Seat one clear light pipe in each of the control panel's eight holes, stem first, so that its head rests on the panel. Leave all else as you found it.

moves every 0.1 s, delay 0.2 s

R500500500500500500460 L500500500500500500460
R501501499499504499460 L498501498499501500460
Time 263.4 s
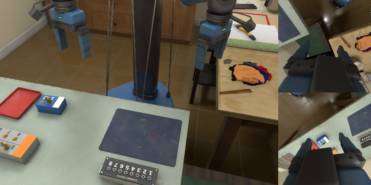C542 R448597402502600491582494443094e442559485 L555604400500600493574505567094e537569478

R503503496499510497460 L494502494497503500460
R507506492498520493500 L489505488494506500500
R511510488496532489500 L483509481490509500500
R513513486497540486460 L478511476488511499460
R514514484498542484460 L476512475487512499460
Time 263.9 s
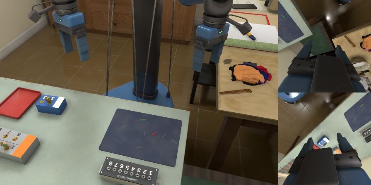C542 R451599400507599488566486426075e442559485 L551606396499599487579509561073e537569479

R514514483499542482460 L476512474487512499460
R515514483500542481500 L477512473486512498472
R515513483502542480500 L477512473486512497500
R514513484504542478500 L476512474486512496500
R514513483505541477500 L477512474486511496500
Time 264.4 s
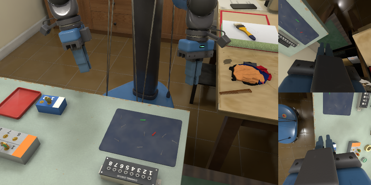C542 R459607391523594474486477404013e441559485 L538613382497593464591518538008e537569482

R514514483507539476500 L478511475487511496500
R514514483508538475500 L481509480489509496500
R514514483509538474500 L487506487492506497500
R514513484511536474500 L493502493495503499500
R514512485511533474500 L498500497
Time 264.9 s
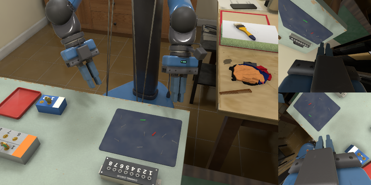C542 R466615381539584462420511441013e441558484 L527619369495583445597517516008e537569481

R511509488509526478500
R508506491507518484500
R504503495504510491500
hold
hold
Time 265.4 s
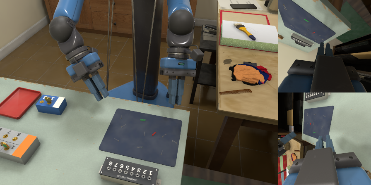C542 R472620374549574454414551490013e441556479 L526620368494582443598517514008e537569481

hold
hold
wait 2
R500499500e500507501 Le500506500
Re500513503 L500499500e500511500
Re500516504 Le500514500
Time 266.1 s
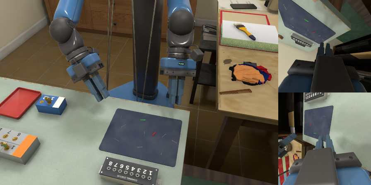C542 R472620374550573453415552491013e441556479 L526620368494582443598517514008e537569481

Re500517503 Le500515499
Re500520503 Le500518499
Re500521503 Le500519498
Re500521502 Le500520497
Re500520501 Le500520497
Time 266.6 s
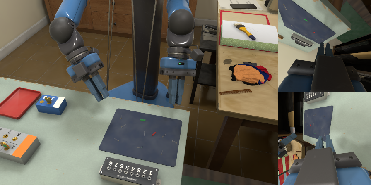C542 R472620375550573453415552491013e441565481 L526620368494582443598517514008e537577481

Re500519501 Le500519497
Re500517500 Le500517496
R501500500e500515500 Le500515497
Re500512499 L500501501e500512497
R500501500e500509499 Le500509498
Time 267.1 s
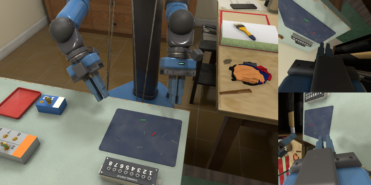C542 R472620374550573453415552491013e441576482 L526619368494582443598517514008e537587480

Re500505500
hold
hold
L496503498504501499500
L490505496508502498500
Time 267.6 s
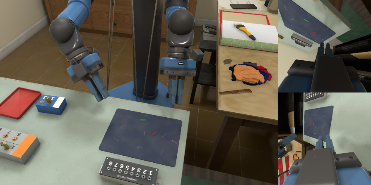C542 R472620374550573453415552491013e441580482 L526619368494582443598517514008e537591479

L482509493513505496500
L475513490519507495500
L471515489523508494500
L470515489523509495500
L472514490522509496500
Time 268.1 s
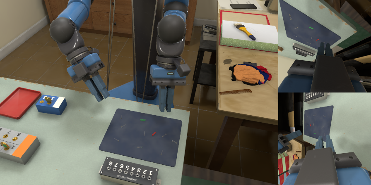C542 R472620374550573453415552491013e441580482 L517624364496593464599507509008e534590465

L475513492520508497500
L482512495514505499500
L491510497507503500500
L497506499503501500500
L499503500
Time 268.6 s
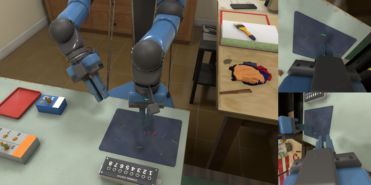C542 R472621374550573453415552491013e441580482 L504632360500600499600500497008e525580438

hold
hold
hold
L500501500500501500500
L501502499
L501503498499502500500
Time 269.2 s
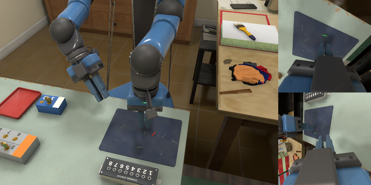C542 R472621374550573453415552491013e441580482 L503634360500600500600500496008e525579437

L500503497499502500500
L500503497500502500500
L500502497500502500500
L500503498500502500500
L500504499
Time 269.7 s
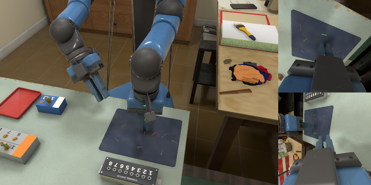C542 R472621374550573453415552491013e441580482 L503636358500600500600500492008e525579436

L500504500
L500504501
L500504501
L500504500
L500503500
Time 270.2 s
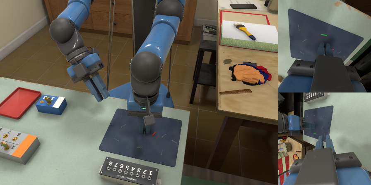C542 R472621374550573453415552491013e441580482 L503638358500600500600500491008e524578435

L500500500
hold
hold
hold
hold
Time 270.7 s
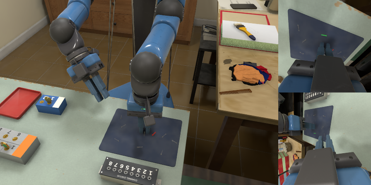C542 R472621374550573453415552491013e441580482 L503638358500600500600500491008e524578435

hold
L500500500500500500503
L500500500500500500503
L500500500500500500503
L500500500500500500496
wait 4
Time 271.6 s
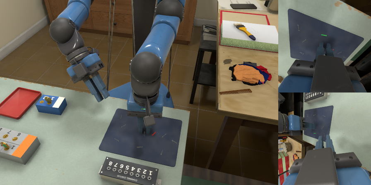C542 R472621374550573453415552491013e441580482 L503638358500600500600500491011e524578435

L500500500500500500497
L500500500500500500495
hold
hold
hold
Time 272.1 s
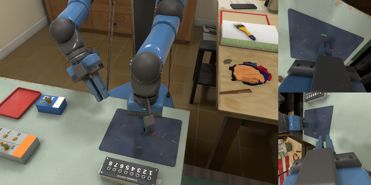C542 R472621374550573453415552491013e441580482 L503638358500600500600500491003e524578435

R501500499 L500495500
R503501499 L500490500500499500500
R506502498 L499488500500494502500
R508503497 L497487500500487505500
R509503496 L494489500501475509500
R510503495 L490491499503463514500
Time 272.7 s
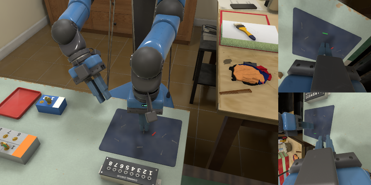C542 R474621374550573453415552491013e441579481 L503634358498600500600502498003e525578435

R510503495 L488492499506456517500
R510504496 L488492499509453517500
R509503496 L487492499513453518500
R509503496 L487491499515455519500
R510504496 L487491499518456519500
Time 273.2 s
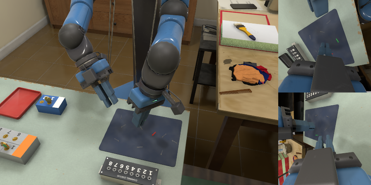C542 R480624371550573453415552491013e443578478 L497629357471596499570522568003e528580437

R510504496 L488491499522457519500
R509503495 L488491498525458519500
R508502496 L487492498527460519500
R506502497 L487492499529463519500
R504502499 L487491499532465519500
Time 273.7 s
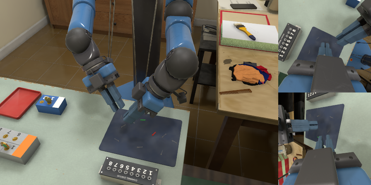C542 R485626368550573453415552491013e446575475 L490624356440580497490496599003e532581438

L488491499533468519500
L489492499532472518500
L492495500525480513500
L495496500517488508500
L497498500508494504500
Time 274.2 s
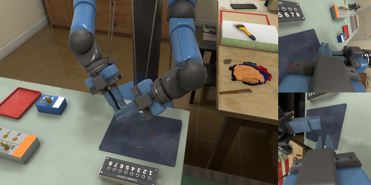C542 R486626368550573453415552491013e446575474 L483620356418558495451435558003e535581438

hold
L500500501500500500500
hold
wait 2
R499497495
R498494490
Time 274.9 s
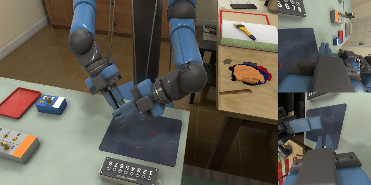C542 R486626368550573453415552491013e446575474 L482619356416554495450427547003e535581439

R497493488
R497494490
R498495493
hold
hold
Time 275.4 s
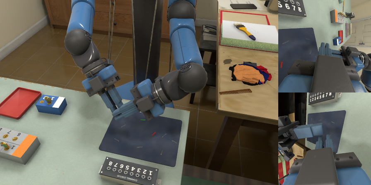C542 R485624363550573453415552491013e446571470 L482619356416554495450427547003e535581439

R500499500500500500487
hold
hold
hold
hold
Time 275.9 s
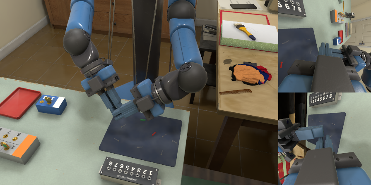C542 R485623362550573453415552491004e446570469 L482619356416554495450427547003e535581439

hold
L501499500500500500510
L501499500500500500506
hold
L500500500
R499500501496493505500
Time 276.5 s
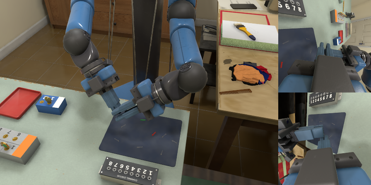C542 R485623362550573453415552491002e446570469 L483619356416554495450427547013e535581438

R496502501490481512500
R494503500486474517500
R494503499485472519500
R494501497484471520500
R494499495484471520500
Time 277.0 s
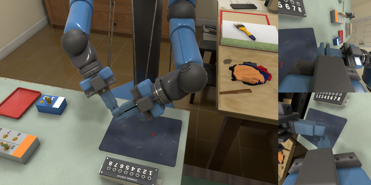C542 R483625363549576456414531458002e446569467 L482619356416554495450427547008e535581438

R496499496488478515500
R498499498494490507500
R500499500 L500499500500500500492
hold
hold
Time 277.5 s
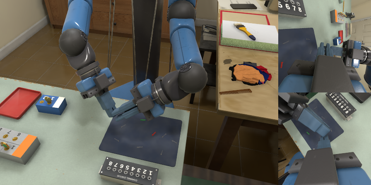C542 R481624361545579457433499426002e446567464 L482619356416554495450427547008e535581438

hold
hold
hold
hold
hold
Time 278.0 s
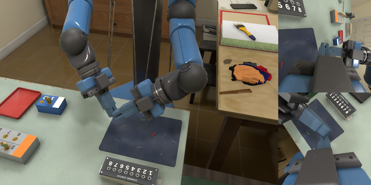C542 R481624361545579457432499426002e446567465 L482619356416554495450427547003e535581438

R500500501500500500511
hold
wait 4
R498498501 L501498500
R494496504 L503496498
R492494508500501500500 L506495493499500499500
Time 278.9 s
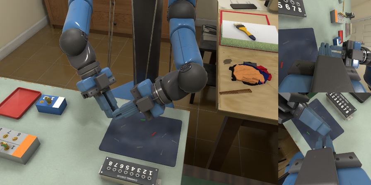C542 R481624361545579457432499426013e446567465 L482619356416554495450427547003e535581438

R491493511501503498500 L509494488497499497500
R492493512503506496500 L512496480493498493500
R494494514506510493500 L515501470488497489500
R495494514508514491500 L518504463485497485500
R495493515508516490500 L520505459483496482500
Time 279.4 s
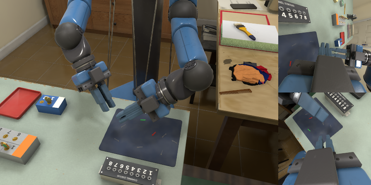C542 R477621365545578457429502430013e444572470 L486617350419558491446432550003e536579435

R495492516508516489500 L521505457483496480500
R495493516508516489500 L521505457484497479500
R494493516509516489500 L520505458485498479500
R495493516509515489500 L519506462487498480500
R495493515509515489500 L515507470490498484500
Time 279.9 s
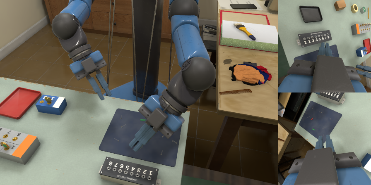C542 R474617374547576455414527456013e442579480 L497620327442575467427471561003e535574427

R495493515508515489500 L509509481494499490500
R496494513507512491500 L505508491497499495500
R498496509505508494500 L502505497
R499497504503504497500 L500503500
hold
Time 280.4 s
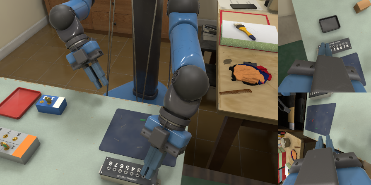C542 R471614382549574453414549486013e440583489 L504624313462580454422499562003e532568420

R500500500500500499500
hold
hold
L500501501
L500503502
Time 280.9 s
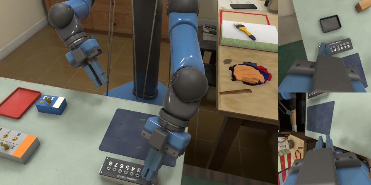C542 R471613383550573453415552491013e440584490 L504625313463580453421499562003e532568420

L500504501
L500504500
L500503500
L500502500
hold
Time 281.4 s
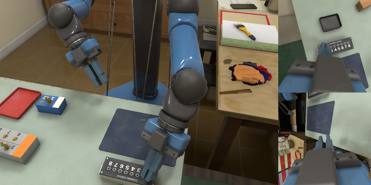C542 R471613383550573453415552491013e440584490 L504627314463580453421499562003e532568420

hold
hold
L500502500
L500504500
L500504500
L500503500499500500510
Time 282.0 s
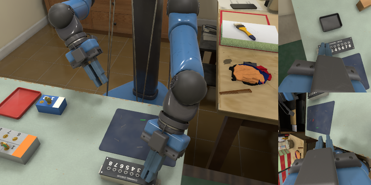C542 R471613383550573453415552490013e440584490 L504628314463580453421499562003e532568420

L500501500499500499506
hold
hold
L500500501
hold
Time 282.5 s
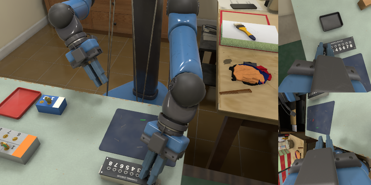C542 R471613383550573453415552490013e440584490 L504629314463580453422501562013e532568420

hold
hold
L500494500
L500488501
L498486505502501499500
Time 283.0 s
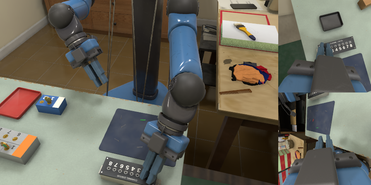C542 R471613383550573453415552490013e440584489 L504629314463580453422500562009e532568420

L494488513504502496500
L487496525507503492500
L481505537510505488500
L478508543513506486500
L477508546514506486500
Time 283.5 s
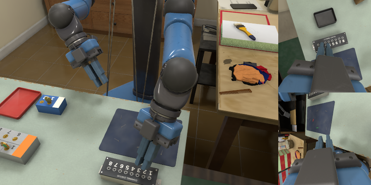C542 R471613383550573453415552491013e440584489 L500624322469587461424502565009e530571424

L476508547514507486500
L476510548515508486500
L478510545515507487500
L481510539513506489500
L486509527509504493500
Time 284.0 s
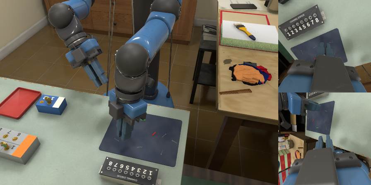C542 R471613383550573453415552490013e440584489 L487629347490599488434503575009e520574430

L492509515506503496500
L497506507
L500504502
hold
L500500500
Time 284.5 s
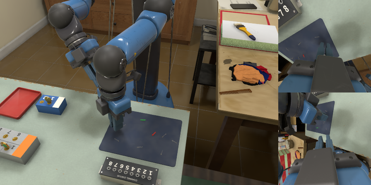C542 R471613383550573453415552491013e440584489 L482634358500600500439500579009e515573431

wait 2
L502503502
L504506504500499500500
L504507504
L502506502
L501505501
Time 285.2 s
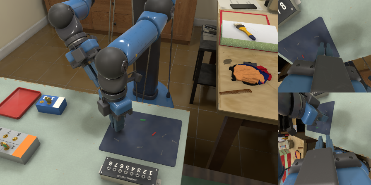C542 R471613383550573453415552491013e440584490 L483635359500600500438500579009e515574432

L500504501
hold
L500501500
hold
L500500500
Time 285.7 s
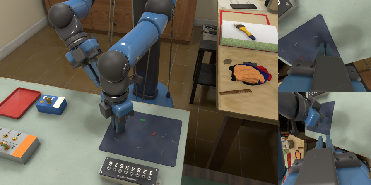C542 R471613383550573453415552491013e440584490 L484638359500600500438500578009e516575432

L500500500500500500503
L500500500500500500503
L500500500500500500503
L500500500500500500503
L500500500500500500495
hold
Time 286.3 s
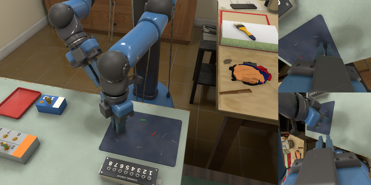C542 R471613383550573453415552490013e440584490 L484638359500600500438500578012e516575432

hold
hold
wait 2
L500500500500500500495
hold
hold
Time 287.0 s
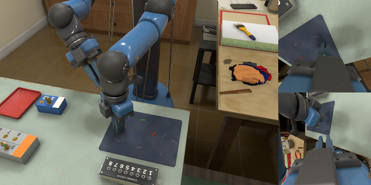C542 R471613383550573453415552490013e440584490 L484638359500600500438500578004e516575432

hold
R502501498 L500495500
R505504495 L500490500
R509507492 L500487500500498503500
R512509488 L500486500500497507500
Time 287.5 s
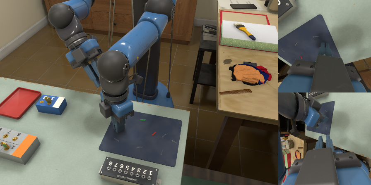C542 R471614383550573453415552491013e440584489 L484637359500600500438500578003e516575432

R514511486 L500488499500495513500
R514511486 L500489498500492518500
R515511486 L500489497501490522500
R515511486 L499489497501490524500
R514511486 L499488497502490525500
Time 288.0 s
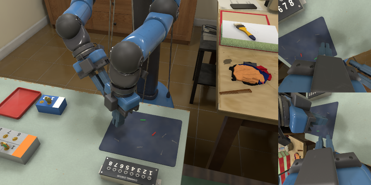C542 R478619376550573454415552490013e442581483 L484630359482598499433488573003e521577435

R512510487 L499488498503491525500
R509508491 L499489498504491525500
R506505495 L498489497505492524500
R503501498 L499489497505493523500
L499489498505494522500
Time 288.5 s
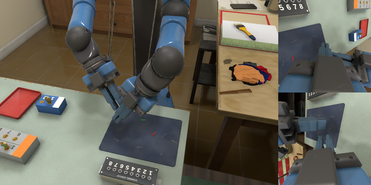C542 R485625369550573453415552491013e446576476 L483624357440580496434453559003e530581438

L499492499505495517500
L500495499503497511500
L500498499501499505500
L500499500
R500500500
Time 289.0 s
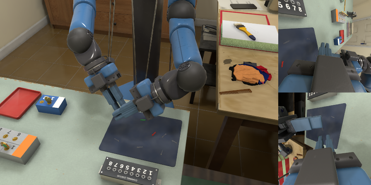C542 R486625369550573453415552490013e446575475 L483619356416555495450427547003e535581439

hold
R500499499
R499497495
R499496490
R499495487
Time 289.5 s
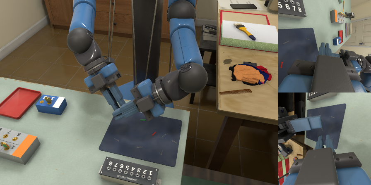C542 R486625368550573453415552490013e446575475 L483619356416554495450427547003e535581438

R499495488500500501500
R499496492
hold
hold
R500499500500501500487
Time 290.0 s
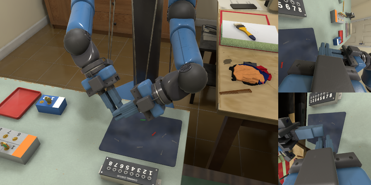C542 R485623363549573453415551490013e446571469 L483619356416554495450427547003e535581438

R500499500
hold
hold
hold
hold
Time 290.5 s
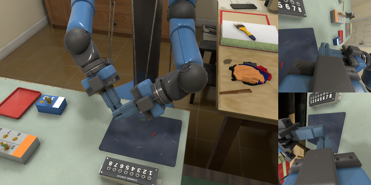C542 R485623363549573453415551491003e446571469 L483619356416554495450427547003e535581438

hold
hold
L500499500500500500510
R499500500500500500500 L500499500500500500506
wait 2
R499500500495494504500
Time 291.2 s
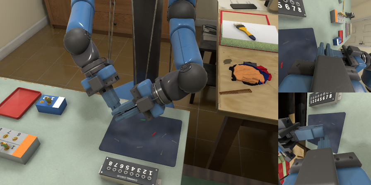C542 R485623363549573453415551491002e446571469 L482619356416554495450427547013e535581438

R497502500486483510500
R495504500480475514500
R494504498478473516500
R494502496478473516500
R495500494478473516500
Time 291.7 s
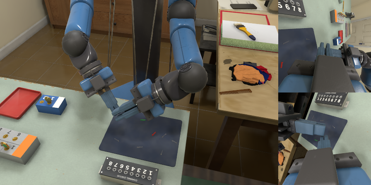C542 R483624362551571451415532458002e445572470 L482619356416554495450427547008e535581438

R497499495483479513500
R498499498492490506500
L500500500500500500492
R500500501499500500500
hold
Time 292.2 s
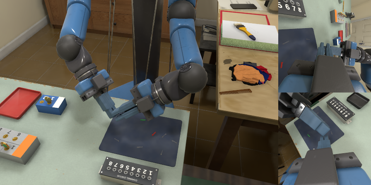C542 R481625360554568450433499426002e444570468 L482619356416554495450427547008e535581438

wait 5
R500499500500500500511
hold
hold
hold
hold
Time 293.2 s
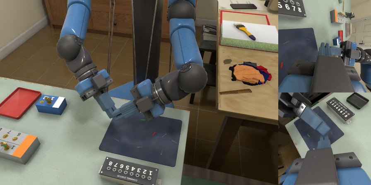C542 R481625360554567449432498426002e444571469 L482619356416554495450427547003e535581438

hold
R498499502 L502498500
R494497506 L504496498
R491496509501501500500 L506494494499499499500
R489495512503502499500 L507494489497499497500
R490494514505505496500 L510497480493499493500
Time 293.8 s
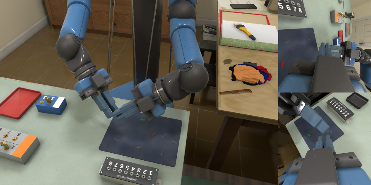C542 R480624361554567449432498426013e443572470 L483618355416554495450427547003e535581438

R491494515508510493500 L513501470488497488500
R491493515511513492500 L515504464485496484500
R491492517512514491500 L516504460483497482500
R491492518512514491500 L517505459483497480500
R492492518513514491500 L517505458484497479500
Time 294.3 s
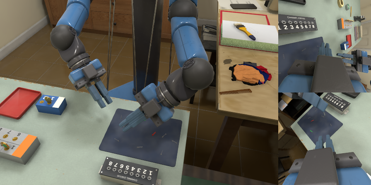C542 R475621369553569450423513437013e441578478 L489618342426565482438445555003e535578433

R492492517513515491500 L516505460486497480500
R491492517512515491500 L515506462487498480500
R491492518512514492500 L513508470490499484500
R492492517511514492500 L508509482494499490500
R493494514509512493500 L504508492496499494500
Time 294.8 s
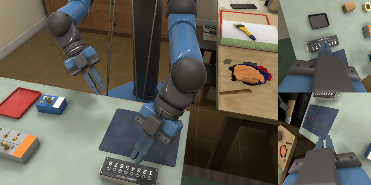C542 R470616379551571452414539467013e439582487 L498621320455579459423488563003e532571424

R495496510507508495500 L501505498
R498497505504504497500 L500503500
hold
hold
hold
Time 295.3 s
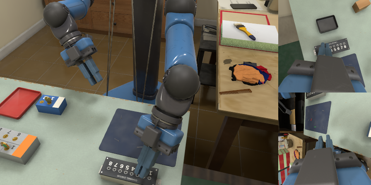C542 R467613385550573453415552490013e439584492 L500625315463580453422501562003e530569421

L500499500
hold
hold
L500499500
hold
hold
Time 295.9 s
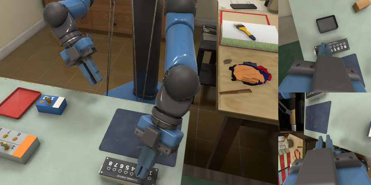C542 R467613385550573453415552490013e439584491 L500625315463580453422500562003e530569421

hold
L500501501
L500503501
L500504501
L500503500
L500502500
L500502500
hold
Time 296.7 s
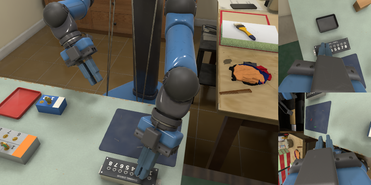C542 R467613385550573453415552490013e439584491 L500626315463580453422500562003e530569421

hold
hold
L500501501
L500502500
L500504500
L500504500
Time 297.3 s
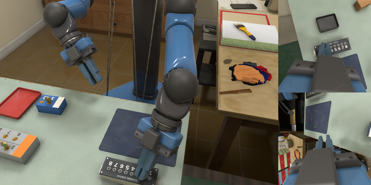C542 R467613385550573453415552490013e439584491 L500627315463580453422500562003e530569421

L500503500500500500510
L500501500500500500506
hold
hold
hold
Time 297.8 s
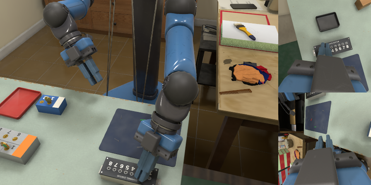C542 R467613385550573453415552490013e439584491 L500629315463580453422500562005e530569421

hold
hold
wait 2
L500493501
L500487502501500500500
L498486506503498500500
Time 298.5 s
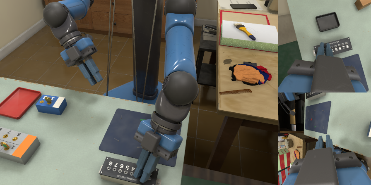C542 R467613385550573453415552490013e439584491 L500629315463580453422500562009e530569421

L495489514506496499500
L490497529511492498500
L486504542516488496500
L484508550519485495500
L483508553520483494500
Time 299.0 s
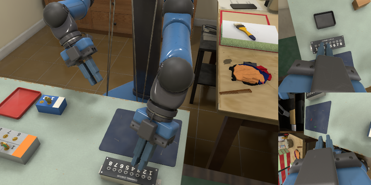C542 R467613385550573453415552490013e439584491 L498624322467585459418496556009e529572425

L482509554520482492500
L482509553519482491500
L484510551517483491500
L486510545514485491500
L490510532510490494500
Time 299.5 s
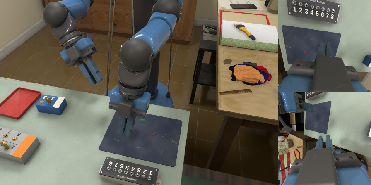C542 R467613385550573453415552490013e439584491 L489628350489598485403493525009e521577435

L494509518506494497500
L497507507
L499504502
L500502500501500500500
hold
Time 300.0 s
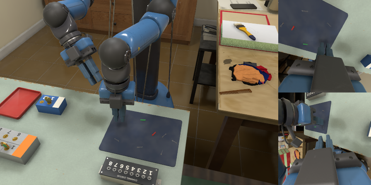C542 R467613385550573453415552490013e439584491 L484633365500600499400500507009e518579438

L500499500
hold
L500500501
L500503504
L500505506
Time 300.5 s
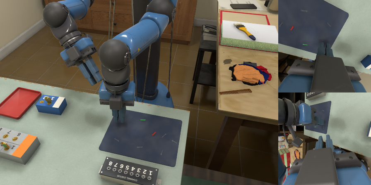C542 R466613385550573453415552490013e439584491 L484634365500600500400500507009e517578438

L501507505500499500500
L500507503
L500506502
L500504501
L500503500
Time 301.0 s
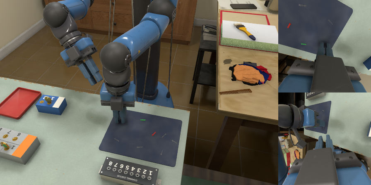C542 R467613385550573453415552490013e439584491 L484637367500600500400500506009e518579440

L500501500
hold
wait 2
L500500500499500500503
L500500500499500500503
L500500500500500500503
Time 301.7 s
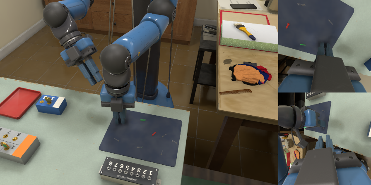C542 R467613385550573453415552490013e439584491 L484638367500600500400500506009e518579440

L500500500501500500495
hold
hold
hold
hold
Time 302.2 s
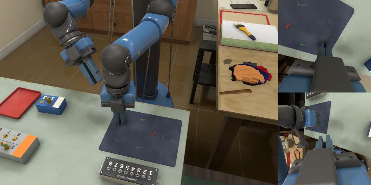C542 R467613385550573453415552490013e439584491 L484638367500600500400500506004e518579440

L500500500499500500495
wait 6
L500501501
hold
hold
R502501498 L500496501
R505503496 L500491500
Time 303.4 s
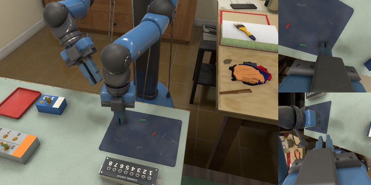C542 R467613385550573453415552490013e439584491 L484638367500600499400500506004e518580440

R509505492 L500487499500501502500
R513507489 L500486497500502506500
R516509487 L499487495499505513500
R516510487 L499489493498508519500
R516509487 L499489491497509522500
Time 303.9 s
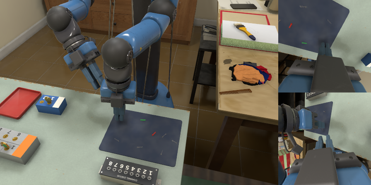C542 R470616382550573453415552490013e440583489 L484633367496600499400496508004e519580440

R516509486 L499488490496509524500
R515509486 L499488491495508524500
R515509487 L499488491494508524500
R515509488 L498488490493508524500
R514508488 L498489491492508524500
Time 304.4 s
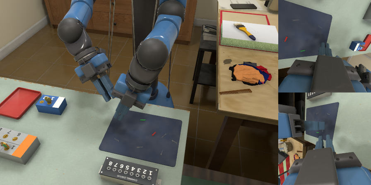C542 R479621374550573454415552490013e443579481 L484627362456590497413458524004e528582441

R510506491 L499489491492507523500
R506504495 L499489491492505521500
R503501498 L499491494494504516500
L499495497496502510500
L499497499
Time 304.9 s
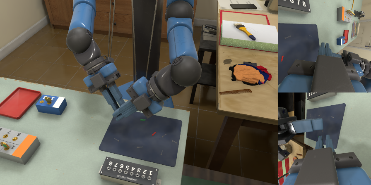C542 R485625368550573453415552490013e446575475 L483621357421561495443430543004e534582439

L500499500500500501500
hold
R500500500
R500500499
R499498495
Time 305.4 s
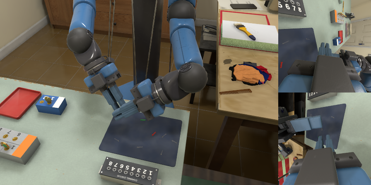C542 R486625368550573453415552490013e446575475 L482619356416554495450427547004e535581439

R498495490
R498494487
R499495488500500501500
R499496492
hold
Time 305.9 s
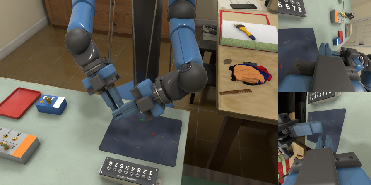C542 R485624365550573453415552490013e446572471 L482619356416554495450427547004e535581439

hold
R500499500500500500487
hold
hold
hold
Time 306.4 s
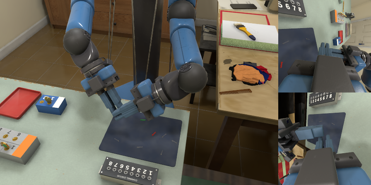C542 R485623362549573453415551490013e446570469 L482619356416554495450427546004e535581439

hold
hold
L500499501500500500510
L500499500500500500506
hold
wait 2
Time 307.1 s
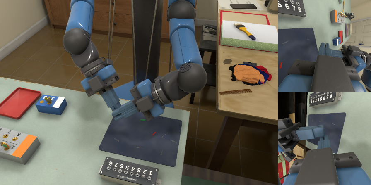C542 R485623362550573453415551490002e446570469 L482619356416554495450427546004e535581439

hold
R499500501495494503500 L500500501
R497502501486483510500
R495504500480475515500
R494503497478473516500
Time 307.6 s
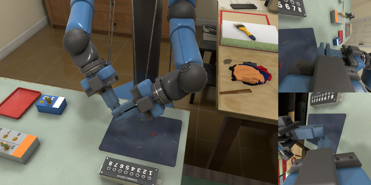C542 R484623363550573453414547481002e446571469 L482619356416554495450427546009e535581439

R494502496479473516500
R495500495479473516500
R497499495483479512500
R499500498492490506500
R499500500 L501499500500500500491
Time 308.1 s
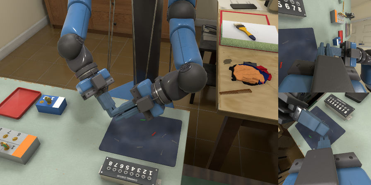C542 R482625361553569450429504429002e444571469 L482619356416554495450427546009e535581439

hold
hold
hold
hold
hold
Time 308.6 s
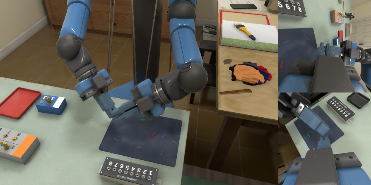C542 R481625360554568450433499426002e444570468 L483619356416554495450427546006e535581439

hold
hold
R500500500500500500511
hold
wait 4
R498498503 L501499499
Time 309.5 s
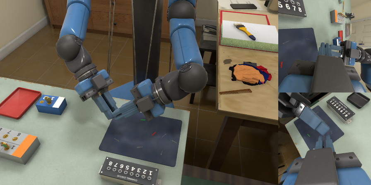C542 R481625360554568450433499426013e444570468 L483619356416554495450427546004e535581439

R495497506 L503496498
R492496509500501499500 L505494494498500499500
R492496510502503498500 L507494489496500497500
R497498510505506497500 L509497481493498493500
R504500508508509494500 L511501471488497488500
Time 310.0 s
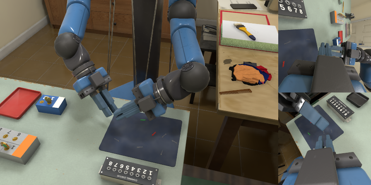C542 R479624362554568450432499426013e443573471 L484618354416554494450427547004e536581438

R509502509511512492500 L512504465485497484500
R510502509512514491500 L512504461484496482500
R510502509512515491500 L513505460484496481500
R510502509512515491500 L513504460484497480500
R510502509512515491500 L513505461485498479500
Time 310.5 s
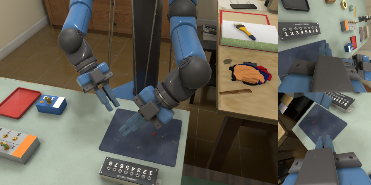C542 R481624368552570451421519442013e444576476 L490619338431569477434453558004e534577432

R509502509512515491500 L512506463487498480500
R509502509511515492500 L509507471490498484500
R510502509511514492500 L506509483493499490500
R508502508509512493500 L503508493497500495500
R506501505506508495500 L501506498499499498500
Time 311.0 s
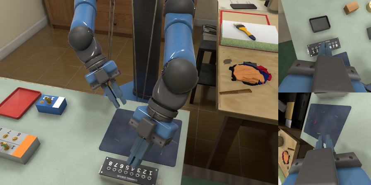C542 R486625372550572452414543474013e446578480 L496622318459580456422494562004e530571423

R503500503503504497500
R501500501501502499500 L500502501
hold
hold
hold
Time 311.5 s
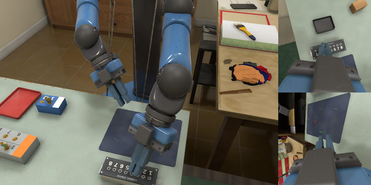C542 R489626375550573453415552491013e447579481 L497625316463580453421500562004e529570423

L500501500
L500503500
L500504500
L500503500
L501503500
L501503501
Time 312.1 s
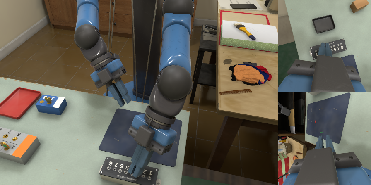C542 R489626375549573453415552491013e447579481 L497626316463580453421500562004e529570422

hold
hold
hold
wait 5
L500502501
L500504501
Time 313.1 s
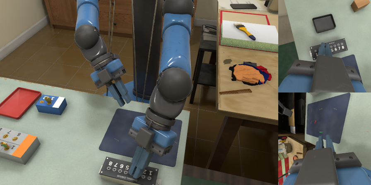C542 R489626375549573453415552491013e447579481 L497627316463580453421500562004e529570422

L500504500
L500504500500500500510
L500503500500500500506
hold
hold
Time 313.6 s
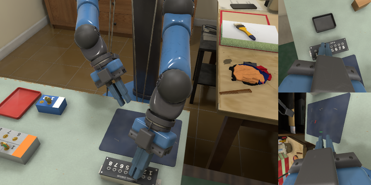C542 R489626375549573453415552491013e447579481 L497629316463580453421500562004e529570422

hold
hold
hold
hold
hold
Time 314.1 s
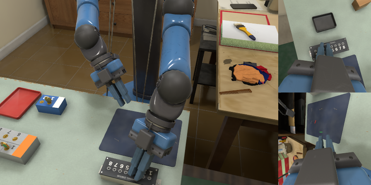C542 R489626375549573453415552491013e447579481 L497629316463580453421500562009e529570422

hold
L500493501
L501487501501500500500
L503487503503499499500
L506490506506498497500
L512498512513495494500
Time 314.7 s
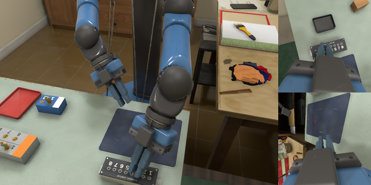C542 R489626375549573453415552491013e447579481 L497626316463581454421499562009e529570422

L518505517519491491500
L521510521522489489500
L522511523523488487500
L521511522521488487500
L518512519518490488500
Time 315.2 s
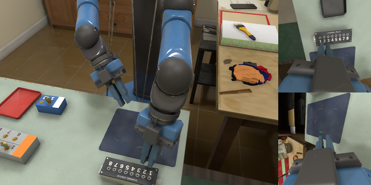C542 R489626375549573453415552491013e447579481 L506627325482595477413495549009e528566418

L512511513513493491500
L507509508507496494500
L503506504503498497500
L501503501
hold
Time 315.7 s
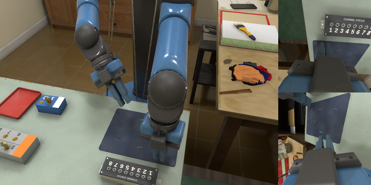C542 R489626375549573453415552491013e447579481 L513633332500600500406500535009e526556410

hold
hold
L500503503500501500500
L501506506
L501507506500501501500
L501507503500501501500
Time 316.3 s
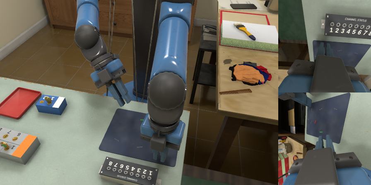C542 R489626375549573453415552491013e447579481 L513634333500600500406500535009e525556409

L500506501
L500504500
L500502500
hold
hold
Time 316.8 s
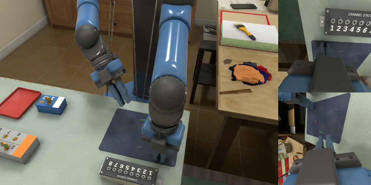C542 R489626375549573453415552491013e447579481 L514638334499600500407499536009e526557410

L500500500500500500503
L500500500500500500503
L500500500500500500503
L500500500500500500497
hold
hold
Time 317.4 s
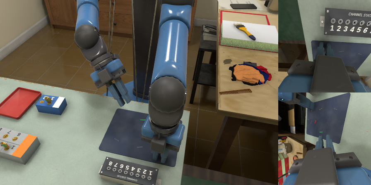C542 R489626375549573453415552491013e447579481 L514638334500600500407500536012e526557410

hold
L500500500500500500497
hold
L500500501500500500503
L500500501500500500495
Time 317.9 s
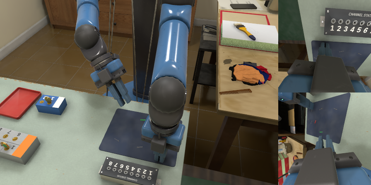C542 R489626375549573453415552491013e447579481 L514638334500600500407500536003e526557410

hold
hold
L500500500
hold
hold
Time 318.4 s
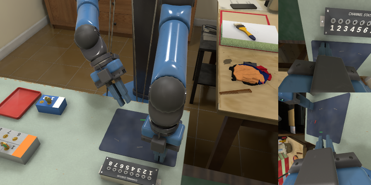C542 R489626375549573453415552491013e447579481 L514638334500600500407500536003e526557410

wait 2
R499499499 L500495500
R499499498 L499490500
R498499496 L497487503500501503500
R497499495 L493487506500501506500
R497499495 L487488509499501512500
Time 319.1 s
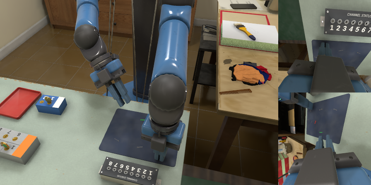C542 R489626374549573453415552491013e447579481 L514636334500600500407500536003e526558411

R497500494 L480489514498501519500
R497499494 L476489517498502523500
R497498494 L474489518498502524500
R496499494 L474488518498502525500
R496499494 L474488519498502525500
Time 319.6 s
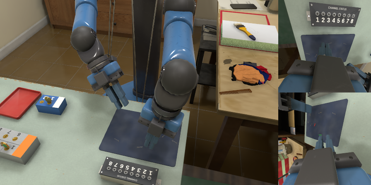C542 R487625371550573453415552491013e446577478 L505629340473596498411476539003e530569421

R497499496 L474488518498502525500
R499500498 L474489518497502525500
R500500499 L475489517497501524500
L477489516497501522500
L483492512498501517500
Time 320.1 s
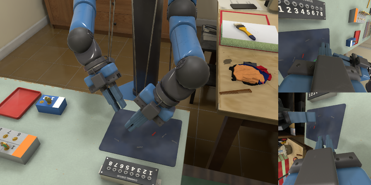C542 R486625368550573453415552491013e446575475 L491623350433574496432441544003e534578433

L489495508499501511500
L495497504
L499499501500500501500
L500500500
hold
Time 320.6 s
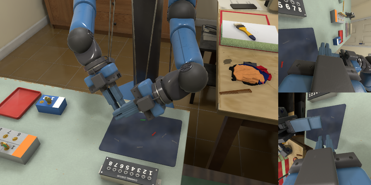C542 R486625368549573453415552491013e446575475 L483619356416554495450427547003e535581439

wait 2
R499497495
R498495490
R498494488501500500500
R499495488
R500496492
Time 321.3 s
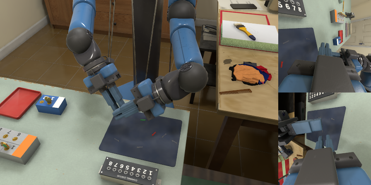C542 R485624366549573453415552491013e446574473 L483619356416554495450427547003e535581439

R500498497
hold
hold
R500499500500500500487
hold
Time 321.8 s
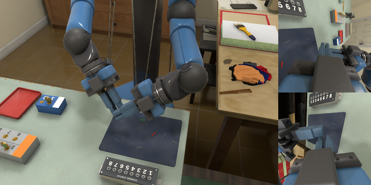C542 R485623362549573453415552491013e446571469 L483619356416554495450427547003e535581439

hold
hold
hold
hold
hold
hold
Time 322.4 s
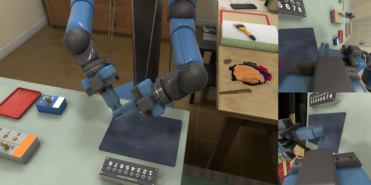C542 R485623362550573453415552491002e446570469 L483619356416554495450427547003e535581439

L500499500500500500510
L500499500500500500506
R500500501
hold
R499501500495494504500
R497503500485483510500
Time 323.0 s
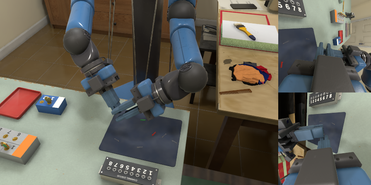C542 R485623363549573453415552491002e446571469 L483619356416554495450427547013e535581438

R495504500479475514500
R494503498478473516500
R494501496478473516500
R495500495477473516500
R497500496483480513500
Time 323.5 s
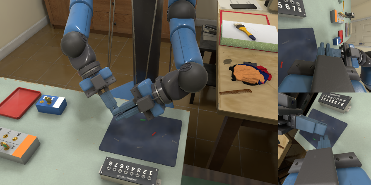C542 R483624362552570450419522446002e445572470 L483619356416554495450427547008e535581438

R499499498492491506500
L500500501500500500492
hold
R500500500500500500500
hold
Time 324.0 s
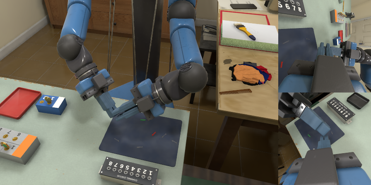C542 R482624361554567449432499426002e444571469 L483619356416554495450427547008e535581439

hold
L500499500
hold
hold
R500500500500500500511
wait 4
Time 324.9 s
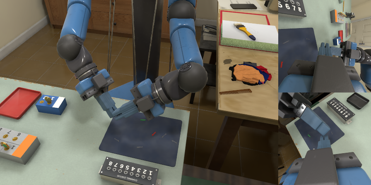C542 R482624360554567449432499426002e444571469 L483619356416554495450427547003e535581439

R500499500
R498498502 L502499499
R494497506 L503496497
R491496509501501500500 L505494494499500499500
R491496511502502498500 L506494489497499497500
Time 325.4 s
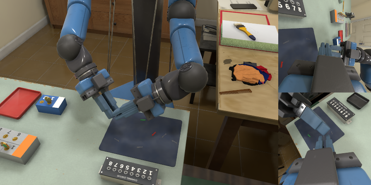C542 R481624361554567449432499426013e444571469 L483619356416554495450427547003e535581438

R494496511505505496500 L507497481493498493500
R498497512509510494500 L508501472488497488500
R501497511511513492500 L508504466485497484500
R503498512512514491500 L509505462483497482500
R503497512512514491500 L509505461483497481500
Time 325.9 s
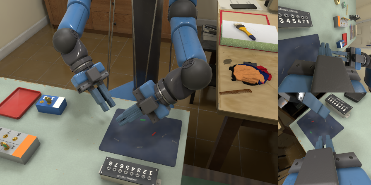C542 R478622366553568450426508433013e442576476 L486617347422561487442438553003e535579435

R503497513512514491500 L509505460484497480500
R502497512512514491500 L509506461485497479500
R502497512512515492500 L508507464487498480500
R502497512512515492500 L506507472490498484500
R502498512512514492500 L504508483493499490500
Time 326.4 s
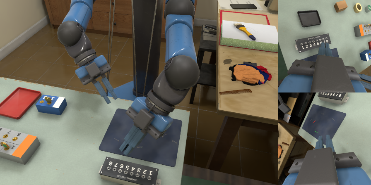C542 R479621373552571451415534460013e443580482 L491621325449577462424480562003e531574427

R502497510510512493500 L502508493497499495500
R502498507506508495500 L501506498
R501499504503504497500 L500503500
hold
hold
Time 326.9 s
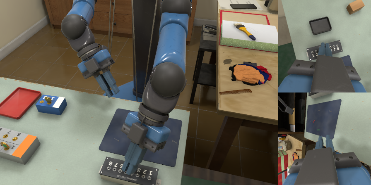C542 R480620379550573453415551489013e443582486 L493624316463580453422500562003e528570423

hold
L500502501
L500504501
L500504500
L500503500
L500503500
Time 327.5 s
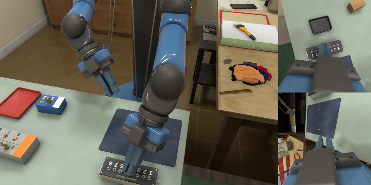C542 R480620379550573453415552490013e443582486 L493626317463580453422500562003e527570423

L500503501
hold
hold
hold
L500501500
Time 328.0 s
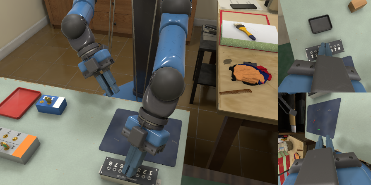C542 R480620379550573453415552490013e443582486 L493627317463580453421500562004e527570422

L500502500
L500502500
L500503500
L500502500500500500510
L500501501500500500506
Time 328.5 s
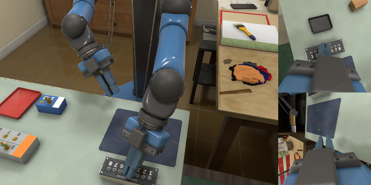C542 R480620379550573453415552490013e443582486 L493628317463580453421500562003e527570422

hold
hold
hold
hold
hold
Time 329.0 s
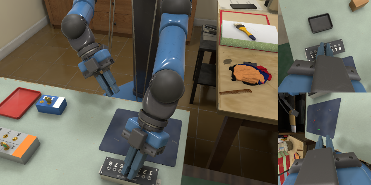C542 R480620379550573453415552490013e443582486 L493629317463580453421500562009e527570422

hold
L501493500
L501487500
L499486503504496501500
L498489508509489502500
L496496516516478504500
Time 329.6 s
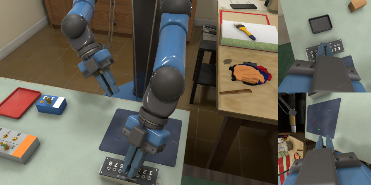C542 R480620379550573453415552490013e443582486 L493626317463580453422500562009e528570423

L495505524523468506500
L494508528526460505500
L494508529527456503500
L494508529525454501500
L494508530523453498500
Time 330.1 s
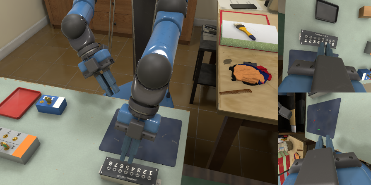C542 R480620379550573453415552490013e443582486 L491626327475591468403479515009e524570424

L494508528520455495500
L495509525516460494500
L496509517510472495500
L498509510506484497500
L499506504
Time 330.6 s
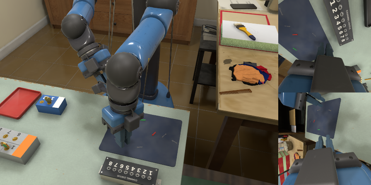C542 R480620379550573453415552490013e443582486 L488631342496600495428494431009e516566420

L500504501
L500501500500500500500
hold
hold
hold
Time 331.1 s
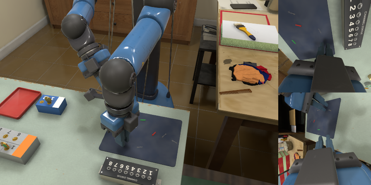C542 R480620379550573453415552490013e443582486 L487634345500600500438500422009e515564419

L498503503500498500500
L497506505500497500500
L497507504500497500500
L498507502
L499506501
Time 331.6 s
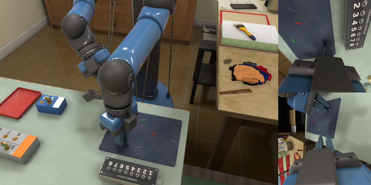C542 R480620379550573453415552490013e443582486 L487635346500600500440500420009e514564420

L499504500
L500502500
hold
hold
L500500501500500500503
L500500501500500500503
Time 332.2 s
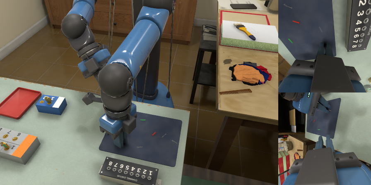C542 R480619379550573453415552490013e443582486 L486638346500600500441500419009e514564419

L500500500500500500503
L500500500500500500495
hold
L500500500
L500500500500500500495
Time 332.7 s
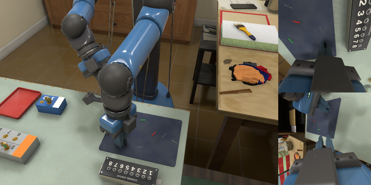C542 R480619379550573453415552490013e443582486 L486638346500600500441500419004e514564420

hold
hold
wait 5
L499496500
L499491500
R501501499 L500487501500504503500
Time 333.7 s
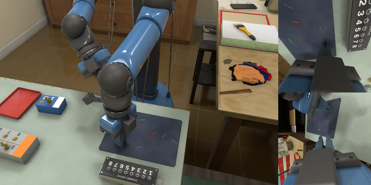C542 R480620379550573453415552490013e443582486 L486638346500600500441500419003e514564420

R502502497 L500486502499509506500
R503502495 L499487504497517512500
R504503493 L498489507496526518500
R505505492 L498490508493530522500
R505505492 L497489508489532523500
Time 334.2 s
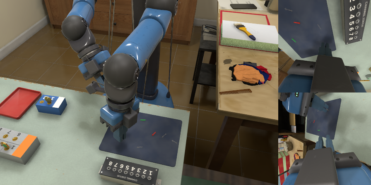C542 R481620378550573453415552490013e443581485 L485632347490599498430492429003e517569423

R505505491 L497488508486532523500
R505505491 L497488508484530523500
R505505491 L497489508481528523500
R505505491 L497489508478527523500
R505504492 L497489508476524522500
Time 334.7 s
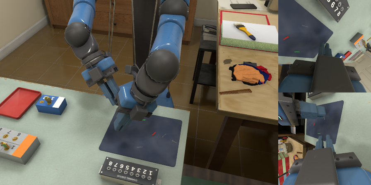C542 R484623373550573453415552490013e445578480 L484625351448585496416448484003e528577432

R504504493 L497489507476521520500
R503503494 L498492506481515515500
R502501496 L499495504488508510500
R501501499 L499498502494504505500
hold
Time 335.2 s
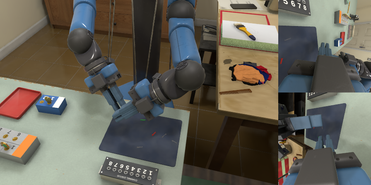C542 R486626368550573453415552490013e446575475 L483620355418557495446427541003e535581438

L500499500
hold
hold
hold
R498497495
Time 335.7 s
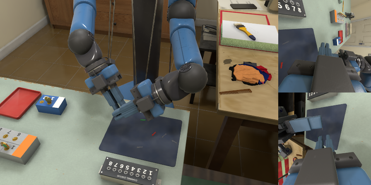C542 R486626368550573453415552490013e446575474 L482619356416553495451427547003e535581438

R497494490
R497493488
R497494489
R498495492500501501500
hold
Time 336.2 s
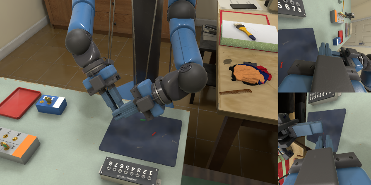C542 R485624364550573453415552490013e446572471 L482619356416554495451427547003e535581438

R501499500500500500500
hold
R500499500500500500487
hold
hold
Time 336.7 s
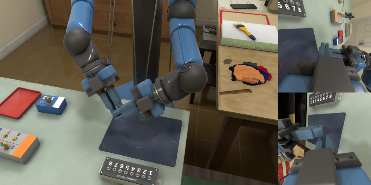C542 R485623362549573453415551491013e446571469 L482619356416554495451427547003e535581438

hold
hold
hold
hold
hold
L500500500500500500510
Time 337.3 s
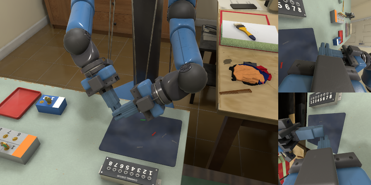C542 R485623362549573453415551491002e446571469 L482619356416554495451427547004e535581438

L500500500500500500506
hold
hold
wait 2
R498501501496493504500
R496503501489482512500
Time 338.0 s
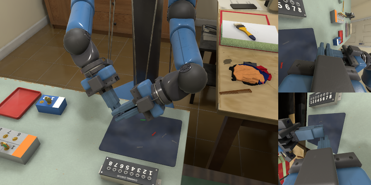C542 R485623362549573453415551491002e446571469 L482619356416554495451427547009e535581438

R494503500485474517500
R493502499484472519500
R494501497483471519500
R495500495483471519500
R496499496487478514500
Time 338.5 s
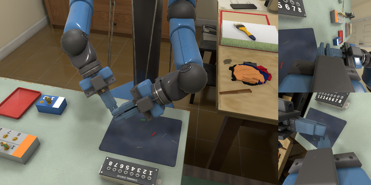C542 R482624362548575455416526453002e446570468 L482619356416554495451427547009e535581438

R498499499494490507500
L500499501500500500491
hold
R500500500
hold
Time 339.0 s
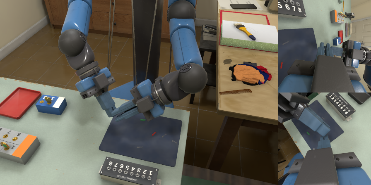C542 R481624361546577456432499426002e445568465 L482619356416554495451427547009e535581438

hold
hold
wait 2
R500499500500500500511
hold
hold
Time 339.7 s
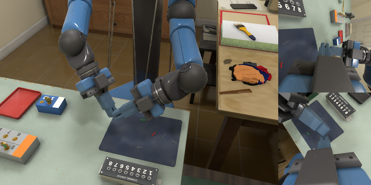C542 R481624361547577456432499426002e445568465 L482619356416554495451427547003e535581438

hold
R499499502 L501498499
R495497505 L503496497
R493496508500501499500 L505494494499500499500
R493496510501502498500 L506494489497499497500
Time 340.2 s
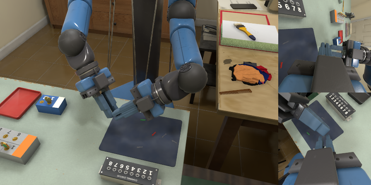C542 R481624361547577456432499426013e445568466 L482619356416554495451427547003e535581438

R497497510503506496500 L506497481493498493500
R504500509506511493500 L505501473488497488500
R509502508508514491500 L505504467485497484500
R510502508509515490500 L506504463483496482500
R510503509510515490500 L505505462483496481500
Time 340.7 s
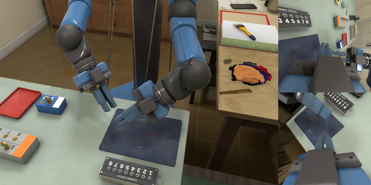C542 R479623366547576455426507434013e444573472 L485618347422561487442438553003e535579435

R510503509509516489500 L505505461484497480500
R510503510509516489500 L505505463485498479500
R510503510510515490500 L505506466487498480500
R509502509509515490500 L504508473490498484500
R509503509509515490500 L503509483494499490500
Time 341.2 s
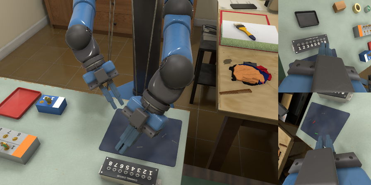C542 R484624371548574454414533462013e446577477 L488620326449577462424480562003e529574428

R508503507508512491500 L502508492497499495500
R506501505505508494500 L500505498
R503501503503504497500 L500503500
R501500501
L500500500
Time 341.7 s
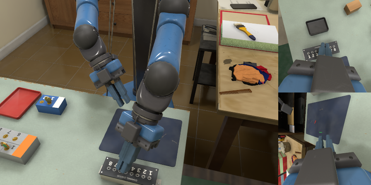C542 R489626374549573453415551489013e447579481 L489624317463580453422500562003e526570423

hold
hold
L500502501
L501504501
L501504501
L500503500
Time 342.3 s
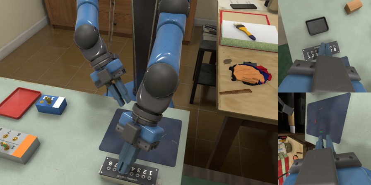C542 R489626375550573454415552490013e447579481 L489626318463580453421500562003e526570423

L500503500
L500504500
hold
hold
hold
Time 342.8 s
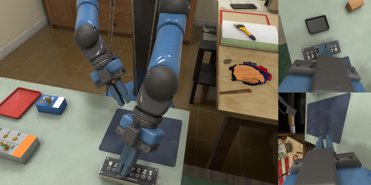C542 R489626375550573454415552490013e447579481 L490628318463580453421500562004e526570423

hold
hold
L500499500
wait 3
L500501501
L500503501
L500504500
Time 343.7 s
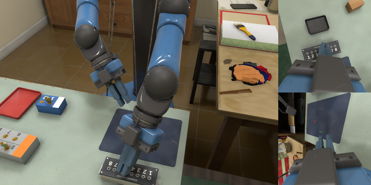C542 R489626375550573454415552490013e447579481 L490627318463580453421500562004e526570423

L499504500500500500510
L500502500500500500506
hold
hold
hold
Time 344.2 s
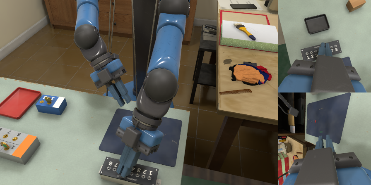C542 R489626375550573454415552490013e447579481 L490629318463580453421500562004e526570423

hold
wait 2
L500493501
L500487501
L501486502503496501500
L503488505507490503500
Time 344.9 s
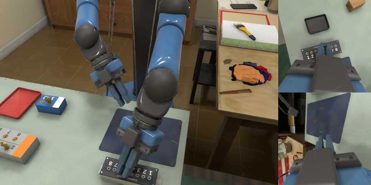C542 R489626375550573454415552490013e447579481 L490628318463580453421500562009e526570423

L506494509513480506500
L509502513520471509500
L510505516523465509500
L511505517523461508500
L512505517522459507500
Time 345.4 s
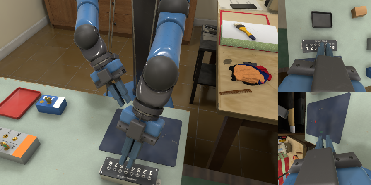C542 R489626375550573454415552490013e447579481 L492624322468586460408482535009e526571424

L512506517521457505500
L511506518520457503500
L511506518518457501500
L512505517516456500500
L511505517515455498500
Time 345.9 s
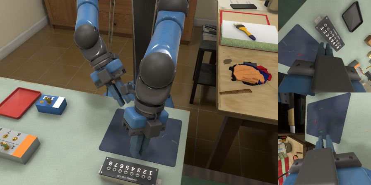C542 R489626375550573454415552490013e447579481 L499627331483596478417474451009e525569422

L510506516513458496500
L509507515511463496500
L507508510507474497500
L504507505504486498500
L502506503502494499500
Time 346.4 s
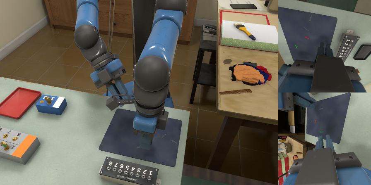C542 R489626375550573454415552490013e447579481 L504631340497600497479496402009e523567420

L500504501
hold
hold
hold
L498502501500498500500
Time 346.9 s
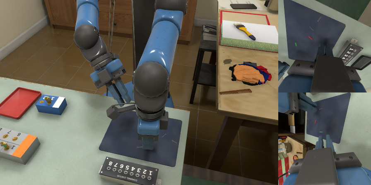C542 R489626375550573454415552490013e447579481 L505634341500600500492500400009e523566419

L496506502500497500500
L496507502500497500500
L497507502
L498506501500499500500
L499504500
L500501500
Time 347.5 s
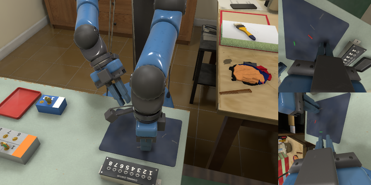C542 R489626375550573454415552490013e447579481 L504637342500600500496500400009e522566419

L500500500
hold
hold
L500500500499500500503
L500500500499500500503
L500500501500500500503
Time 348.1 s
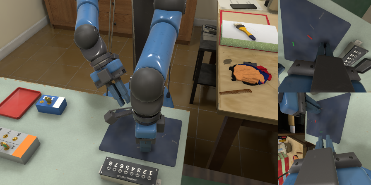C542 R489626375550573454415552490013e447579481 L504638342500600500496500400009e522565419

L500500501500500500503
L500500500500500500495
hold
hold
hold
hold
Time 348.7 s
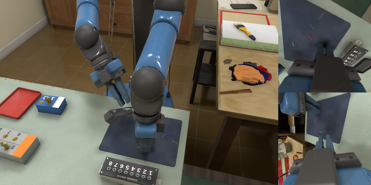C542 R489626375550573454415552490013e447579481 L504638342500600500496500400010e522566419

hold
L500500500500500500495
hold
L500500500
hold
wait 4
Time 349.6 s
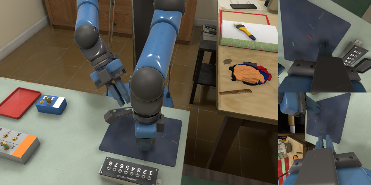C542 R489626375550573454415552490013e447579481 L504638342500600500496500400003e522566419

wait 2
L500496500
R499500499 L500491501500501500500
R498500497 L499487502500505502500
R498499495 L496487503499510505500
R498499495 L492488505498521511500
R497499495 L489490507496531515500
R497499494 L487491508492536518500
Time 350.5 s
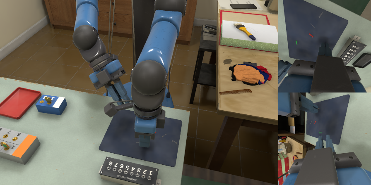C542 R488626373550573454415552490013e447578479 L503633343496600499488498401003e523568421

R498499494 L485491510490538519500
R498500495500501500500 L485490510487538519500
R497499495 L485490509483538519500
R497499495 L485490510480536519500
R497499495 L485490510478534519500
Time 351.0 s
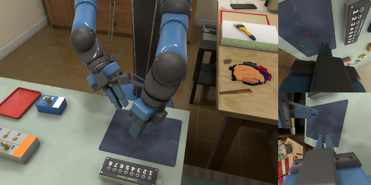C542 R487626370550573453415552491013e446576477 L495628347463593497433471431003e529575428

R498500496 L485490510475533519500
R499500498 L485490509472531518500
L485491509471528517500
L487491509472524516500
L491493507478517513500
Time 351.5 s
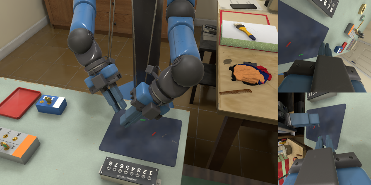C542 R486626368549573453415552491013e446575474 L487622353430571495429430504003e534579436

L494495504485510508500
L497498502493505504500
hold
hold
R499497495
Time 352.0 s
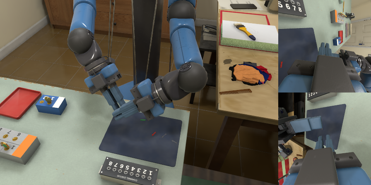C542 R486626368549573453415552491013e446575474 L482619356416554495451427547003e535581439

R498495490
R497494488
R498495489
R499496492
R500498497
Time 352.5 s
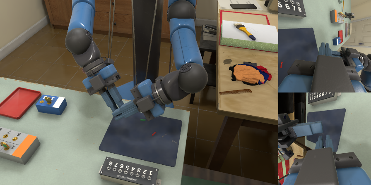C542 R485624364549573453415552491013e446572471 L483619356416553495451427547003e535581438

hold
hold
R500500500499500500487
hold
R500500500500500500500
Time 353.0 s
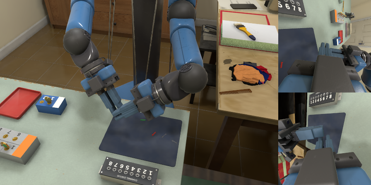C542 R485623362549573453415552491013e446570469 L483619356416554495451427547003e535581438

hold
hold
hold
R499499500
hold
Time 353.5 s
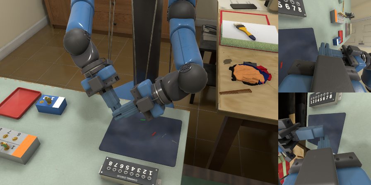C542 R485623362549573453415552491002e446570469 L482619356416553495451427547003e535581438

hold
L500500500499500500510
L501500500499500500506
hold
hold
L500499501
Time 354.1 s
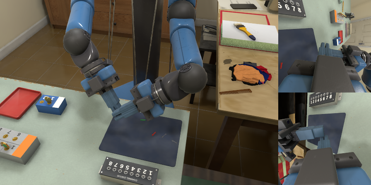C542 R485623362549573453415552491002e446570469 L482619356416553495451427547004e535581438

hold
R499501501495493504500
R496503501487482511500 L500500500
R494504500482475516500
R494503499480473517500
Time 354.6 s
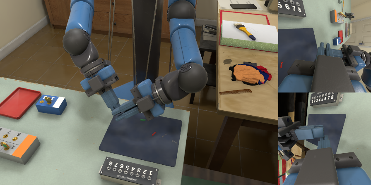C542 R484623362550573453414546481002e446571469 L482619356416553495451427547009e535581439

R494502497480473517500
R495501495480473517500
R497499496485479513500
R499499498493490506500
R500500500498497502500 L500499500500500500491
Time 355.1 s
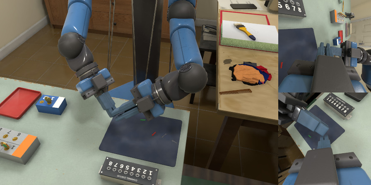C542 R481625361551571451429503430002e444570468 L482619356416553495451427547009e535581439

hold
hold
hold
hold
hold
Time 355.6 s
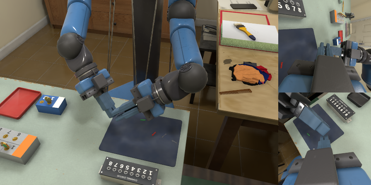C542 R481625361551571452433498426002e444570467 L482619356416553495451427547004e535581439

hold
hold
R500499500500500500511
hold
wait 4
R498499502 L501499500
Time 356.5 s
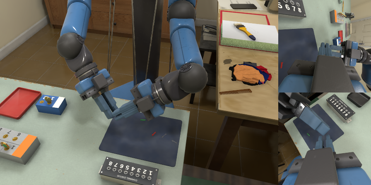C542 R481625360551571452433498426013e444570467 L482619356416553495451427547003e535581439

R494497506 L503496498
R492497509501501499500 L505494494499500499500
R492497510502503498500 L505494489497499497500
R497497510504506496500 L504497482493498493500
R504500509508510494500 L503500473488497488500
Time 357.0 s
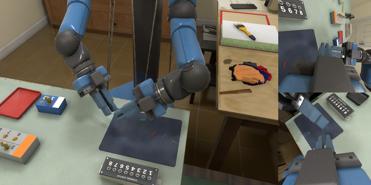C542 R479623363551571452432500427013e443572470 L484618354416554494450428548003e536581438

R509502508510513492500 L502503467485497484500
R510502508510514491500 L501505464484497482500
R510503509511515490500 L501505462483496480500
R510503509511515490500 L501505462484497479500
R510502509511515491500 L502505464485498480500
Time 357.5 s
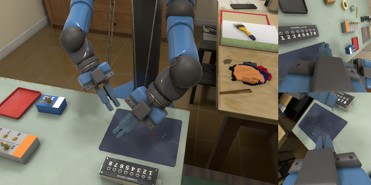C542 R482624368550572452419521445013e444576475 L485619337434570475432457559003e533577432

R510501509511515491500 L502506466487498481500
R510502510511515490500 L501508474490498484500
R509502509511514491500 L500509484494499490500
R508502507509512493500 L500508493497499495500
R506501505506508495500 L500505498
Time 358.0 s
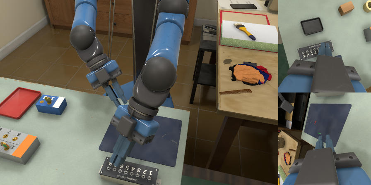C542 R487625373550573453413545477013e446578479 L486623320460580455422496563003e526571425

R503501503503504497500 L500503500
R501500501501502499500
L500500500
hold
hold
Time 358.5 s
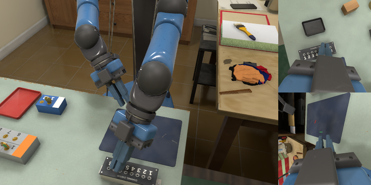C542 R489626375549573453415552491013e447579481 L486625318463580453422500562003e525570424

L500502501
L500503501
L500504501
L500503500
L500503500
L500503500
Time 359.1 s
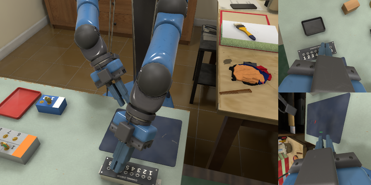C542 R489626375549573453415551491013e447579481 L486626319462580453422499562003e525570424

hold
hold
hold
L500501501
L500502501
L500504500
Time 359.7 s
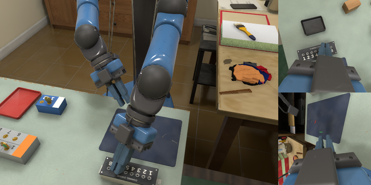C542 R489626375549573453415551491013e447579481 L486627318462580453422499562003e525570423

L500505500
L500503500500500500510
L500501500500500500506
hold
hold
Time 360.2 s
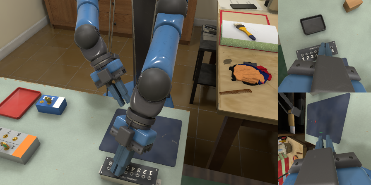C542 R489626375549573453415551491013e447579481 L486629318462580453422499562003e524570423

hold
hold
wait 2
L500493501
L501487501500501499500
L504486504499504496500
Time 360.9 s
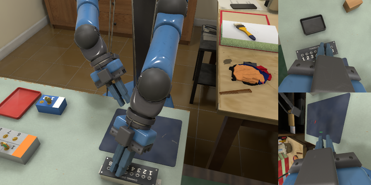C542 R489626375549573453415551491013e447579481 L486629318462580453422499562009e524570423

L509489509499510491500
L519496518500521483500
L529504526501531476500
L534508531502538474500
L536508533504543474500
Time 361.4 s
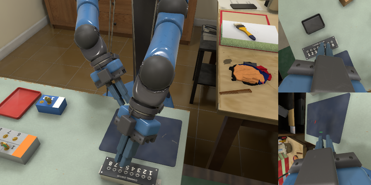C542 R489626375549573453415551491013e447579481 L490624323467585459435511575009e526572425

L537509535507545476500
L537509535509545478500
L535509532509543482500
L531510528510539486500
L522510520508528491500
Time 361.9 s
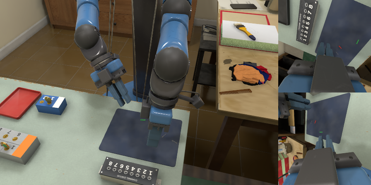C542 R489626375549573453415551491013e447579481 L510629341488598485516516597009e529575429

L512509511505515495500
L505507505503506497500
L501504501501502499500
hold
hold
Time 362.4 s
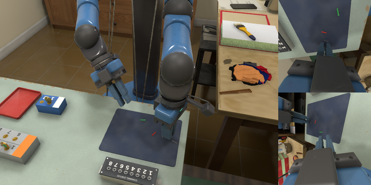C542 R489626375549573453415551491013e447579481 L520634350500600500558500582009e530575429

hold
L502502499500499500500
L504505498
L504507498500499500500
L502507499
L501506500
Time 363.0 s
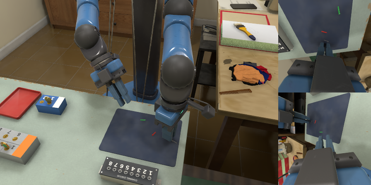C542 R489626375549573453415551491013e447579481 L521635350500600500558500582009e531575429

L500504500
hold
L500500500
hold
hold
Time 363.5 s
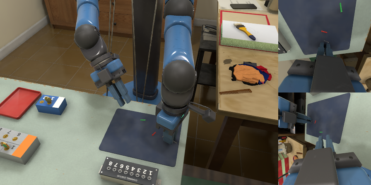C542 R489626375549573453415551491013e447579481 L522638349500600500557500582009e531575428

L500500500500500500503
L500500500500500500503
L500500500500500500503
L500500500500500500503
L500500500500500500497
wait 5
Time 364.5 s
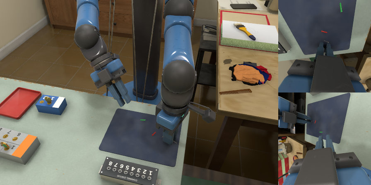C542 R489626375549573453415551491013e447579481 L522638349500600500557500582005e531575428

L500500500500500500495
hold
hold
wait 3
L500495500
R499500498 L500490501500499501500
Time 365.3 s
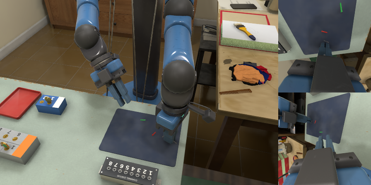C542 R489626375549573453415551491013e447579481 L522638349500600500557500582003e531575428

R498500496 L496487501500495503500
R497499495 L491486502500489506500
R497499494 L483487503501479512500
R497500493 L475489504503469519500
R497499493 L470489505507463523500
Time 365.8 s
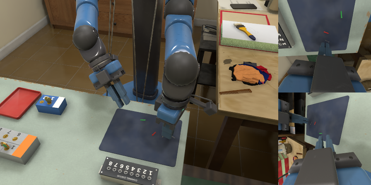C542 R488626373549573453415551491013e447578480 L519632350493600500546504589003e531575429

R497499494 L468489505510461525500
R497500494 L467489506514462525500
R497500494 L467488506518463525500
R498499496 L467488505521465526500
R498500498 L467488505523467526500
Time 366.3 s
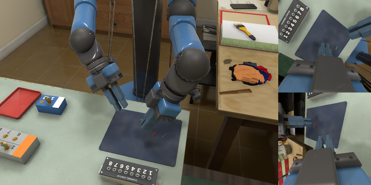C542 R486626369549573453415552491013e446576476 L502626353452588498477490597003e534578433

R499500499 L468488505525470525500
L471489505526475524500
L479492504520482519500
L487495502513489512500
L493498501507495506500
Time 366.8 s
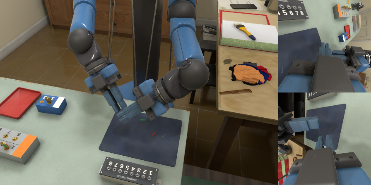C542 R486626368549573453415551491013e446575474 L485620355420560496449435556003e535581438

hold
hold
hold
R499497495
R498495490
R497494488
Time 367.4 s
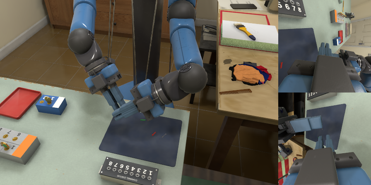C542 R486626368549573453415551491013e446575474 L482619356416554495451427547003e535581438

R497495489
R499495492
R500498497
R500499500
hold
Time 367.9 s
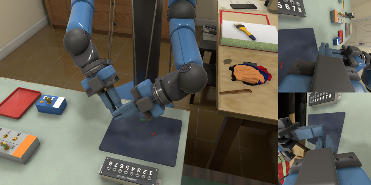C542 R485623362549573453415551491013e446571469 L482619356416554495451427547003e535581438

hold
R500500500500500500487
hold
hold
hold
hold
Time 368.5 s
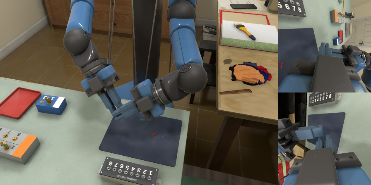C542 R485623362549573453415551491011e446571469 L482619356416554495451427547003e535581438

hold
L501499501500500500510
L501499500500500500506
hold
hold
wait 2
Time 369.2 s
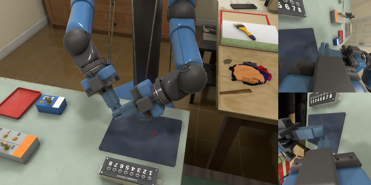C542 R485623362549573453415551491002e446571469 L482619356416554495451427547008e535581438

R499500501496493504500
R496502501488482511500
R494504500483475516500
R493504498481472518500
R493501496481472518500
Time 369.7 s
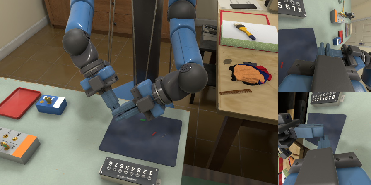C542 R484624363550573453413543475002e446571469 L483619356416554495451427547008e535581438

R495500495481472518500
R497499496485479514500
R499499498493490506500
L500500501500500500492
R500499500500500500500
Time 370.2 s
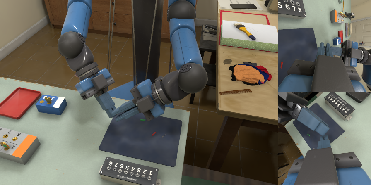C542 R481625361549573453431500428002e445569467 L482619356416554495451427547008e535581438

hold
hold
hold
L500499500
hold
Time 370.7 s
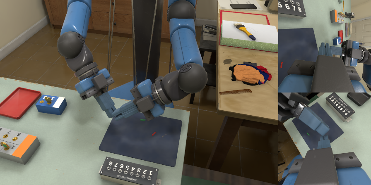C542 R481625360549573453432499426002e445569467 L482619356416554495451427547003e535581438

hold
hold
R500500501500500500511
hold
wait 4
R498498502 L501499499
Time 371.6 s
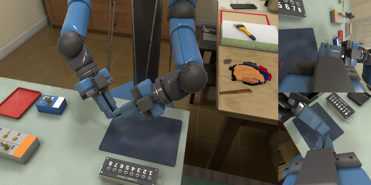C542 R481625361550573453432499426013e445569467 L482619356416554495451427547003e535581438

R494497505 L503496498
R492496508501501500500 L504494494499500499500
R493496510502503499500 L505494490497499497500
R497497509504506496500 L503497483493498493500
R504501509507510493500 L500501474488497488500
R508502508508513491500 L498504468485497484500
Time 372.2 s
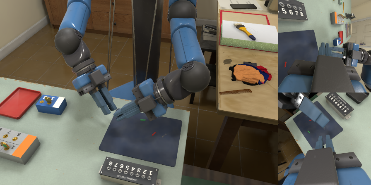C542 R478623364549573453431500428013e443572471 L484617353417555493449429548003e535580437

R510503509510514491500 L498505465483497482500
R510502509511515490500 L498505464483496481500
R510501509510516490500 L498505464484497480500
R510503509510516490500 L498505465485498479500
R510502509510515490500 L498506467487498480500
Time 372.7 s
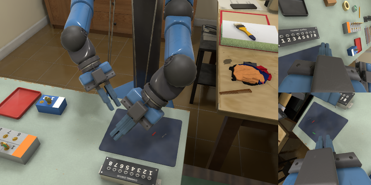C542 R482624368550573453417523448013e445576475 L483619336436572472430462560003e531577432

R510503509510514490500 L498508474490498484500
R510502508510514491500 L499509484494499490500
R508501507509512492500 L500508493497499495500
R506501506506508494500 L500506498
R504501504503505497500 L500503500
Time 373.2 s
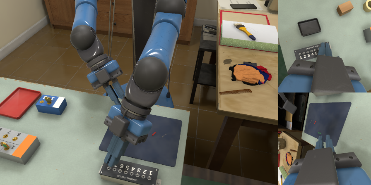C542 R487625373549573453413546480013e446578480 L482623320461580454422498563003e524571425

hold
hold
hold
L500502501
L500504501
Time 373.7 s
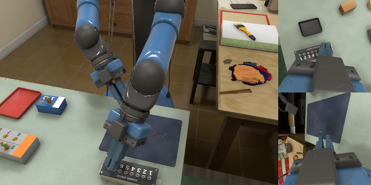C542 R489626375549573453415552491013e447579481 L482625320463580453422500562003e523571424

L500504501
L499503500
L500503500
L500503500
hold
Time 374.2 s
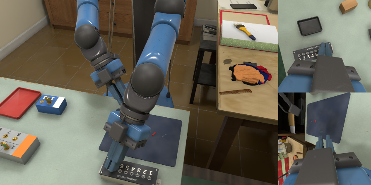C542 R489626375549573453415552491013e447579481 L482627320463580453422500562003e523571424

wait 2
L500500501
L500502501
L500503500
L500503500
L500502500500500500510
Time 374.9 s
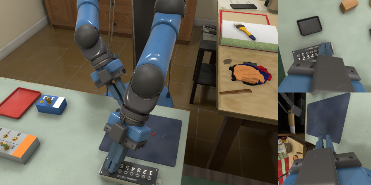C542 R489626375549573453415552491013e447579481 L482628320463580453422500562003e523571424

L500501500499500500506
hold
hold
hold
hold
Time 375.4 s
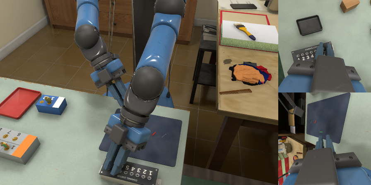C542 R489626375549573453415552491013e447579481 L482629320463580453422500562013e523571424

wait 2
L500494500
L501488501501499500500
L503486503503496502500
L506487505507490504500
L511494510513479508500
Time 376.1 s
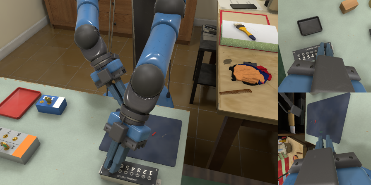C542 R489626375550573453415552491013e447579481 L482627320463580453421500562008e523571425

L516501516518470511500
L520504519521463512500
L522503519522460512500
L522504520522458512500
L522504520521457510500
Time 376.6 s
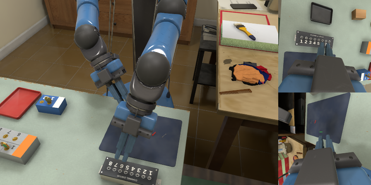C542 R489626375550573453415552491013e447579481 L489624326469586460405475518008e525574428

L522505520520456508500
L522505521518455507500
L521504520517455506500
L521504520516454505500
L522504521515454503500
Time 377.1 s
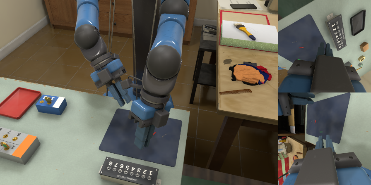C542 R489626375550573453415552491013e447579481 L502627338480595474433468433008e528576431

L522504520514454501500
L521504520513453500500
L521504520512453499500
L520505519510456498500
L518506517508461497500
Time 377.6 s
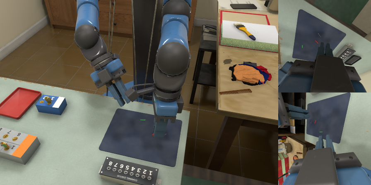C542 R489626375550573453415552491013e447579481 L514629349492599489513490401008e530578434

L512507512506473497500
L507508506503485498500
L503506502501493499500
L500503501
L499501500
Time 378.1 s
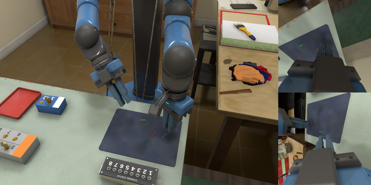C542 R489626375549573453415552491013e447579481 L522633356500600500568500426008e532579436

hold
hold
L498502499500499500500
L496505498
L497507498500499500500
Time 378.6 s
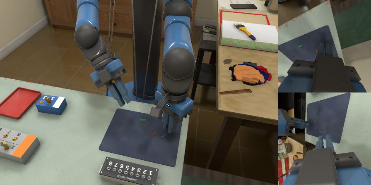C542 R489626375549573453415552491013e447579481 L522634356500600500569500428008e532579436

L498507498
L499506499
L500504500
hold
hold
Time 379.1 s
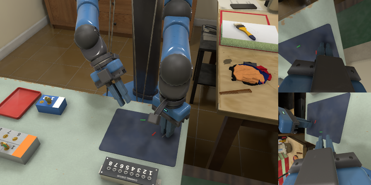C542 R489626375549573453415552491013e447579481 L521638355500600500570500429008e531579435

L500500500500500500503
L500500500500500500503
L500500500500500500503
L500500500500500500503
L500500501500500500495
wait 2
L500500500
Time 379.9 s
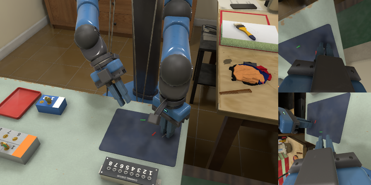C542 R489626375549573453415552491013e447579481 L521638355500600500570500429011e531579435

hold
hold
hold
hold
hold
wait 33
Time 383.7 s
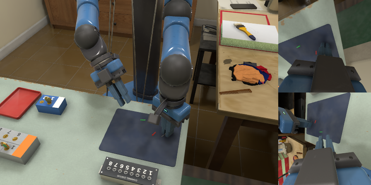C542 R489626375549573453415552491013e447579481 L521638355500600500570500429004e531579435

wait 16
R500500499 L500495500
R499500498 L500490500
R499499498 L498487500500505502500
R499499497 L494487500499512504500
R498500496 L489489500498523508500
R498500496 L484493501497533511500
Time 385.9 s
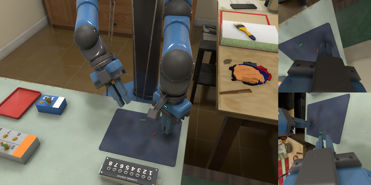C542 R489626374550573453415552491013e447579481 L520634355498600500566501425004e531579435

R499501496 L481493500494539513500
R499500496 L480493500491542515500
R499499496 L480493500489542515500
R498500496 L480492501486541515500
R498501496 L479492501483541514500
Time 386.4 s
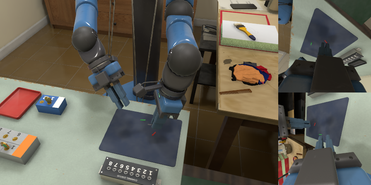C542 R488626372550573453415552491013e447577478 L510629355474597498503499400004e533580436

R498500496 L479493501481540514500
R498500496 L480492500479538514500
R498500496 L480492500477537514500
R499500496 L480493500475536514500
R499500496 L480493500472535513500
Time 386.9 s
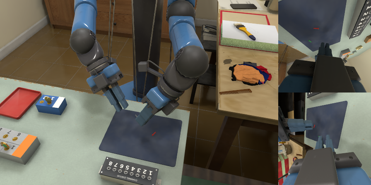C542 R487626369550573453415552491013e447576476 L499625356447585496440459431004e534581438

R499500497 L480492500470533513500
L480492501469531513500
L480493501468528513500
L482493500469524512500
L487495500476517509500
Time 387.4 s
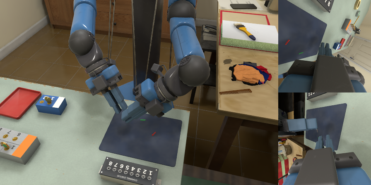C542 R487627368550573453415552491013e447574474 L488621356424565495434425508004e535581438

L492496500484511506500
L496498501492505503500
hold
hold
hold
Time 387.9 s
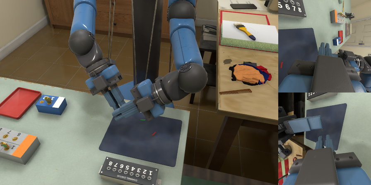C542 R487627368549573453415552491013e447574474 L482619356416553495451427547004e535581438

R498497495
R497494490
R496492489
R497493490
R498495493
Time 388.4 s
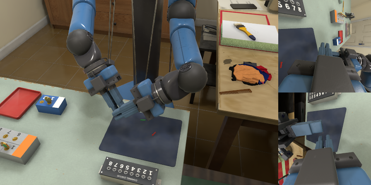C542 R486625365549573453415552491013e446573472 L482619356416554495450427547004e535581439

R499498497
hold
hold
R500500501500500500487
hold
hold
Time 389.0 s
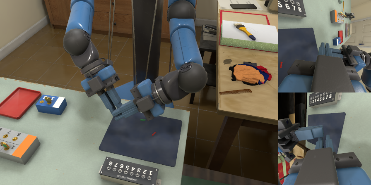C542 R485623362550573453415552491013e446570469 L482619356416554495450427547004e535581439

R500499500
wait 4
L500500500500500500505
hold
hold
hold
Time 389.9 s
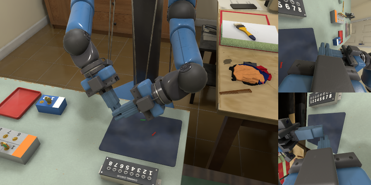C542 R485623362550573453415552491002e446571469 L482619356416553495450427547004e535581439

R499501501497493505500
R496502501491481513500
R494503500487473519500
R493503499486471520500
R493500497486470520500
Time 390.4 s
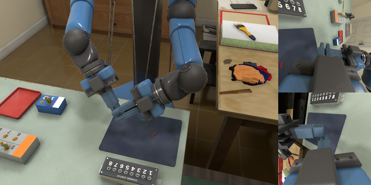C542 R484624362549575455413542476002e446570468 L482619356416554495450427547008e535581439

R494499497486470521500
R496498496489478516500
R499499498495490508500
R500499500 L500499500500500500492
hold
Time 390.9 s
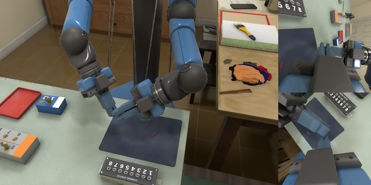C542 R481624361543581460431500428002e447566463 L482619356416554495450427547008e535581439

hold
L500500501
hold
hold
hold
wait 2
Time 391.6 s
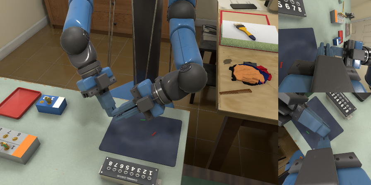C542 R481624361542581460433498426002e447566463 L482619356416554495450427547008e535581439

hold
hold
hold
R500500500500499500511
hold
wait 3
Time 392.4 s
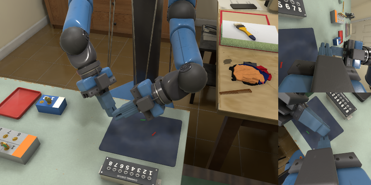C542 R481624361542581460433498426002e447565463 L482619356416554494450427547004e535581439

hold
R498498502 L501498499
R495496505 L503496497
R492494508 L504494494499500499500
R490493512 L504494490497500497500
R490491514 L502497483492498493500
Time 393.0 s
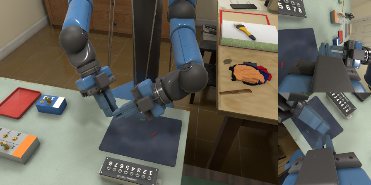C542 R480623362542581460433498426013e446567464 L483618355416554495450427547004e535581438

R492491517 L497501474487497488500
R492491519 L494504469485497484500
R491491520 L494505466484496482500
R491490521 L494505465483496481500
R491489521 L494506464484497479500
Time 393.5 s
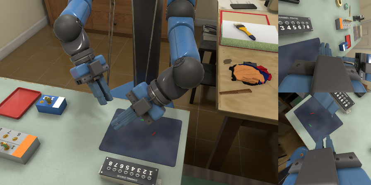C542 R475619370542581460433498426013e444574473 L483618344426565482438445556004e533579434

R492489521 L494506465485498479500
R492490521 L494506468487498481500
R492490520 L496508475490498484500
R492490520 L497509485494499490500
R493492517 L498508493497500495500
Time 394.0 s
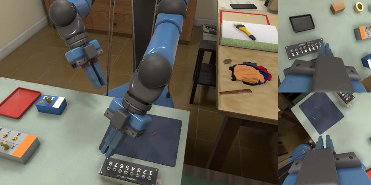C542 R470613382542581460433498426013e441581484 L479622325454579458423488563004e524573427

R495495511 L500505498
R498497506 L501502500
L501502500500499500500
L500501500
hold
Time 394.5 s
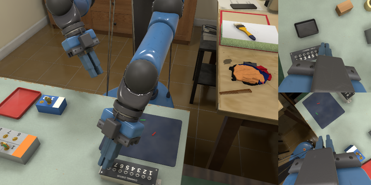C542 R467609390542581460433498426013e440584490 L479625320462580453422500563004e522570424

hold
L500501500
L500503500
L500504500
L500503501
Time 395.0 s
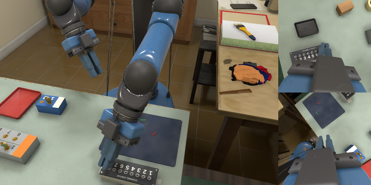C542 R467609390542581460433498426013e440584490 L478626320463580453422500562004e521570425

L500502501
L500503501
hold
L500500500
hold
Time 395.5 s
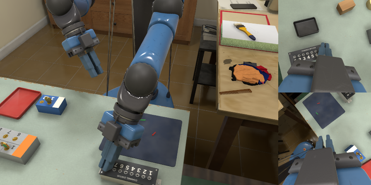C542 R467609390542581460433498426013e440584490 L479628320463580453421500562004e521570425

hold
L500500500
L500502500
L500503500
L500503500
L500502501500500500510
L500501501500500500506
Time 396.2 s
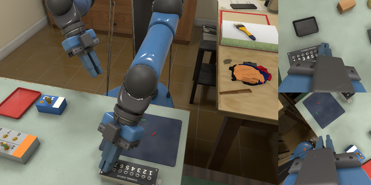C542 R467609390542581460433498426013e440584490 L479629320463580453421500562004e521570424

hold
hold
hold
L500499500
hold
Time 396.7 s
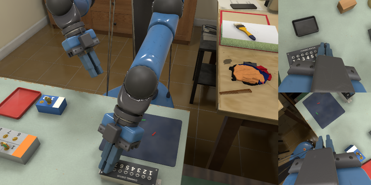C542 R467609390542581460433498426013e440584490 L479629320463580453421500562009e521570424

hold
hold
L500494500
L501487501
L505481502
R500499501500501500540 L512478503500500500540
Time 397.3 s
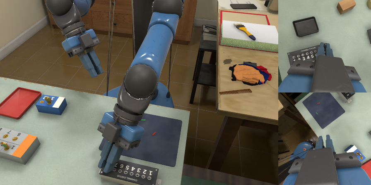C542 R467609390542581460433498426013e440584490 L479627320463580453422500562009e521570424

R500499501500501500540 L524476505500500500540
R500500500500500500540 L536475507500500500540
R500499500500500500540 L541473508500500500540
R501499500500500500540 L540473509500501500540
R500500500500500500540 L530479507500501500540
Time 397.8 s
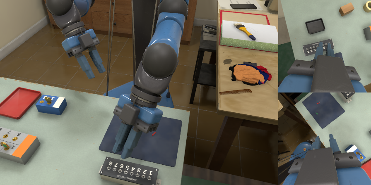C542 R466609390542581460433498426040e440584490 L491615323463580453421500562023e526574429

R500500500500500500533 L519487504500500500540
L509495501500500500538
hold
hold
L500499500
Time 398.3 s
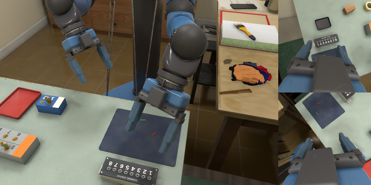C542 R467609390542581460433498426094e440584490 L503607326462580453422500562092e532577431

hold
hold
hold
hold
hold
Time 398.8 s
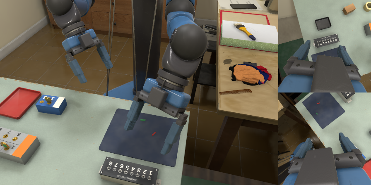C542 R467609390542581460433498426094e440584490 L503607326463580453422500562094e532577431

hold
hold
hold
hold
hold
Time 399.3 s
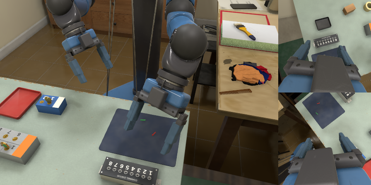C542 R467609390542581460433498426094e440584490 L503607325463580453422500562094e532577431

done
